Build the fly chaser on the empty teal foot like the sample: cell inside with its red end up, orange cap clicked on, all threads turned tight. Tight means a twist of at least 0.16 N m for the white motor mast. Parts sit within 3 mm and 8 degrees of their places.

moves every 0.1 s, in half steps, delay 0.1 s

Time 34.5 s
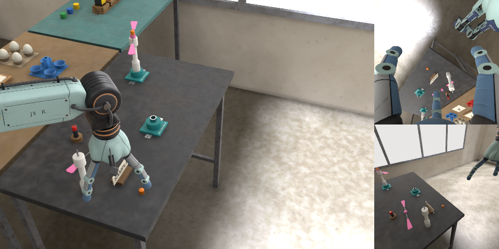C541 R453684415500600500404500527142t500418647i571541647m429541647e377617375

hold
B500499500
B501497500
B502494500
B503491501
B504487501
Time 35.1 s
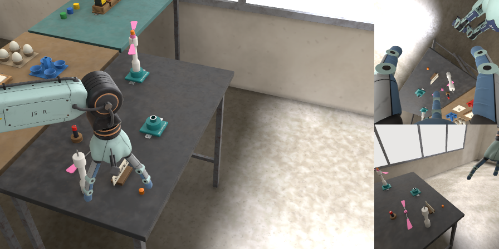C541 R454684415500600500404500527142t500418647i571541647m429541647e378617375

B505484501
B505482501
B506480501
B507477501
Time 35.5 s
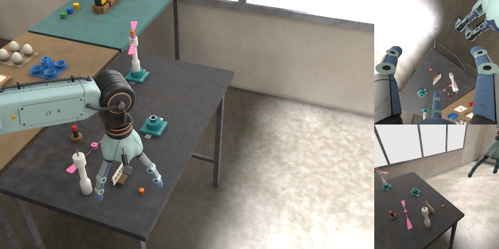C541 R461684415500600500404500527142t500418647i571541647m429541647e385617375

B508474501
B508471501
B509470501
B510468501
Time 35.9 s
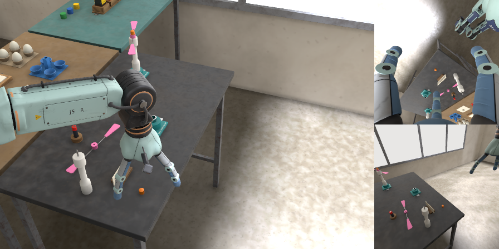C541 R473684416500600500404500526142t500418647i571541647m429541647e396617376

B510467502
B510465502
B511463502
B512462502
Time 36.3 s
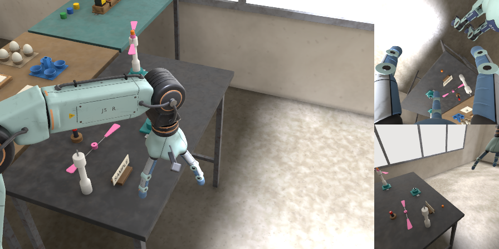C541 R490684417500600500403500526142t500418647i571541647m429541647e416617376

B512462502
B511461502
B511461502
B512461502
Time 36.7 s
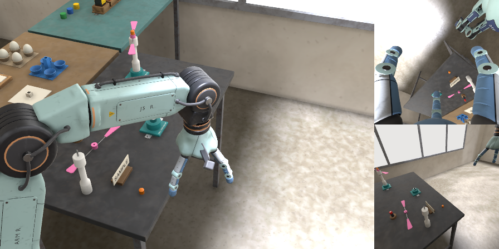C541 R507684418500600500403500525142t500418647i571541647m429541647e434617377

B512462501
B512461501
B511462502
B511463502
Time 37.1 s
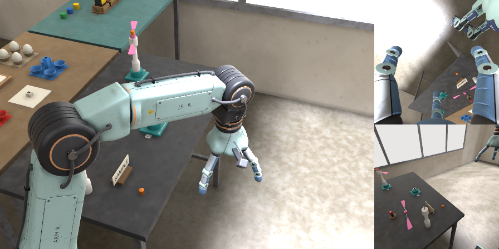C541 R525684420500600500403500525142t500418647i571541647m429541647e451617378

B511464502
B510466502
B510468502
B509470501
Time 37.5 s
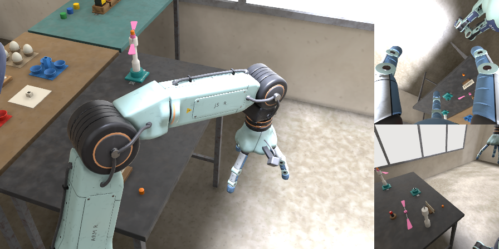C541 R539684421500600500403500524142t500418647i571541647m429541647e463617379

B508471501
B508474501
B508476501
B507478501
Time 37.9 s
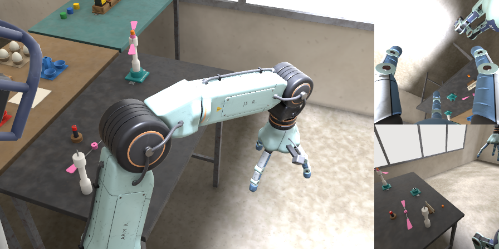C541 R552684422500600500403500524142t500418647i571541647m429541647e476617379

B505481501
B504484501
B504487501
B503489501
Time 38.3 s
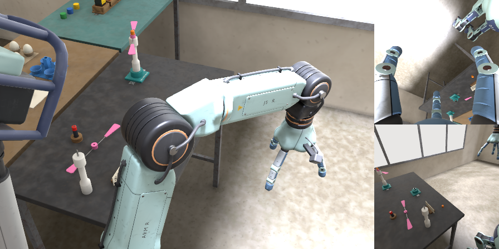C541 R561684422500600500403500524142t500418647i571541647m429541647e485617380

B502493500
B501496500
hold
B501498503
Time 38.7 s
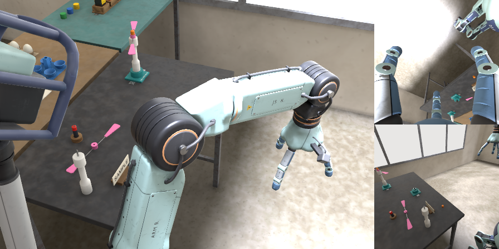C541 R564684423500600500403500524142t500418647i571541647m429541647e489617380

B503496506
B504494511
B505491514
B507489518
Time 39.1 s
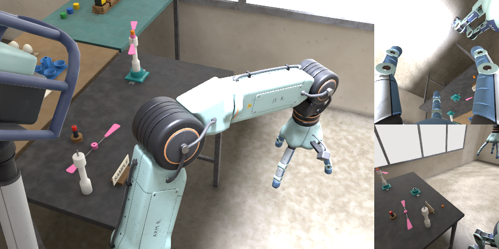C541 R565684426500600500402500521142t500418647i571541647m429541647e491617382

B508487522
B509485526
B511482529
B512480532
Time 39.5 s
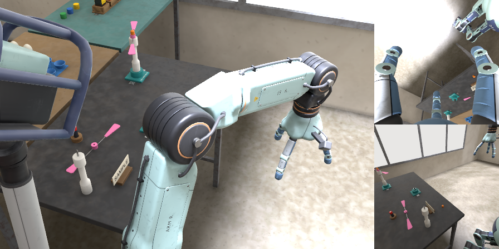C541 R566684434500600500401500514142t500418647i571541647m429541647e497617386

B513479535
B514477538
B516475542
B517473545
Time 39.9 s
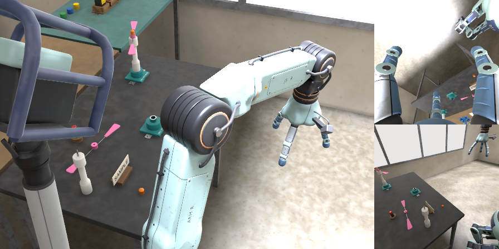C541 R569684448500600500400500503142t500418647i571541647m429541647e505617392

B518472547
B518471549
B520469552
B521468554
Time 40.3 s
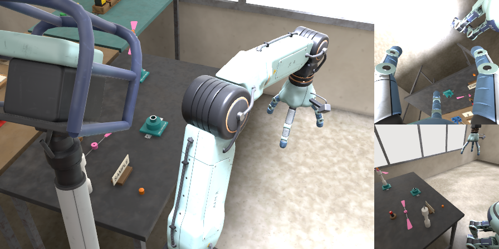C541 R570684465500600500400500490142t500418647i571541647m429541647e513617400

B522467557
B522465560
B523464561
B524463562
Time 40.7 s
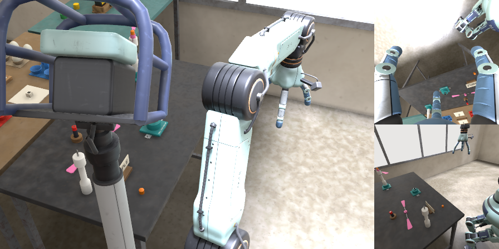C541 R566684489500600500404500471142t500418647i571541647m429541647e524617417

B524463562
B525462564
B525463564
B525462565
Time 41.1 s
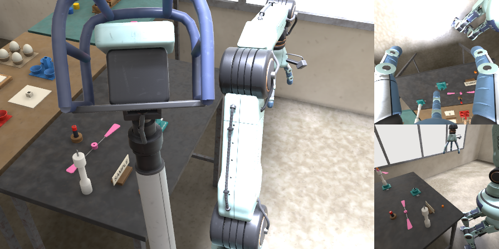C541 R560684510500600500410500456142t500418647i571541647m429541647e530617429

B526461566
B526461566
B525462565
B525462566
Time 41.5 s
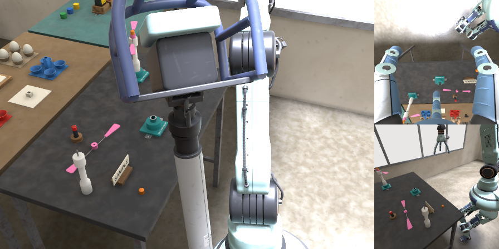C541 R547684535500600500422500437142t500418647i571541647m429541647e535617452

B525462566
B525462565
B524463562
B523464561
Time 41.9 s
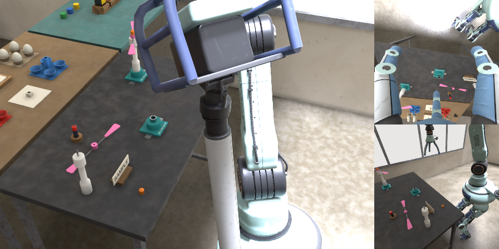C541 R532684552500600500435500424142t500418647i571541647m429541647e535617466

B523464561
B523465560
B522466557
B521467555
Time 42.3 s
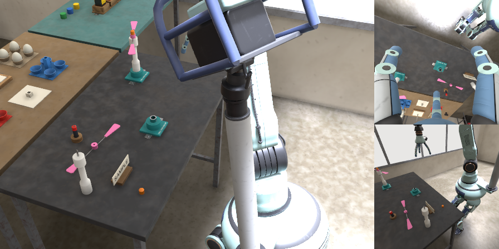C541 R511684569500600500452500412142t500418647i571541647m429541647e532617487

B520468554
B519471550
B519471548
B517473544
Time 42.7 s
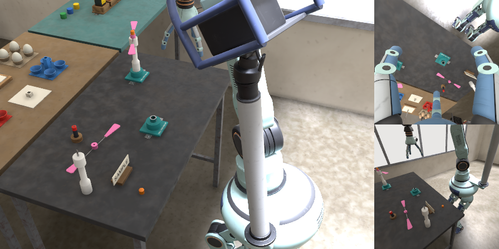C541 R493684578500600500466500406142t500418647i571541647m429541647e527617500

B515475542
B514477540
B513479536
B512481532
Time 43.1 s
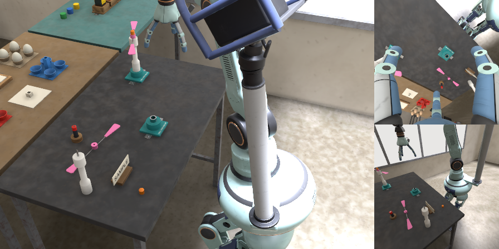C541 R480684583500600500477500403142t500418647i571541647m429541647e523617508

B511482529
B510484526
B508486523
B507489519
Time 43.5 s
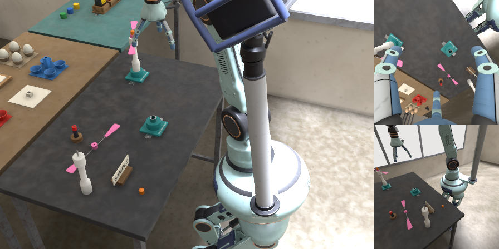C541 R468684586500600500486500401142t500418647i571541647m429541647e518617515

B505491515
B504493511
B502496507
B501498503
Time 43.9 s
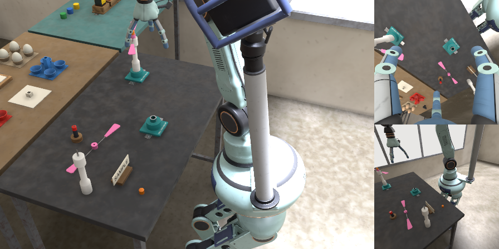C541 R462684587500600500491500400142t500418647i571541647m429541647e515617519

hold
hold
hold
R482512489500496500500t500508500i493496500m507496500
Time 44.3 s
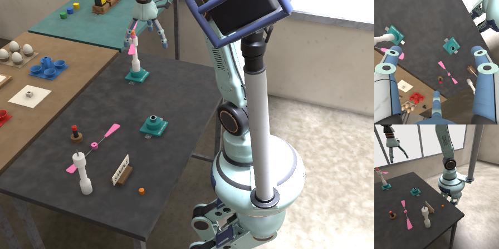C541 R462684587500600500491500400142t500418647i571541647m429541647e515617519

R462526478500490500500t500512500i490494500m510494500
R441540466500486500500t500511500i490494500m510494500
R430550460500484500500t500509499i491495499m509495499
R424556455500482500500t500506500i491495500m509495500
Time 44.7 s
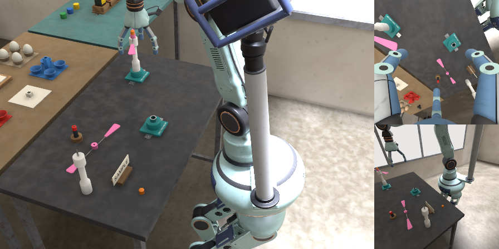C541 R452690582500600500499500400123t500430647i560535647m440535647e513618520

R422558454500480500500t500505500i490495500m510495500
R422556454500482503500t500505500i490494500m510494500
R421558452500482503500t500507500i490494500m510494500
R422558454498480501500t500508500i490494500m510494500
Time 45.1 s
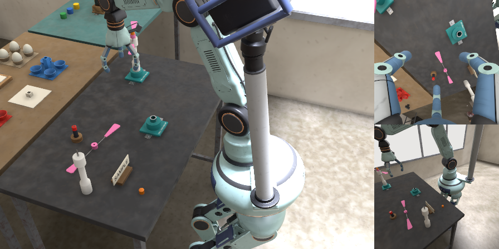C541 R433705570500600500515500401098t500438647i547527647m453527647e502622522

R422558454498480501500t500508500i490494500m510494500
R422560454501482502500t500508500i490494500m510494500
R422558454501482502500t500508500i490494500m510494500
R421558452498480501500t500509500i489494500m511494500
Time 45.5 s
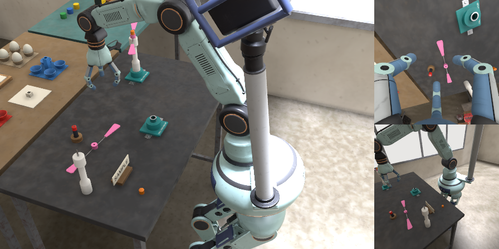C541 R418716562501600500528500404077t500447647i537521647m463521647e493628523

R422558454498480501500t500511500i489494500m511494500
R422560454500482503500t500512500i495497500m505497500
R424558455500482503500t500512500i495497500m505497500
R433554460500482500500t500512500
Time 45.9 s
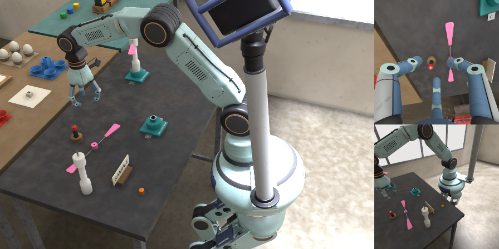C541 R401729552500600500541500409052t500460647i527516647m473516647e479638523

R443552465500486500500t500504499i494496498m506496498
R459548475500492503500t500514495i480489491m520489491
R474542485500496503500t500505499i494497498m506497498
R488532492t500514496i486492494m514492494
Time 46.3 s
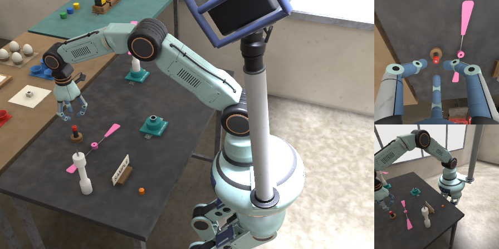C541 R389741545500600500550500413022t500475644i514508642m486508642e468650522

R496524498t500497503i511506505m489506505
R500514500m490506504
R501510502
hold
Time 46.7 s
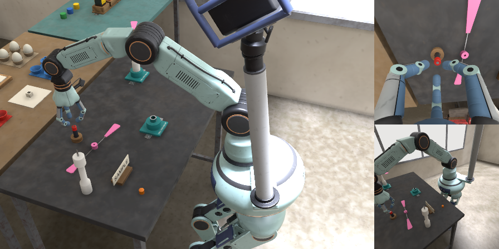C541 R389744544500600500550500413034t500473646i521512646m479512646e467652522

R500504500i502501500
hold
hold
hold
R503516500
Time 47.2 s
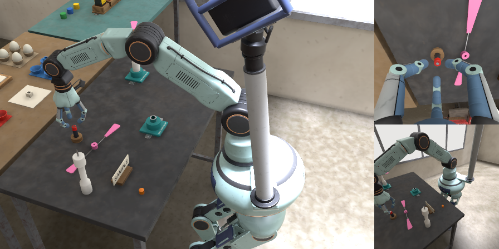C541 R389745544500600500550500413040t500472647i524514647m476514646e467652522

R504532499t500506500i496498500m504497500
R502536499
R502530499t500506500i496498500
R502522499t500502499i499499499
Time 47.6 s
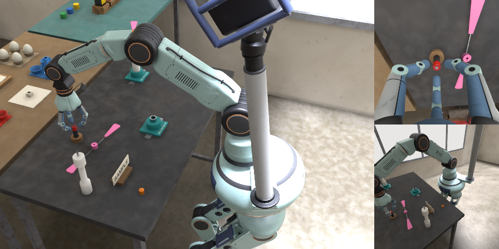C541 R389750544500600500550500413033t500476647i522513647m479512647e466654522

R500516500t500505498i494496498m506497498
Rt500501500i498499500m502499500
Rt500504499i496498499m504498498
R500500500t500502501i498499501m502499501
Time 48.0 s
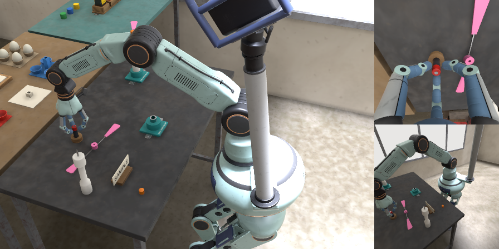C541 R389754544500600500550500413023t500481646i518510645m483510646e465655522

Rt500504501i493496501m503499501
Rt500503501i498499501m502499501
Rt500505500i496498500m504498500
Ri497498500m504497500
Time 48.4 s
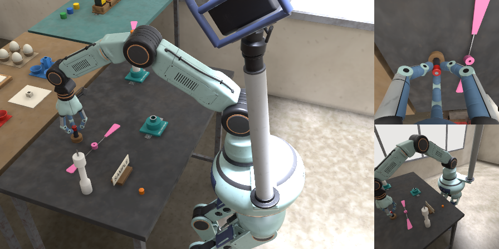C541 R389754544500600500550500413017t500484647i514508647m485509647e465655522

Rt500501499i499499499m501499499
Rt500505497i494496496m505496496
Rt500509495i489493493m510494493
Rt500512494i486492492m513492492
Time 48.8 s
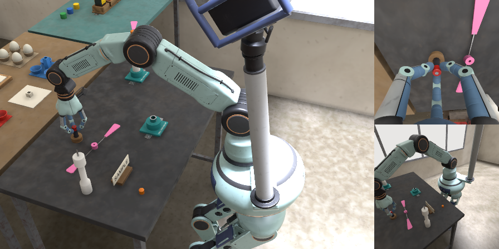C541 R389754544500600500550500413014t500485646i513507646m486508646e465655522

Rt500511495i487493493m513493493
Rm512493494
hold
hold
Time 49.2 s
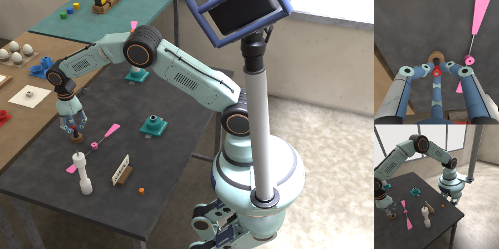C541 R389754544500600500550500413013t500486646i512507646m487508646e465655522

R500476500
R504450502
R527434506
R553434512500502500500
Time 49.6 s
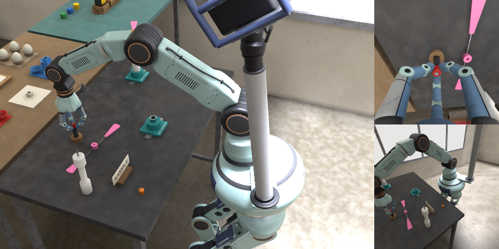C541 R390747544500600500550500413013t500487646i512507646m487508646e468650522

R578446517500504500500
R592462518499506498500
R598474521499506498500
R601482521500506497500
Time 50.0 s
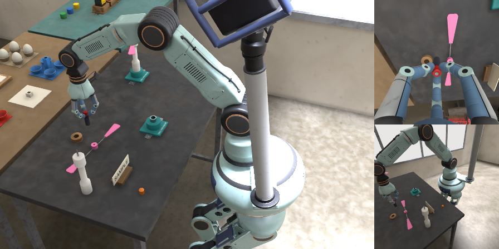C541 R408737548499600500546500411013t500487646i512507646m487508646e483634521

R603486521
R602488522500504500500
R603490521500506500500
R601492521500506497500
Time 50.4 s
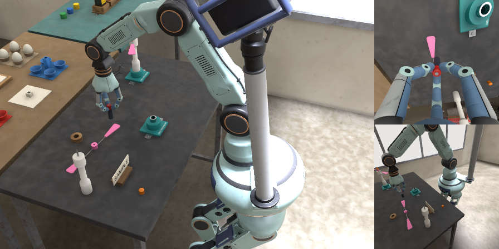C541 R428734552499600500544500410013t500487646i512507646m487508646e494626520

R601492521500504497500
R601492521500504497500
R591494519500504497500m512492493
R575500516500504497500
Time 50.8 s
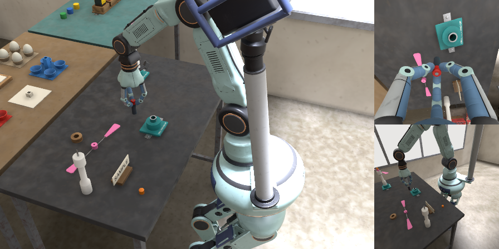C541 R450733556499600500540500408013t500487646i512507646m487508646e508619516

R557510514
R540516510500502500500
R520520504
R508520501
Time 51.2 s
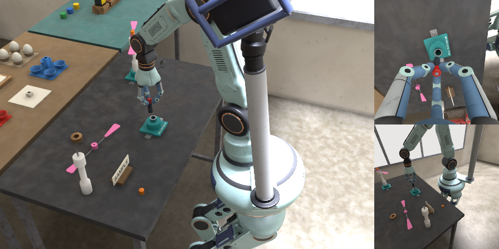C541 R464735559499600500538500407013t500486646i512507646m487508646e513617515

R500516500
R500512500
R500508500
R500506500
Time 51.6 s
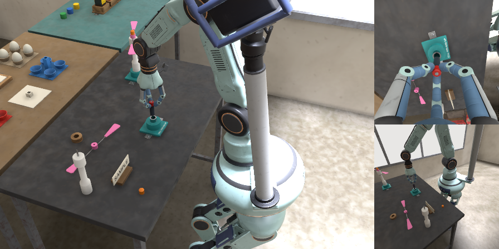C541 R464738559500600500538500407013t500486646i512507646m487508646e512617516

hold
R500502500
hold
hold
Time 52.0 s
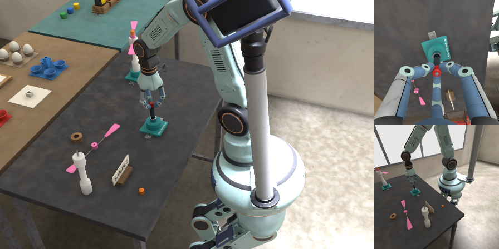C541 R464739559500600500538500407013t500486646i512507646m487508646e511617517

hold
R500502500
R500506503
R501510504
R501510502
R501510502
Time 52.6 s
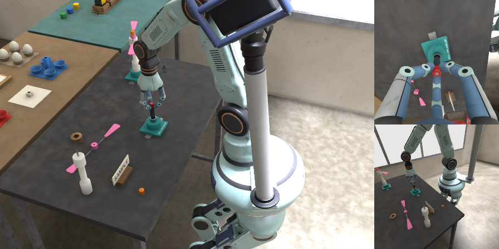C541 R464740560500600500538500407013t500486646i512507646m487508646e511618517

R500510500
R500510500
R500510500
R500510500
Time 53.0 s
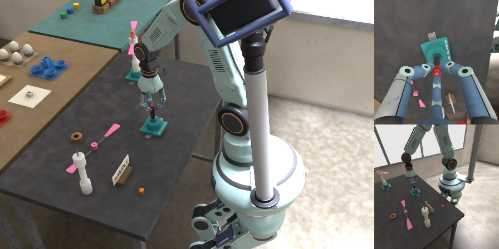C541 R465743560500600500538500407013t500486646i512507646m487508646e509619518

R500510500
R500510500
R500510500
R500510500
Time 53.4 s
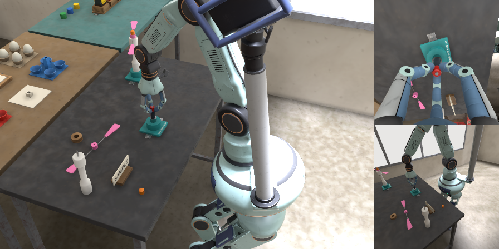C541 R465745560500600500538500407013t500486646i512507646m487508646e508619519

R500510500
R500510500
R500510500
R502510499
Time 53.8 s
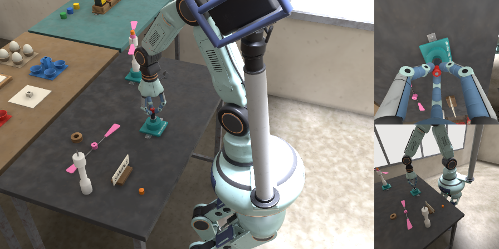C541 R465747560500600500538500407013t500486646i512507646m487508646e506620521

R502510499
R500510500
R500510500
R500510500
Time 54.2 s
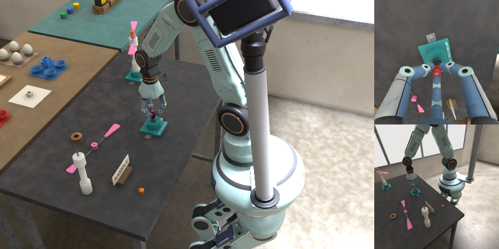C541 R465749560500600500538500407013t500486646i512507646m487508646e505621521

R500510500
R500510500
R500510500
R500508500
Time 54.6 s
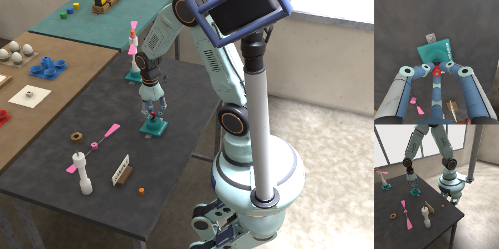C541 R465752560500600500538500407013t500486646i512507646m487508646e504622523

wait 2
R500500500
hold
Rt500505498i494496497m506495497
R500498500t500499500i499500500m501500500
Rt500498500i502501500m498501500
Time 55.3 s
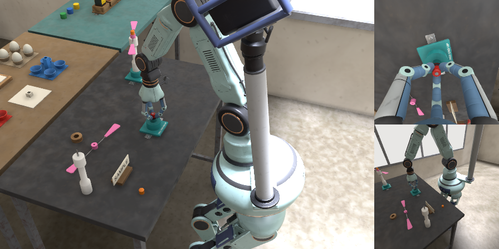C541 R465752560500600500538500407013t500486646i512507646m487508646e503622523

R500498500t500496500i504502500m496502500
R500486500t500489500i509505500m491505500
R499464498t500477500i519511500m481511500
R490446485500498500500t500481500m484509501
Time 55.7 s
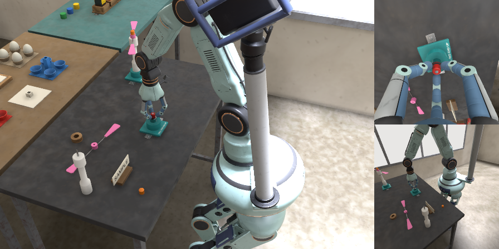C541 R465750560500600500538500407027t500478647i518510646m481511646e504621522

R476436463500496500500i512507500
R460436439500494500500m496502500
R451448426499494498500
R447458421499496498500
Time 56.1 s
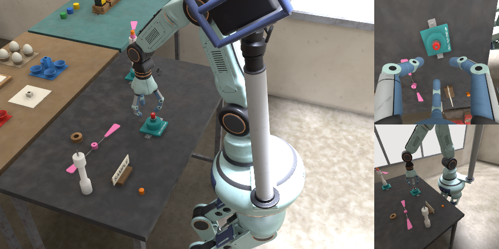C541 R458737550500600500541501409059t500462647i532519646m467519647e511617514

R443460417500496500500
R445460415498494501500
R443458414497494500500
R445460415497494500500
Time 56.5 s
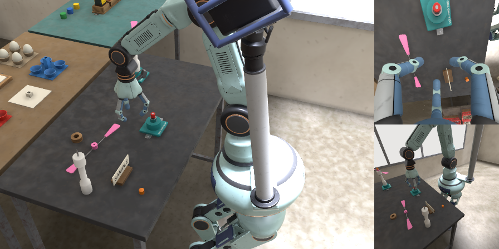C541 R445727530500600501545500411060t500462647i533519646m467519647e513616508

R445462415498494501500
R445462415498494501500
R445460415497494500500
R445462415497494500500
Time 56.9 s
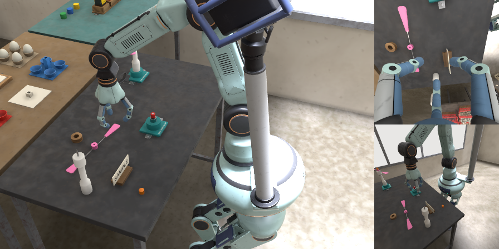C541 R434719514500600500548500412060t500462647i533519646m467519647e511617506

R445468418500494500500
R443470417500494500500
R442474412498494501500
R445480415498494501500
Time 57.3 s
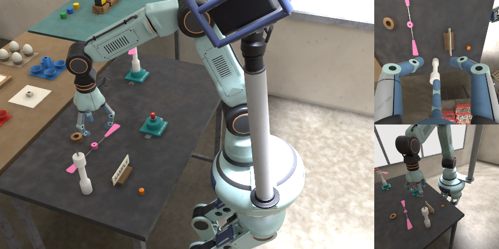C541 R422712496501600501552500415060t500462647i533519646m467519647e504619503

R453490425
R459502438497496500500
R469514453
R482522473
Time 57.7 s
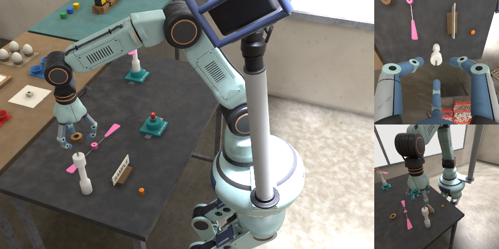C541 R412710480501600500555500417060t500462647i533519646m467519647e494625498

R494522490
R500518500
R501512502
R500508500
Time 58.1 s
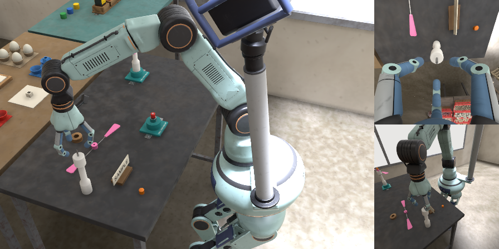C541 R411715478501600500555499417060t500462647i533519646m467519647e491627496

R500504500
hold
hold
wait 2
R503522503
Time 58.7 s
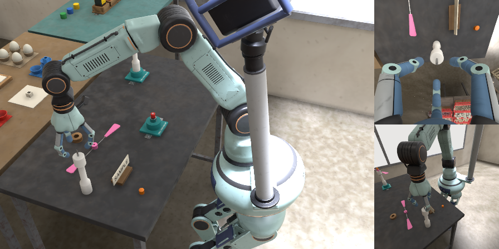C541 R410715478501600500555499417060t500462647i533519646m467519647e491627496

R504542507t500505500i496498500m504498500
R502548506
R501542502t500505500i496498500m504498500
R500536500t500503500i496498500m504498500
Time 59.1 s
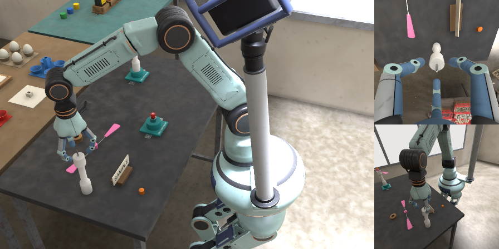C541 R411723479501600500555499417054t500466647i530518646m470518647e489628496

R500530500t500504499i496497499m505497499
R500524500t500501500i498499500m502499500
R500518500t500505499i495497499m506497499
Rt500500501i500500501m499500501
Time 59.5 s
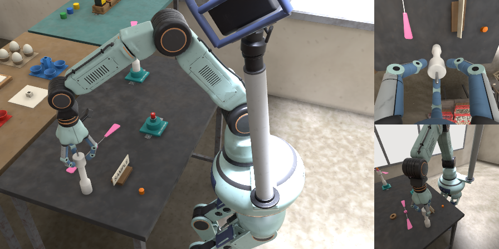C541 R411730479501600500555499417045t500469646i526515646m474515646e487630496

hold
Ri502501501
Rt500505500i496498500m505498500
Rt500506500m505497500
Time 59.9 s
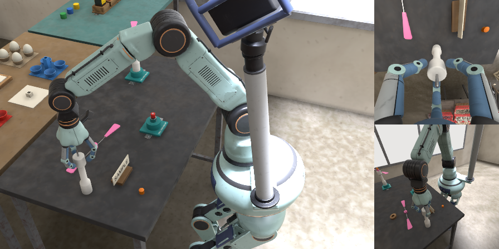C541 R411730479501600500555499417043t500471647i526515647m474515647e487630496

Rt500506500i496497500m505497500
Rt500505500i496497500m505497500
Rt500502499i499499500m502499499
Rt500506497i493496497m508495496
Rt500511495i486492494m514492493
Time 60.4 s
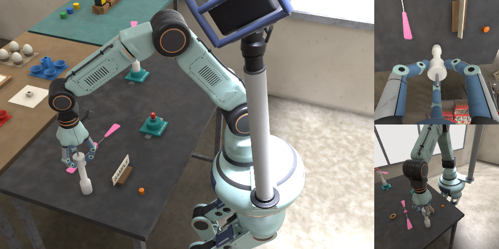C541 R411730479501600500555499417034t500476647i522513647m479512647e487630496

Rt500514494i483490491m517490491
hold
Ri484491492m516491492
hold
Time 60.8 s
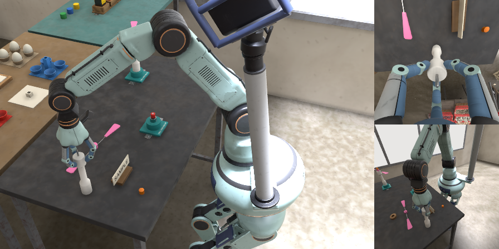C541 R411731479501600500555499417032t500477646i521512646m479512646e486630496

hold
R503474503501500502500
R509448511
R525436531501500502500
R542434554503500503500
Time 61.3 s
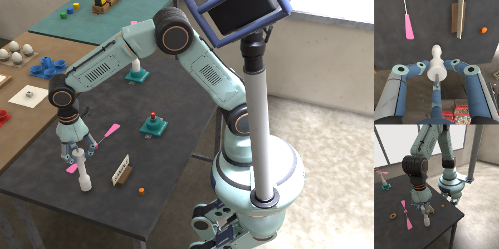C541 R412723481500600500555500417032t500477646i521512646m479512646e492626498

R556440570504500505500
R563452578504500505500
R564468582503500503500
R565476587504500505500
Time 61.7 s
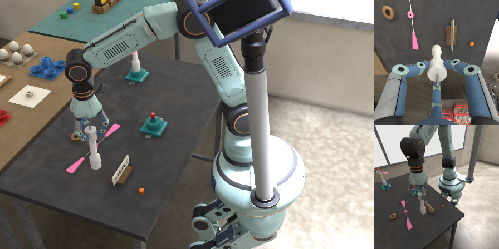C541 R425712496496600502555504417032t500477646i521512646m479512646e510617503

R567482585504500505500
R568486587504500502500
R568488587505500503500
R566488588505500503500
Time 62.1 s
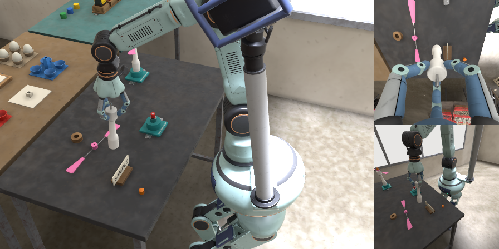C541 R437709513493600504555507417032t500477646i521512646m479512646e522614505

R568488587505500503500
R568488587504500505500
R569488588504500505500
R566488588505500503500
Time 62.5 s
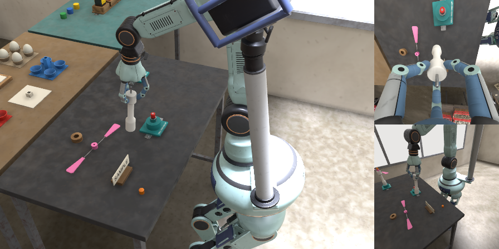C541 R452706531489599506555512417031t500477646i521512646m479512646e535612502

R562490584
R559494576504500502500
R545504561
R530508540503500500500
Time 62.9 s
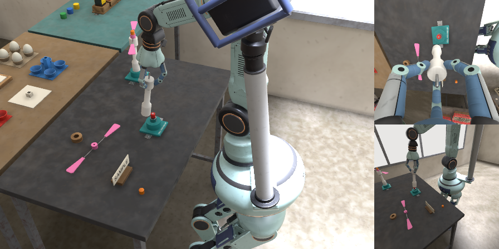C541 R466704549486599508554515417031t500477646i521512646m479512646e540612495

R513506518
R502502506
hold
hold
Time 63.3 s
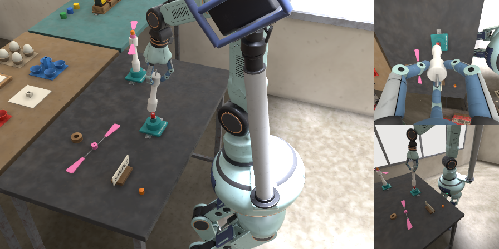C541 R470705554486599509554516418031t500477646i521512646m479512646e539612494

R501512504
R504522507
R504522507
R502516506
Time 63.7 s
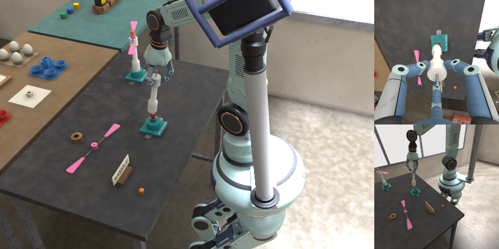C541 R470708555486599510554516418031t500477646i521512646m479512646e538612495

R503508503
R501506502
hold
R500502500m516492493
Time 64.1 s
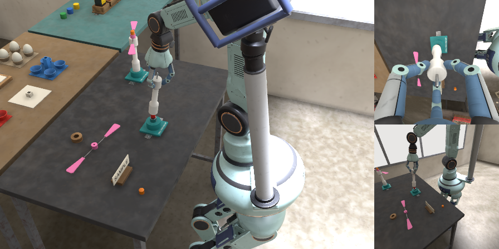C541 R471710556486599510554516418031t500477646i521512646m479512646e536612496

hold
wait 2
R500502500
R499506498
R499508498
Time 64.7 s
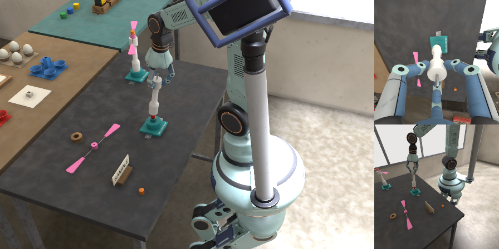C541 R471711556486598510554516418032t500477646i521512646m479512646e536612496

R500510500
R502510499
R500510500
R500508500
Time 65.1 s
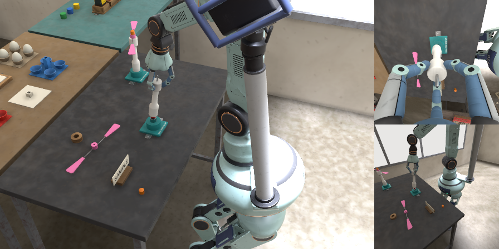C541 R471713556486599510554516418032t500477646i521512646m479512646e536612497

R500508500
R500510500
R500510500
R500508500
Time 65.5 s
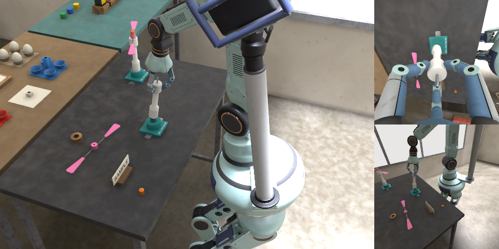C541 R470715556486599510554516418032t500477646i521512646m479512646e535612498

R500510500
R500510500
R500510500
R498506501
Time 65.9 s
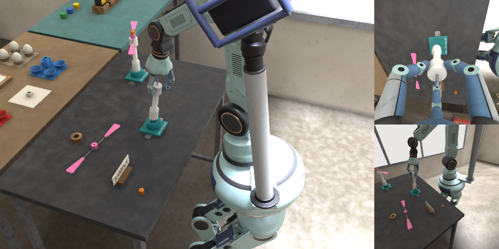C541 R470718556486599510554516418032t500477646i521512646m479512646e534612499

R494502502497500497500
R491500505495500494500
R490500506496500493500
R491500508498500494500
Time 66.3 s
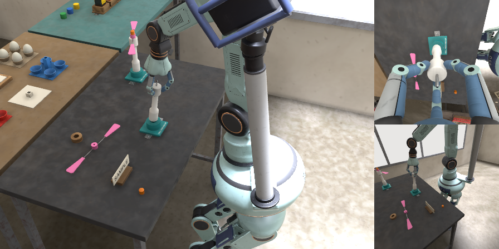C541 R469718556488599508555513417032t500477646i521512646m479512646e531612500

R490500506496498495500
R490500506495500494500
R490500506496500493500
R490500506496500493500
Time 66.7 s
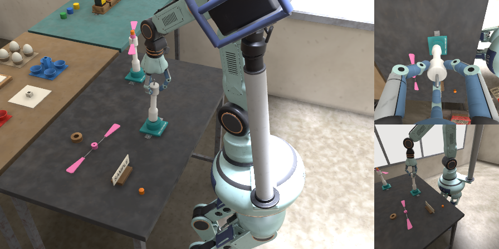C541 R467718558493600504555507417032t500477646i521512646m479512646e526613505

R491500505495500494500
R491500505495500494500i484490492m517493493
R490500506498500494500
R491502505499500496500
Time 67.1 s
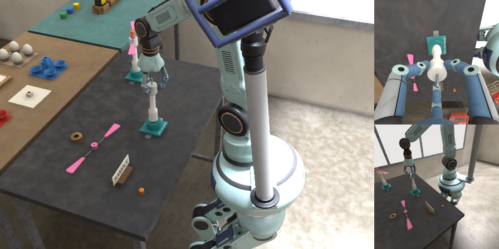C541 R466718559498600501556502417032t500477646i521512646m479512646e523613507

R497506503
R501508502
hold
hold
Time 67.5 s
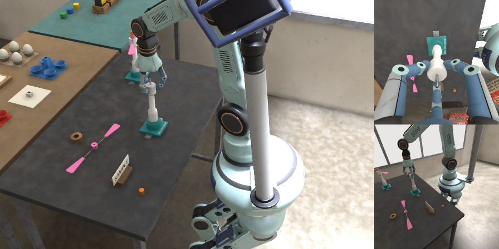C541 R464719559500600501556501417031t500477646i521512646m480512646e521614509

R500502500498546501500
R502502499498592501500
R503502500500610500500t500512495i483492492m515491493
R502502499499610498500
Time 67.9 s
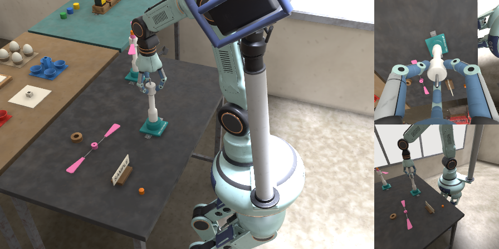C541 R464719559499600500525500403032t500477646i522511646m480513646e521614509

R500502500500610500500
R500502500500610500500
R502502499498610501500
R500502500498610501500
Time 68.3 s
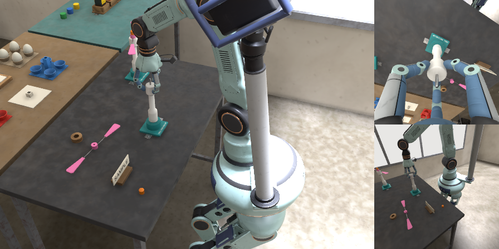C541 R465719559500600500445500416032t500477646i521512646m480512646e521614509

R500502500500610500500
R500502500500612500500
R500502500500610500500
R500502500500610500500
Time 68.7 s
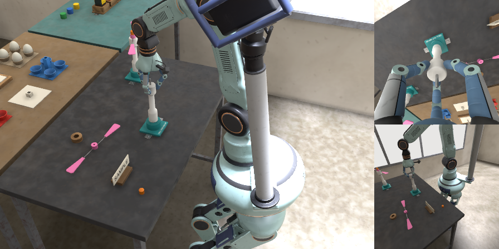C541 R465719559500600500401500484031t500477646i521512646m480512646e521614509

R500502500500612500500
R500502500498612501500
R500502500498612501500
R498502501500612500500i482492492m515490493
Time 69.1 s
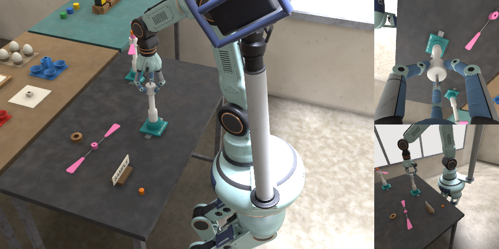C541 R465720559500600500421500562031t500477646i521512646m480512646e521614509

R498502501500612500500
R500502500500612500500
R500502500500612500500
R498502501501608502500
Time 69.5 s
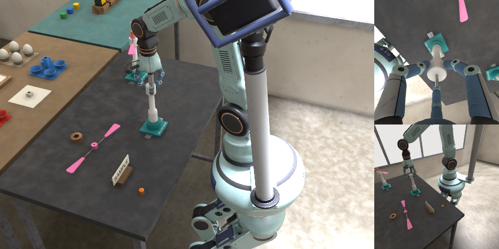C541 R465720559500600500494500600031t500477646i521512646m479512646e521614509

R500502500501610502500
R501502502500612500500
R500502503500610500500
R500502500500610500500
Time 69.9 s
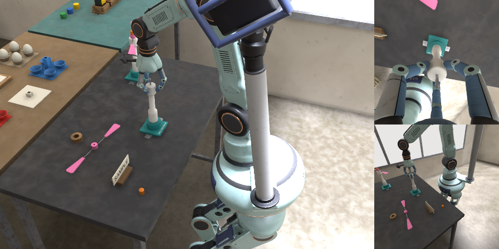C541 R465720559500600500570500572031t500476646i521512646m479511646e521614509

R500502500500610500500
R501502502500610500500
R501502502500610500500
R500504500500602500500t500510496i487494494m512494495
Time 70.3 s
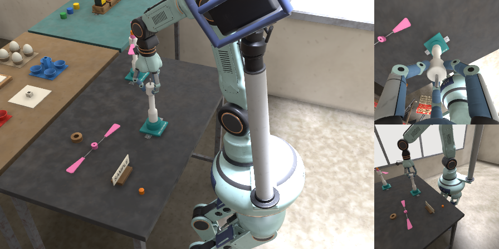C541 R465720559500600500600500496031t500476646i520512646m479511646e520614509

R500504500500568500500t500503499i496498499m504498499
R500502500500528500500t500499500i501500500m499500500
R500502500500504500500t500497500i503502500m497501500
R500504500500488500500t500495500i504503500m496502500
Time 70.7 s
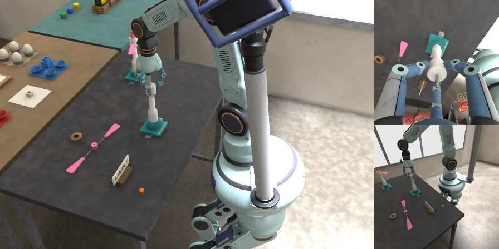C541 R464720559500600500585500448034t500475647i522512646m478512647e520614510

R500502500500450500500t500494500i505503500m495503500
R500500500500410500500i503502500
R500500500500392500500t500498500m498502500
R500500500500390500500
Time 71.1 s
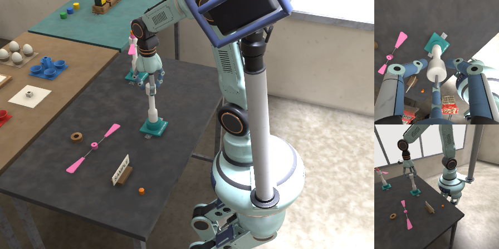C541 R464720559500600500598500481045t500469647i526515646m473514647e520614510

R500500500500392500500
R500500500500388500500
R500500500500390500500
R500500500500390500500
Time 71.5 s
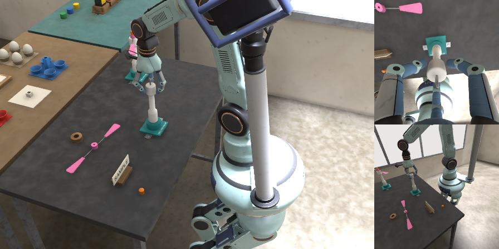C541 R464720559500600500573500568046t500469647i526516646m473515647e520614510

R501500502500388500500
R501500502500390500500
R500500500500390500500
R500500500500392500500
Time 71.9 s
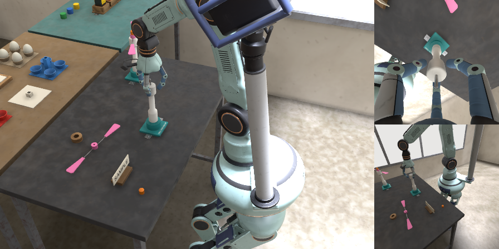C541 R465720560500600500499500600046t500469647i526516646m473515647e520614510

R500500500500388500500
R500500500500392500500
R500500500500390500500
R500500500500390500500
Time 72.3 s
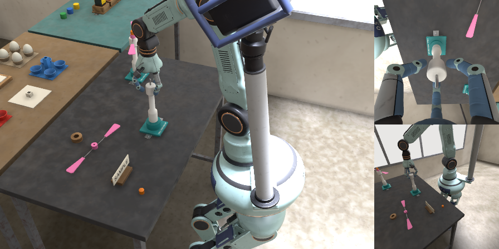C541 R465720559500600500425500566046t500469647i526516646m473515647e521614509

R500500500500390500500
R500500500502392499500
R500500500502388499500
R499500498500390500500
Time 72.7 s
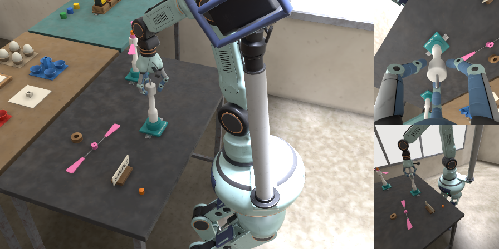C541 R465720560500600500400500500046t500469647i526516646m473515647e521614509

R500500500500390500500
R500500500500388500500
R500500500500390500500
R500500500502390499500
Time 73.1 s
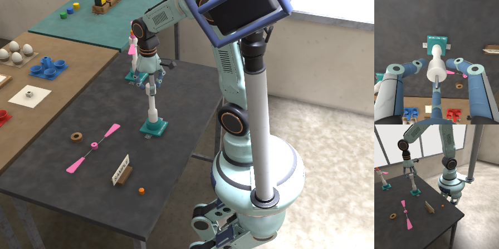C541 R465720559499600500433500426046t500469647i526516646m473515647e521614509

R500500500502388499500
R500500500500388500500t500505500i496497500m505498500
R500500500500388500500i492495500
R500500500500398500500t500505500i497498500m505497500
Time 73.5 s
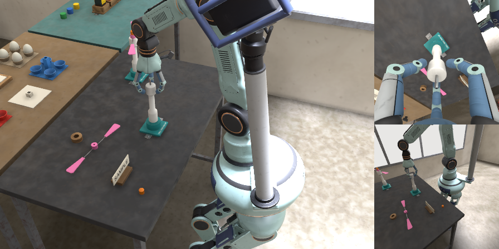C541 R465720559500600500520500402042t500471647i525514646m475515647e520614510

R500500500500436500500t500505500i496498500m505497500
R500500500500476500500t500505500i501500500m504497500
Rt500503499i496497499m504498498
Rt500507497i489493496m511494495
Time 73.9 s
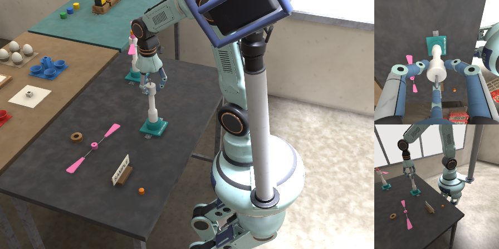C541 R465720559500600500556500417035t500475647i522513647m478512647e520614510

Rt500511495i483489492m517491492
Rt500512495m517491492
R500500500500508500500t500512495
R500500500500544500500m516492492
R500500500500582500500
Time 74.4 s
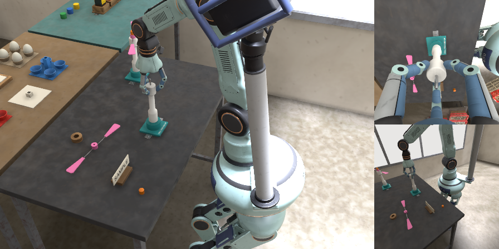C541 R465720559500600500554500416032t500476646i520512646m479512646e520614510

R500500500500600500500i484491492
R500500500500604500500t500510495i486493493m513492493
R500500500500602500500t500512495i484492492m515491492
R501500502500602500500
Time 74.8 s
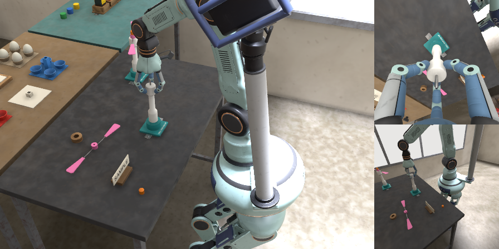C541 R465720559500600500479500402032t500476646i521512646m480512646e520614510

R501498502500602500500
R500498500500606500500t500511495
R500500500500602500500
R500498500500604500500
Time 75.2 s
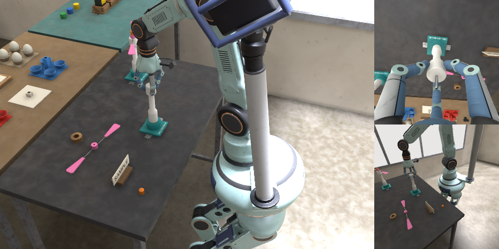C541 R465720559500600500422500437032t500476646i521512646m480512646e520614510

R500498500500604500500
R501498502501604502500
R501498502501602502500
R500498500500604500500
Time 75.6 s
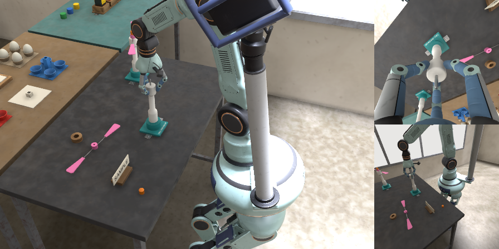C541 R465720559500600500400500510032t500476646i521512646m480512646e520614510

R500498500498602501500
R500498500498604501500
R500498500500602500500
R500498500500604500500m514490493
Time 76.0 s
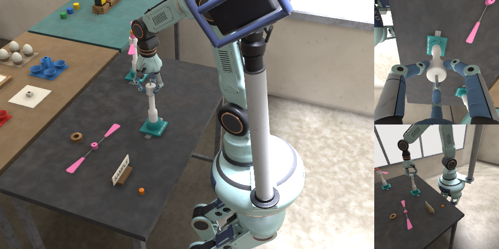C541 R465721559499600500436500577032t500476646i521512646m480512646e520614510

R500498500500606500500
R500498500500604500500
R500498500500604500500
R500498500500604500500
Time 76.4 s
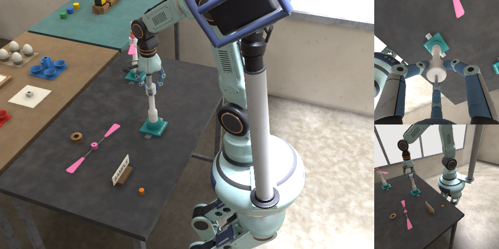C541 R464721559500600500519500598032t500476646i521512646m479512646e520614510

R500498500500602500500
R500498500500604500500
R500498500500604500500
R500498500500604500500
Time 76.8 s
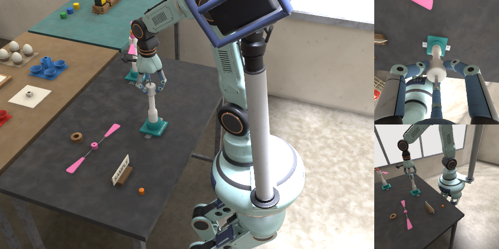C541 R465721559500600500583500556032t500476646i520512646m479512646e520614510

R500498500500602500500
R500498500501604502500
R500498500501604502500
R500498500500598500500t500509497i488494495m511493495
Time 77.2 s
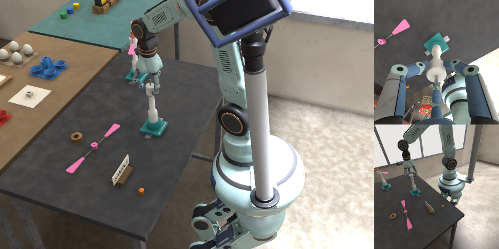C541 R465721559500600500600500493032t500476646i520512646m479512646e520614510

R500498500500562500500t500503499i496498499m504498499
R500498500500526500500t500499500i501501500m499501500
R500500500500504500500t500497500i503502500m497501500
R500500500500488500500t500496500i504502500m496502500
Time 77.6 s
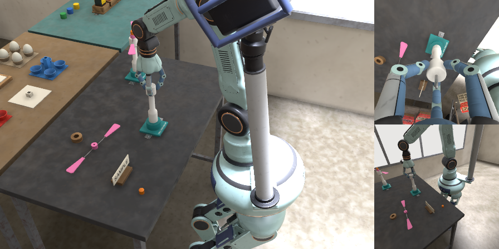C541 R465721559500600500584500446035t500474646i522513646m478513647e520614510

R500500500500450500500
R500500500500410500500i503501500m497502500
R500500500500392500500t500498500i502501500
R500500500500390500500
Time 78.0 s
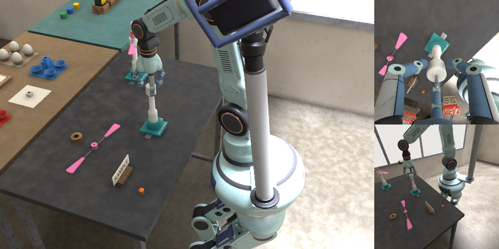C541 R465721559499600500598501480042t500471646i525514646m475514647e520614510

R500500500500388500500i501501500
R500500500500390500500
R500500500502390499500
R500500500502388499500
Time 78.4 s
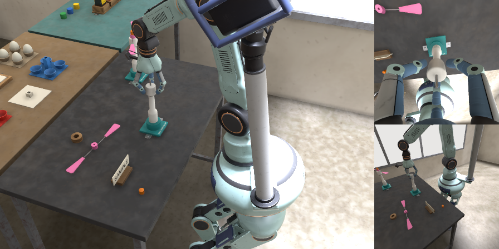C541 R465721559499600500581500559045t500470646i526515646m474515647e520614510

R500500500500390500500
R500500500500392500500
R500500500500390500500
R500500500500390500500
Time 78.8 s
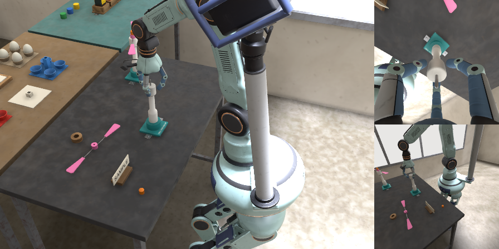C541 R465721559500600500511500599045t500469646i527515646m474515647e520614509

R501500502500388500500
R500500500500388500500
R500500500502388499500
R500500500502390499500
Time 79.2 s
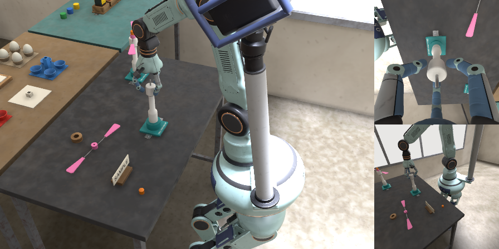C541 R465721559499600500434499575045t500469646i527515646m474515647e521614509

R500500500499390498500
R500500500499390498500
R500500500500390500500
R500500500500390500500
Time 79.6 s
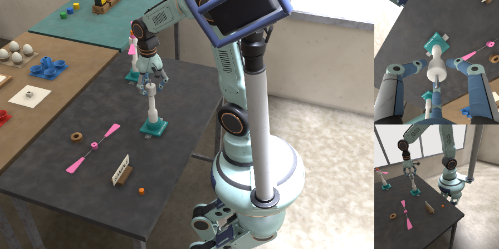C541 R465721559500600500400500501045t500469646i527515646m474515647e520614510

R500500500500388500500
R500500500502388499500
R500500500502390499500
R500500500500390500500
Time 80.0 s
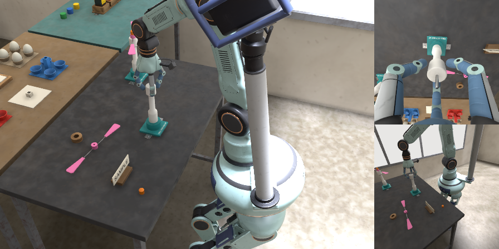C541 R465721559500600500440500420045t500469646i527515646m474515647e520614510

R500500500500390500500
R500500500500390500500t500504500i496498500m504498500
R500500500500390500500
R500500500500396500500t500504500i496498500m504498500
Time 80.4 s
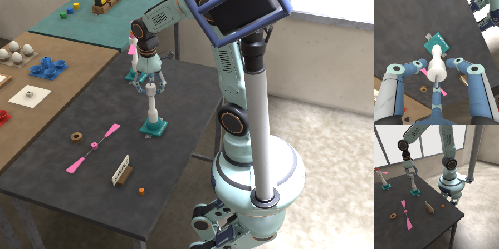C541 R465721559500600500507500400044t500470646i526515646m474515647e520614510

R500500500500438500500t500504500i496498500m504497500
R500500500500476500500t500504500i496498500m504497500
Rt500504500i496498500m501500500
Rt500502499i496497498m505498498
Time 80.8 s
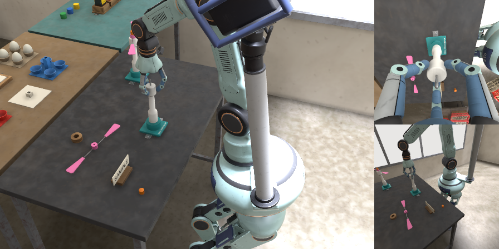C541 R465721559500600500555500416035t500475647i522513647m478512647e520614510

Rt500507497i490494495m511494495
Rt500508496i489493494m513493494
R500500500500508500500
R500500500500548500500m512494495
R500500500500588500500
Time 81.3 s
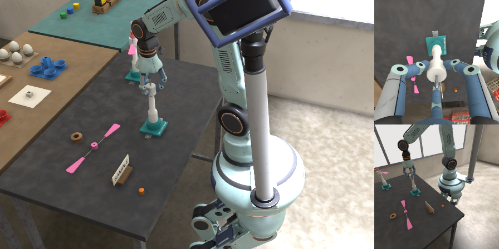C541 R465721559500600500542500409032t500476646i521512646m479512646e520614510

R500500500500606500500
R500500500500612500500t500509497i487494495m513492495
R500500500500610500500t500510496i486493494m514491493
R500500500500612500500t500512496i484492493m516490493
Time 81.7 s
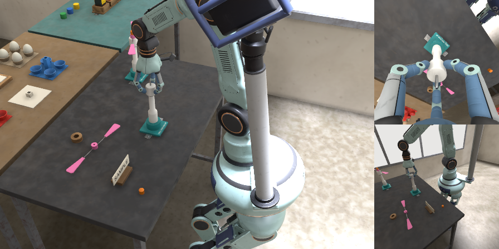C541 R465721559500600500471500404032t500476646i521512646m479512646e520614510

R500500500500608500500
R500500500500610500500
R500500500500612500500
R500500500500610500500
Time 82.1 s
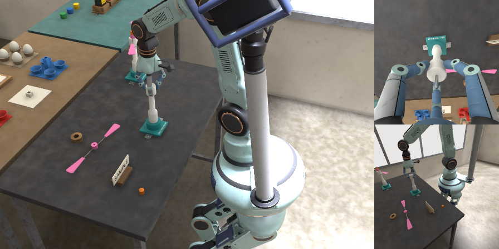C541 R465721559500600500406500466032t500476646i521512646m480512646e520614510

R500500500500608500500
R500500500498610501500
R500500500498610501500
R500500500500610500500
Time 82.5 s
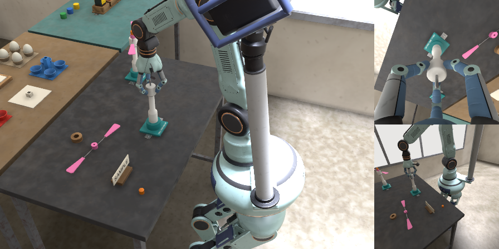C541 R465721559500600500407500537032t500476646i521512646m480512646e520614510

R500500500500610500500
R500500500500610500500
R500500500500610500500
R500500500501610502500t500512495i483493493m515490492
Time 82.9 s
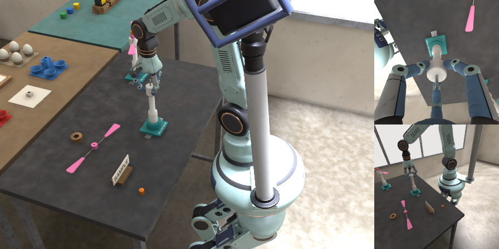C541 R465721559500600500465500593032t500476646i521511646m480512646e520614510

R500500500501612502500
R500500500500612500500
R500500500500612500500
R500500500500610500500
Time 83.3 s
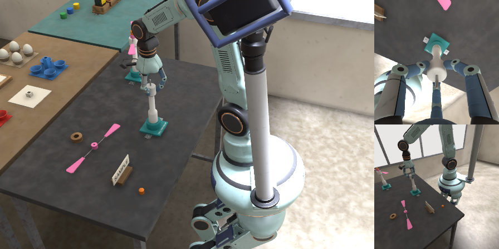C541 R465721559500600500546500589032t500476646i521512646m479512646e520614510

R501500502500610500500
R501500502500610500500
R500500500501612502500
R500500500501612502500
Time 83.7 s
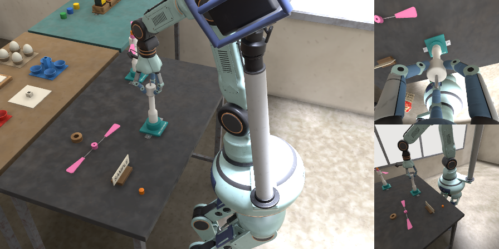C541 R465721559500600500596500527032t500476646i521512646m479511646e520614510

R500500500500612500500
R500500500500604500500t500509497i488495495m512493495
R500500500500566500500t500503499i496498499m504497499
R500500500500528500500t500499500i501500500m499500500
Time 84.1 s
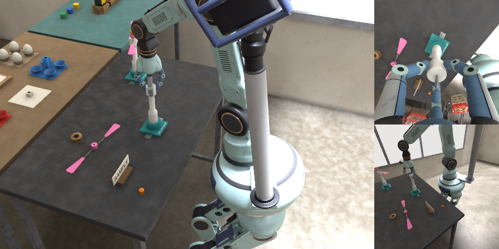C541 R465721559500600500588500452032t500476646i521512646m479512647e520614510

R500500500500504500500t500497500i503502500m497501500
R500500500500488500500t500495500i504503500m496502500
R500500500500452500500t500494500i505503500m495503500
R500500500500414500500t500496500
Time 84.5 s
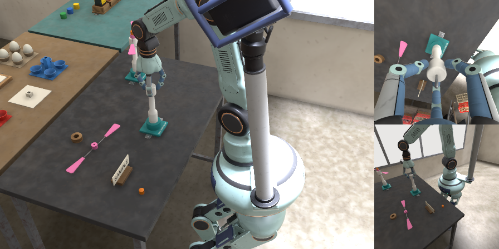C541 R465721559500600500589500454040t500472646i524514647m476513647e520614510

R500500500500398500500i502501500m498502500
R500500500500394500500
R500500500500394500500
R500500500500396500500
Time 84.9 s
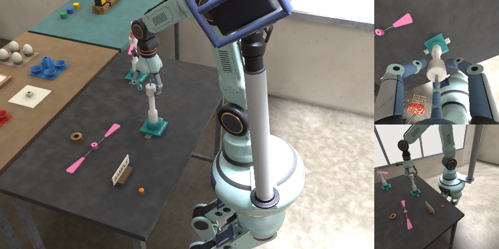C541 R465721559500600500593500537046t500469646i527515647m473515647e520614510

R500500500500394500500
R500500500500394500500
R500500500500394500500
R500500500500394500500t500506500i495498500m505497500
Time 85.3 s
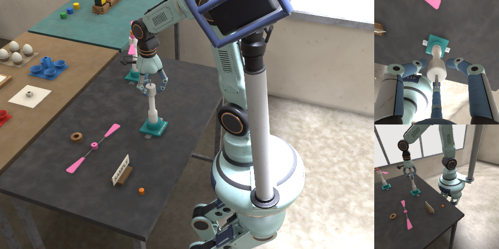C541 R465721559500600500539500592046t500469646i527515647m473515647e520614510

R500500500500394500500t500510500
R500500500500402500500t500505500i496498500m505497500
R500500500500440500500t500505500i496497500m505497500
R501500502500478500500t500501499i499499499m502499499
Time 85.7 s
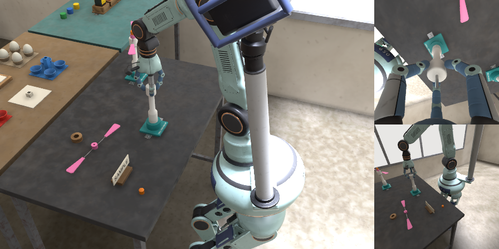C541 R465721559500600500474500597035t500475647i523513647m477513647e520614510

Rt500506498i494496497m507496497
Rt500510496i489493495m512494494
Rt500511496i488493495
Rt500510496
R498500501500506500500
R498500501500544500500
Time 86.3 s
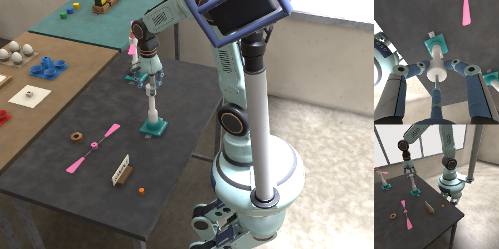C541 R465721559500600500474500596032t500476646i521512646m479512646e520614510

R500500500500586500500
R500500500500604500500t500511496i488493495m512493495
R498500501500604500500t500512495i486492494m514492494
R498500501500586500500t500513495i484491493m515491493
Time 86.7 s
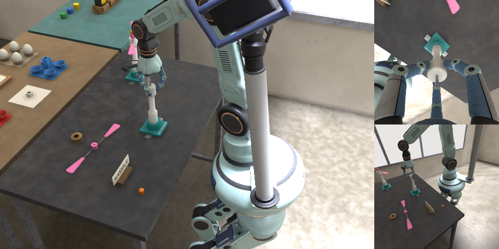C541 R465721559500600500535500594032t500476646i522512646m479512646e520614510

R500500500500564500500
R501500502500554500500t500512495i487493494m513493494
R501500502500552500500t500509497i489495496m510494496
R498500501500550500500t500511496i487495495m511492495
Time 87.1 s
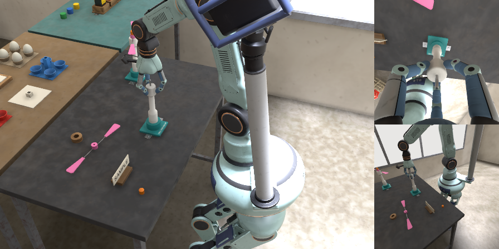C541 R465721559500600500575501566032t500476646i522511646m480513646e520614510

R498500501500550500500t500512495i485494494m512490494
R501500502502538499500t500514494i482494492m513487492
R501500502502524499500i482495493m512486493
R500500500500496500500i481497493
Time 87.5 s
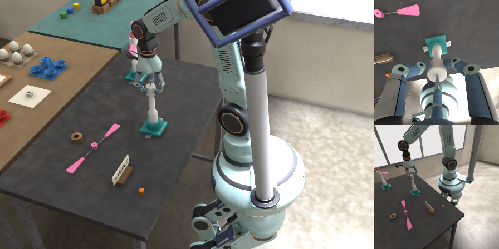C541 R465721559500600500591500541032t500477646i523509646m481514646e520614510

Rm511486493
hold
hold
hold
Rt500511496i486495495m511490495
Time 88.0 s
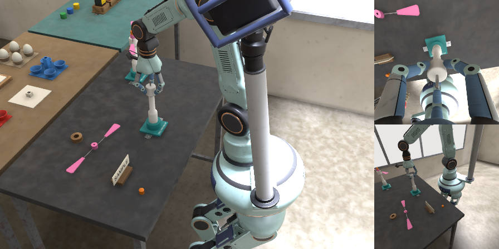C541 R464721559500600500590500543032t500477646i523510646m480513646e520614510

R500498500t500504498i494499498m504496498
Rt500499500i501500500m499500500
R500494500t500497500i502502500m497501500
R501474502t500496500i504502500m496502500
R500450500i503502500
R492426497t500497500i501501500
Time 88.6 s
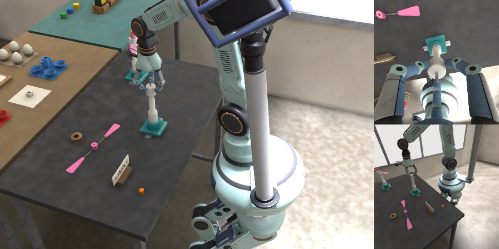C541 R465717559500600500590500543039t500473646i526512646m477515647e521614509

R478416490i500501500m498500500
R449438475500498500500i499502500
R422472462t500499500
R409506457499496498500
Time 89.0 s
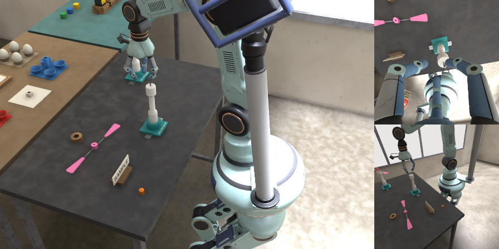C541 R457703555500600500590500544043t500471647i526514646m475515647e524613506

R409532457
R422558462498498501500
R433576466
R437586467500496503500
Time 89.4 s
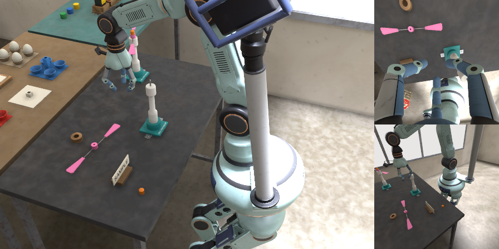C541 R439711547501600500589499546043t500470647i526515646m475515647e513616511

R437586470
R435588469498498501500
R437586470498498501500
R438586469500496503500
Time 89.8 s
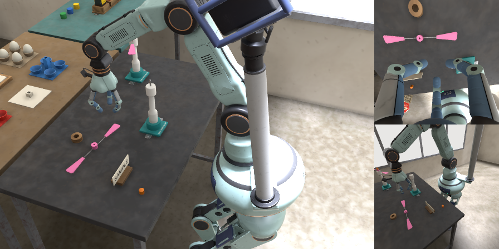C541 R425729540501600500588500547043t500470647i526515646m474515647e497623515

R440582470
R447580472
R455574479500498500500
R468560485
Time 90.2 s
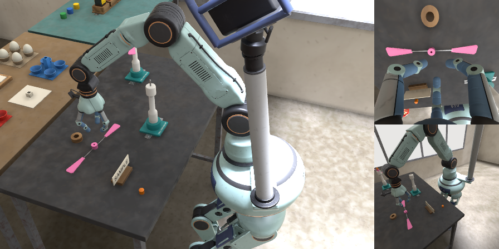C541 R412747534500600500587500549043t500470647i526515646m474515647e482634516

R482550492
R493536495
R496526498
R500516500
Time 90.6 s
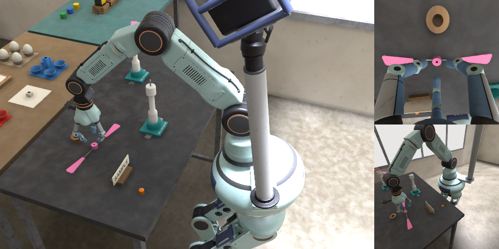C541 R408756532500600500587500549043t500470647i526515646m474515647e475641516

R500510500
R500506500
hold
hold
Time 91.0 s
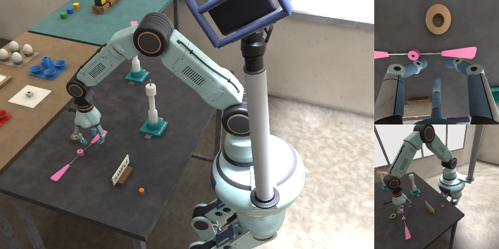C541 R408759532500600500587500550043t500470647i526515646m474515647e474642516

hold
hold
R483498486
R464496471
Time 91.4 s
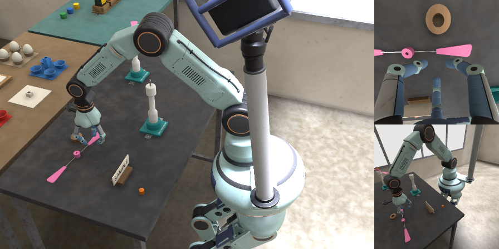C541 R408758532500600500587500549043t500470647i526515646m474515647e474642516

R458498467500498500500
R462500472
R472500477
R481502485
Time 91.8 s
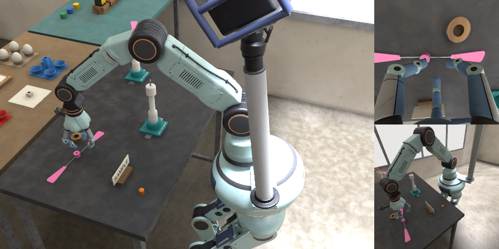C541 R399758525500600500586500550043t500470647i526515646m474515647e469647513

R489502491
R493502495
hold
R499502498
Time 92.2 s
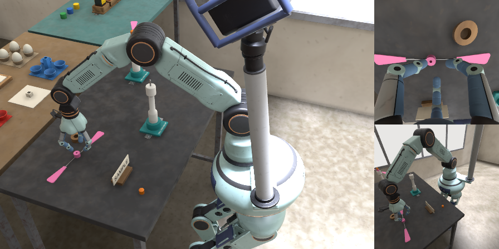C541 R397758524500600500586500550043t500470647i526515646m474515647e468648513

hold
hold
hold
R489510494
R481522487t500505500i496498500m504497500
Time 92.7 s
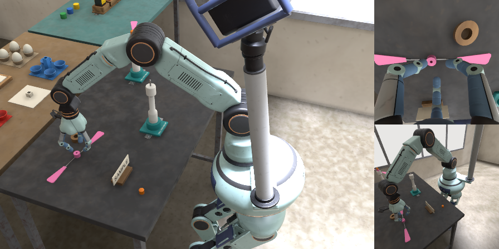C541 R397759523500600500586500550043t500470647i526515646m474515647e468648513

R484528488
R492528494t500505500i496498500m504497500
R499522498t500502499i497498499m504498499
R500516500t500506498i492495497m508496497
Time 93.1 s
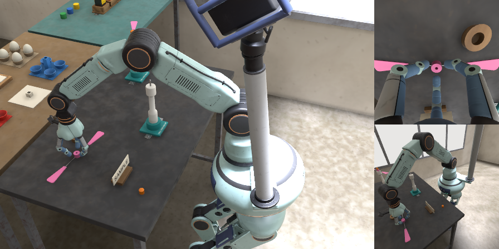C541 R394765521500600500586500550034t500475646i522513646m478512647e464653512

R500508500t500502499i498498499m503499499
Rt500505499i494497498m506497498
R500500500t500497502i503502502m496502502
Rt500502502i499500502m501499502
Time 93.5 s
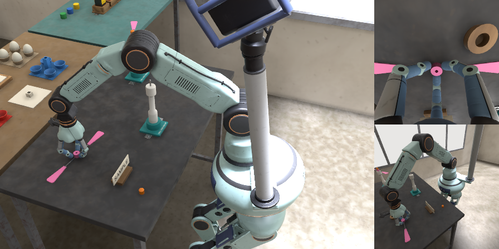C541 R394766521500600500586500550025t500479645i518510645m483510645e464654512

Rt500502501m501499502
Rt500505500i497498501
Rt500505500i496497500m504498500
Rt500503499i496498498m504498498
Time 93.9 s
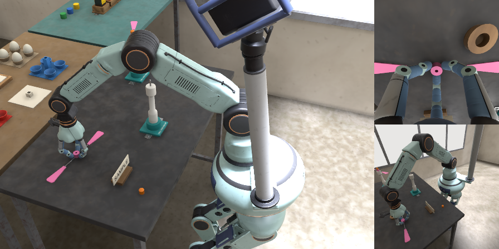C541 R394766521500600500586500550022t500481647i517510647m484509647e464654512

Rt500506497i492495495m509495495
Rt500510494i487492492m513492492
Rm513492493
hold
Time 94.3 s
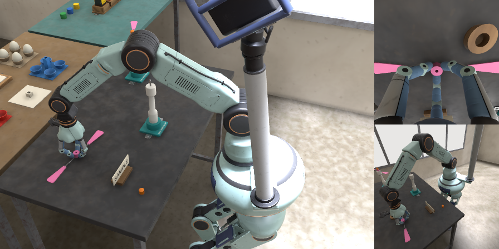C541 R394766521500600500586500550018t500483646i515509646m486508646e464654512

Rt500509496
Rm512493494
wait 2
R503474500
R508446503
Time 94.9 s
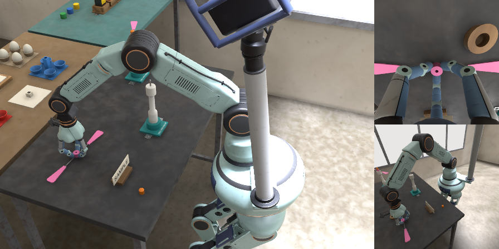C541 R394766521500600500586500550018t500483646i515509646m486508646e464654512

R520424511
R536414519500500500500
R544408526
R549406529
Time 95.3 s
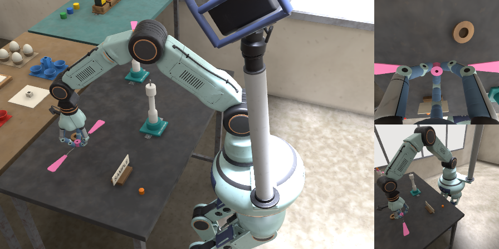C541 R400749524499600500586501550018t500483646i515508646m486508646e475640513

R551406528
R551406528
R551406528
R551410528
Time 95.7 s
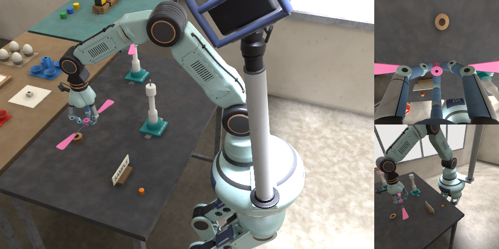C541 R409730530499600500586501550018t500483646i515508646m486508646e486630513

R552410529
R557414532
R567424537
R577436542
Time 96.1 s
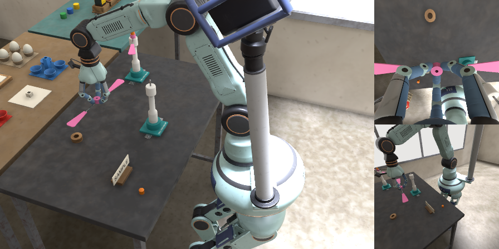C541 R421711536499600500586501550018t500483646i515508646m486508646e500622512

R585456545
R587470548
R592480550
R594488553502502499500
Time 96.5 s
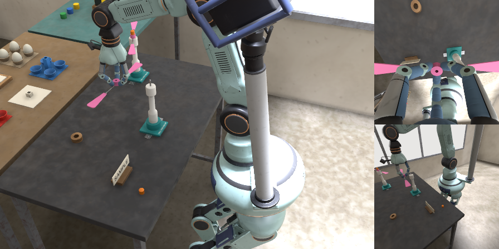C541 R439701545499600500586501550018t500483646i515508646m486508646e515616510

R587494548
R581498544
R563506535
R544514526
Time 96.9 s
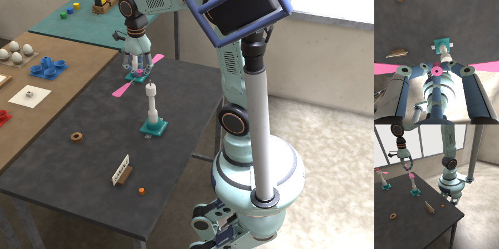C541 R458699556499600500587501550018t500483646i515508646m486508646e525613505

R523520514
R511522506
R504518502
R500512500
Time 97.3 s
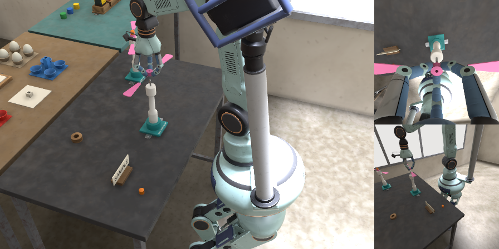C541 R465703559499600500587501550018t500483646i515508646m486508646e526613505

R498510501
hold
R500504500
hold
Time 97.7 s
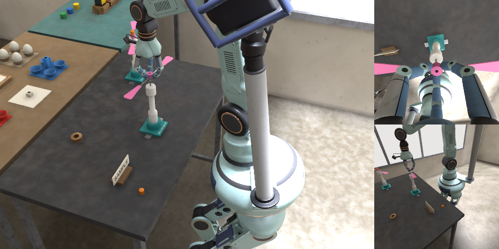C541 R465705559500600500587500550018t500483646i515508646m486508646e526613505

R500502500
hold
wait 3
R499502498
R499506498
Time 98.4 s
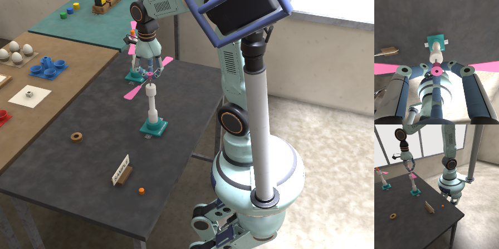C541 R465705559500600500587500550018t500483646i515508646m486508646e526613505

R499510498
R499510498
R499510498
R500510500
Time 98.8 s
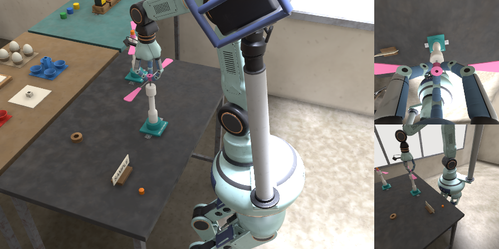C541 R465707559500600500587500550018t500483646i515508646m486508646e525613506

R500510500
R500510500
R500510500
R500510500
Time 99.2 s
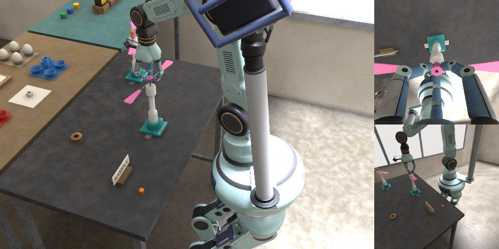C541 R465709559499600500587500550018t500483646i515508646m486508646e525613506

R500510500
R500510500
R500510500
R500510500
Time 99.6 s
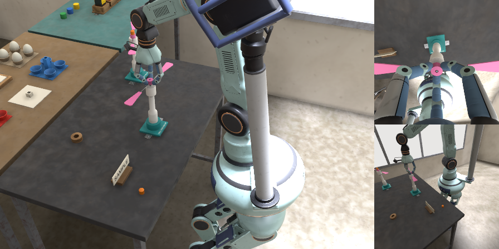C541 R465712559500600500587500550018t500483646i515508646m486508646e524613507

R500510500
R500510500
R500508500
hold
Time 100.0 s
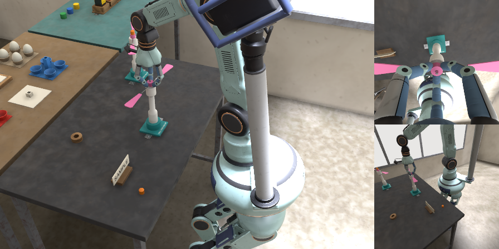C541 R465714559500600500587500550018t500483646i515508646m486508646e523613507

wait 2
Rt500505498i494497497m506496497
R500498500t500501500i499500500m501500500
Rt500498500i502501500m498501500
R500494500t500496500i503502500m496502500
R500474500t500491500i508504500m491505500
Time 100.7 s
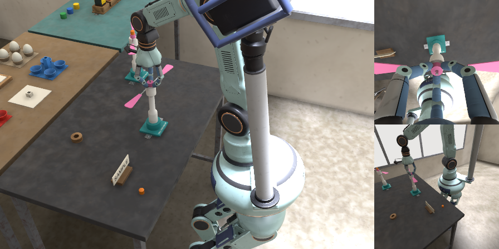C541 R465714559500600500587500550020t500482646i517509646m485509646e523613507

R499452493500498500500t500491500i508504500m491505500
R497446463500494500500t500494500i505503500m494504500
R495452430499490498500
R492472406499486498500
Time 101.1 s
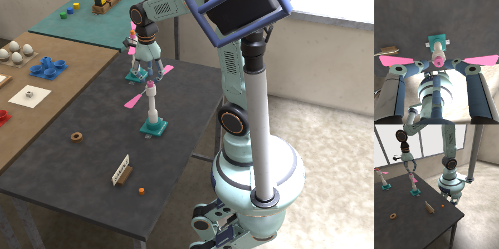C541 R464704554500600500585500552039t500472646i524513646m476514646e530612502

R492494393498486501500
R490508389498486501500
R490512389497486500500
R489516390497486500500
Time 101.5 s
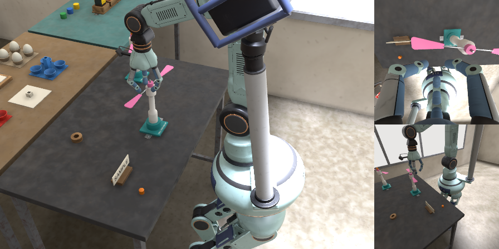C541 R462703534499600501580500560039t500472646i524514646m476514646e537612500

R489520387497486500500
R490530389497486500500
R491540396497486500500
R492560409498486501500
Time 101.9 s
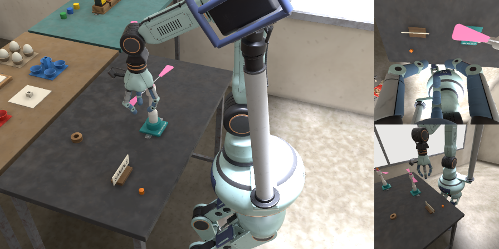C541 R460708507500600500572500569039t500472646i524514646m476514646e539611505

R493578419498486501500
R493588429497486500500
R494594436497486500500
R494596436497486500500
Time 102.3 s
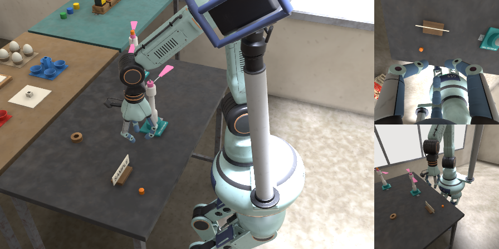C541 R459722492500600501565499576039t500472646i524514646m476514646e530612505

R494594439498486501500
R497592444498486501500
R498584452497488500500
R498572464497492500500
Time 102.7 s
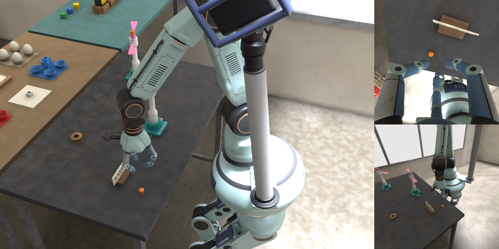C541 R458742479500600500557500582039t500472646i524514646m476514646e513616500

R499560477498496501500
R499544490
R500528497
R500516500
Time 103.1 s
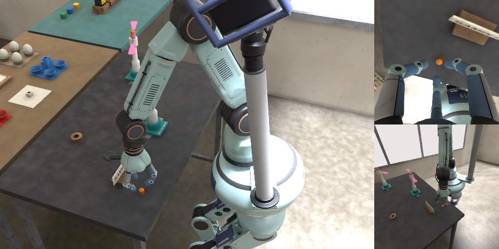C541 R457755474500600500554500584039t500472646i524514646m476514646e501621495

R500512500
hold
R501504502
hold
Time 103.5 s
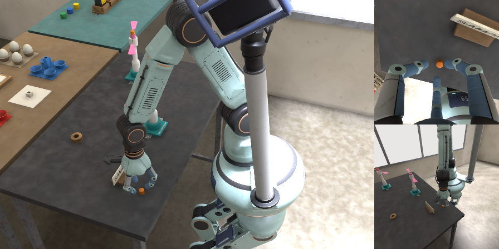C541 R457758474500600500554500584039t500472646i524514646m476514646e499622494

hold
hold
R505512506
R509526513t500504500i497498500m503498500
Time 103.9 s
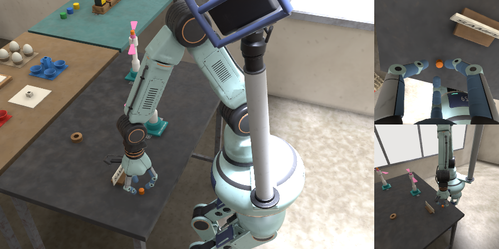C541 R457758474500600499554500584039t500472646i524514646m476514646e499622494

R506530510
R503528503t500504500i497498500m503498500
R501522502t500504500i497498500m504498500
R500516500t500501500i499500500m501499500
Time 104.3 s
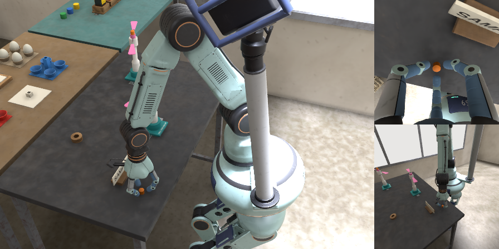C541 R459765476500600500554500584031t500477646i521512646m479512646e494625493

R500508500t500504499i494497498m506496498
Rt500501499i498499499m502499499
Rt500506498i493496497m507496497
Rt500499501i501500501m500500501
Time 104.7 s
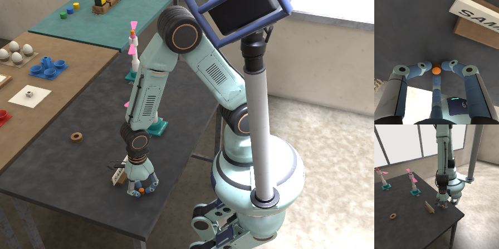C541 R459766476500600500554500584023t500480645i517510645m483510645e493626493

Rt500503500i497498499m504498499
Rt500506501i496498502m505497502
Rt500501500i499500500m501499500
Rt500505498i494497497m506496497
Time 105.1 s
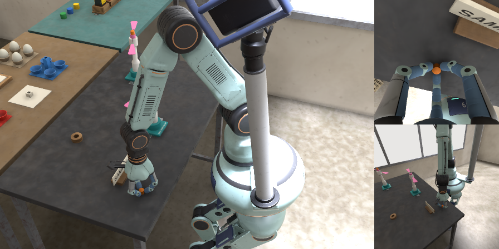C541 R459766476500600500554500584016t500484646i514508646m487508646e493626493

Rt500508496i488493493m511494493
Rt500509495
Rt500509496m511494494
hold
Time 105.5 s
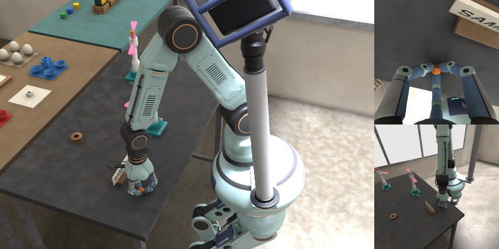C541 R459766476500600500554500584013t500485645i512507644m488507644e493626493

hold
R500474503
R500444506
R503420519
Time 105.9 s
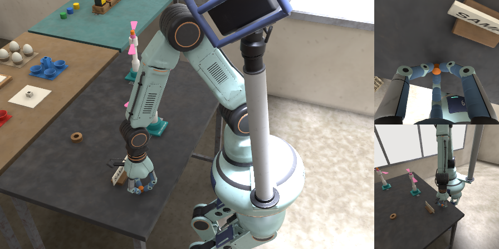C541 R459760477500600499554501584012t500485645i512507644m488507644e498623495

R504406531
R502402538
R501400544
R502398548
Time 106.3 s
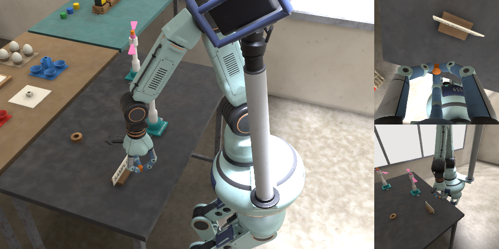C541 R459742483500600499554501584012t500485645i512507644m488507644e512616501

R504402553
R503408558
R501410565
R504418574
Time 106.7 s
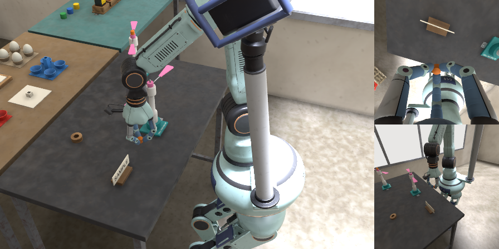C541 R460718497499600499554501584012t500485645i512507644m488507644e534612506

R504428584
R505446594503500497500
R506460604
R505472610
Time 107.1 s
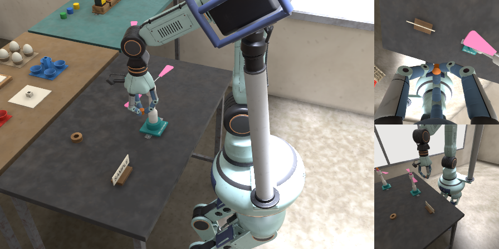C541 R461706514500600499554501584012t500485645i512507644m488507644e540611503

R504478611
R505482612
R505484612
R506486607
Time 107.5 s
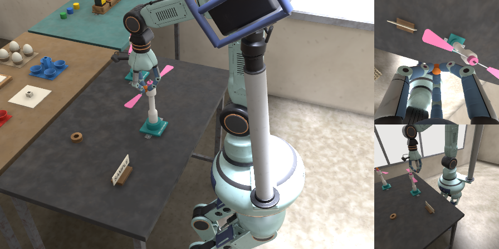C541 R463701540500600499554501584012t500485645i512507644m488507644e535612500

R507490600
R504500581
R503510561
R501518534
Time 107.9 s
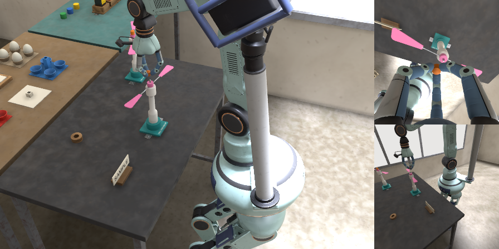C541 R464700556500600499554501584012t500485645i512507644m488507644e528612503

R501522513
R501520504
R501516502
R498510501
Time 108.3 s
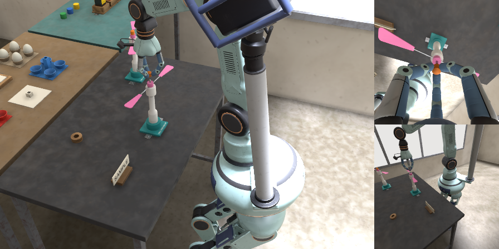C541 R464704559500600500554500584012t500485645i512507644m488507644e525613505

R497508500
hold
R502502499
hold
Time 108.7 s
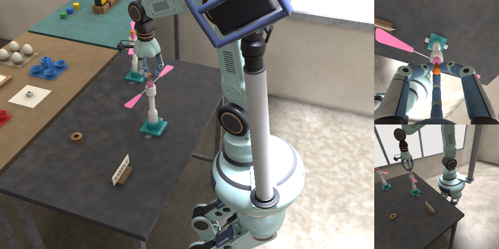C541 R464705559500600500554500584012t500485645i512507644m488507644e525613506

R500502500
hold
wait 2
R500502500
R501506502
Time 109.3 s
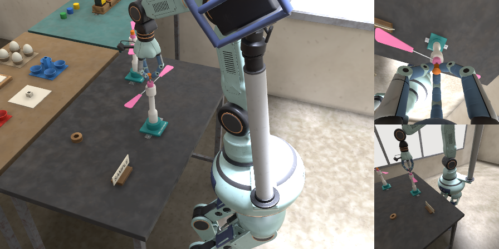C541 R464705559500600500554500584012t500485645i512507644m488507644e525613506

R501508502
R501510502
R500510500
R500510500
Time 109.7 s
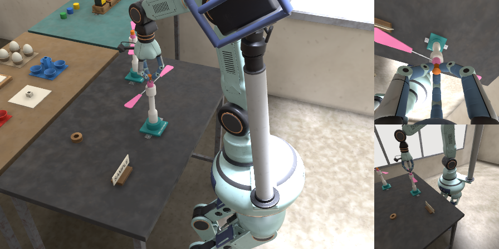C541 R464707560500600500554500584012t500485645i512507644m488507644e524613506

R502512499
R502514499
R500498500
Ri489493494m508495496
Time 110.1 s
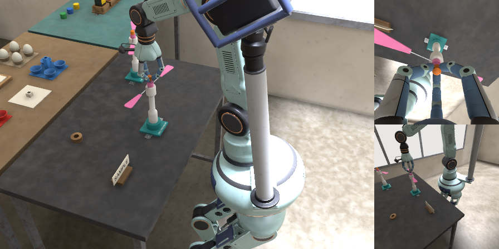C541 R464708559500600500554500584012t500486645i513507644m489506643e524613506

hold
hold
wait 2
R502498499
R502496499
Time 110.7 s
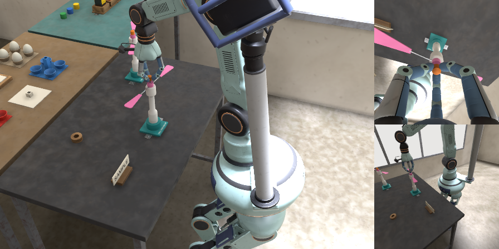C541 R464708559500600500554500584012t500485645i513507644m489506644e524613506

R502496499
R502502499
R502508499
R502510499
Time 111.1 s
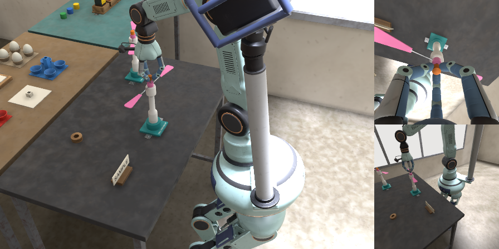C541 R465707559500600500554500584012t500485645i513507644m489506644e525613506

R500510500
R500512500
R500510500
hold
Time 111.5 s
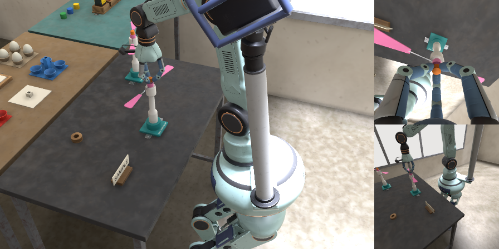C541 R465710559500600500554500584012t500485645i513507644m489506644e524613507

hold
R500500500t500507497i491494495m507496497
R500498500t500503499i496498499m503499499
R500496500501500502500t500499500i501500500m499500500
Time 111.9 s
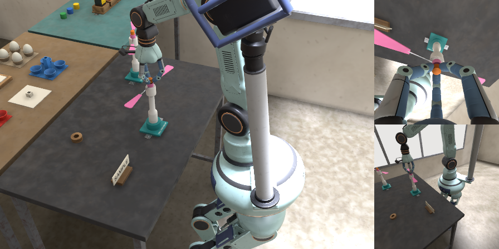C541 R465710559500600500554500584012t500485645i513507644m488506644e524613507

R500496500t500497500i503501500m498501500
R500488500t500495500i504502500m496502500
R500478500
R500474500t500497500m497502500
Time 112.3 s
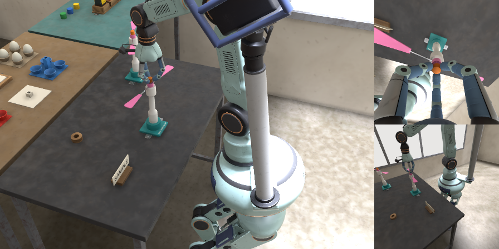C541 R465708559500600500554500584020t500481645i516508645m486508644e525613506

R497476500t500502501i499500502m500500502
R497482500m500500502
R498492501i498499501m501500502
Rt500504500i496498500m503499500
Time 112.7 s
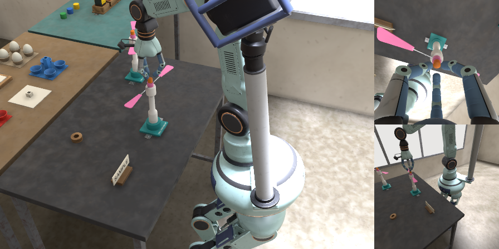C541 R464704559500600500554500584021t500482646i516509647m484509646e526613505

R500502500t500504500i495498500m504498500
Rt500504500m504498500
R500502500t500504500i495498500m504498500
R500504500t500504500i495497500m504498500
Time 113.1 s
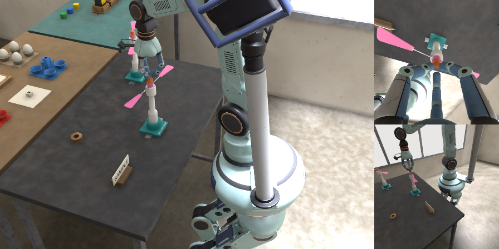C541 R464704559500600500554500584011t500487646i511507647m488507647e526613505

Rt500504500i495497500m504497500
R500502500t500504500i495497500m504497500
R500504500t500504500i495497499m504497500
R500506500t500504500m505498500
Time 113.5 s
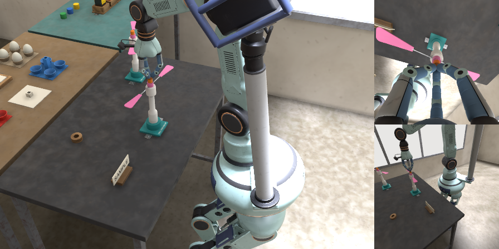C541 R464704559500600500554500584002t500491646i507504647m492504647e526613505

R500506500i498499499m503499499
R500508500t500504498i494496497m506497497
R500510500t500504498i493496497
R500512500t500506497i490494495m509495495
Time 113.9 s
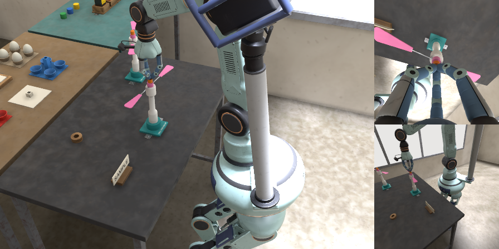C541 R465706559500600501554500584000t500493647i507504648m493504647e525613505

R499516498
R499516498
R499518498i490494494
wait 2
R499496498
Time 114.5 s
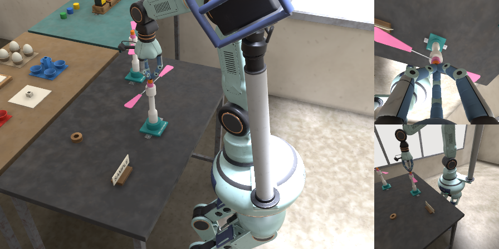C541 R465706560499600501554500584000t500493647i507504648m493504647e525613506

R499474498
R499448498t500499499i498498497m502499497
R502434499t500487500i510505499m490506499
R501438502t500480500i518510500m482510500
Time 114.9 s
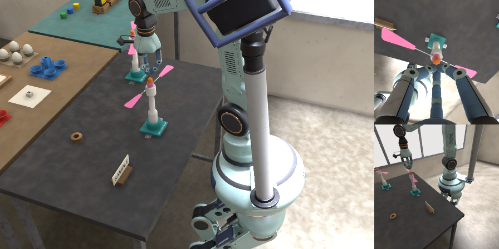C541 R464698559500600501554500584000t500492647i506504647m493504646e527613504

R498452501t500481501i518511501m483510501
R498464501t500489500m488507501
R500474500i506504500
R500484500
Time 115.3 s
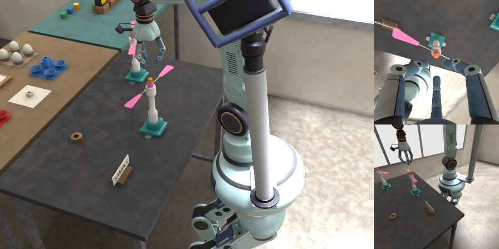C541 R464688560500600500554500584039t500472647i524514647m476514647e529612503

R500492500
R500496500
R500496500
hold
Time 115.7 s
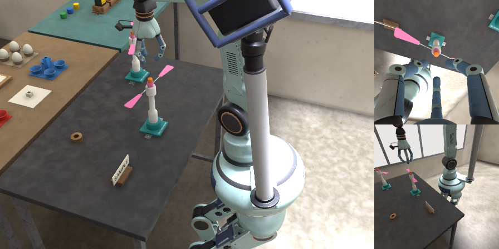C541 R464686559500600500554500584042t500471647i525515647m475514647e529612503

hold
hold
hold
hold
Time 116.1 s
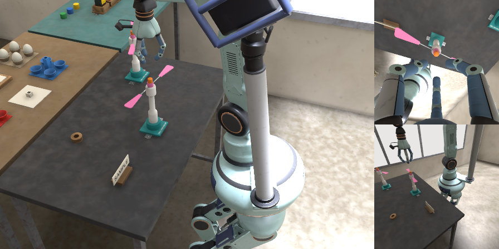C541 R464686559500600500554500584042t500471647i525515647m475514647e529612503

hold
hold
hold
hold
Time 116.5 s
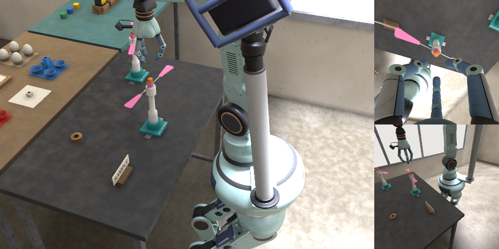C541 R464686559500600500554500584042t500471647i525515647m475514647e529612503

done
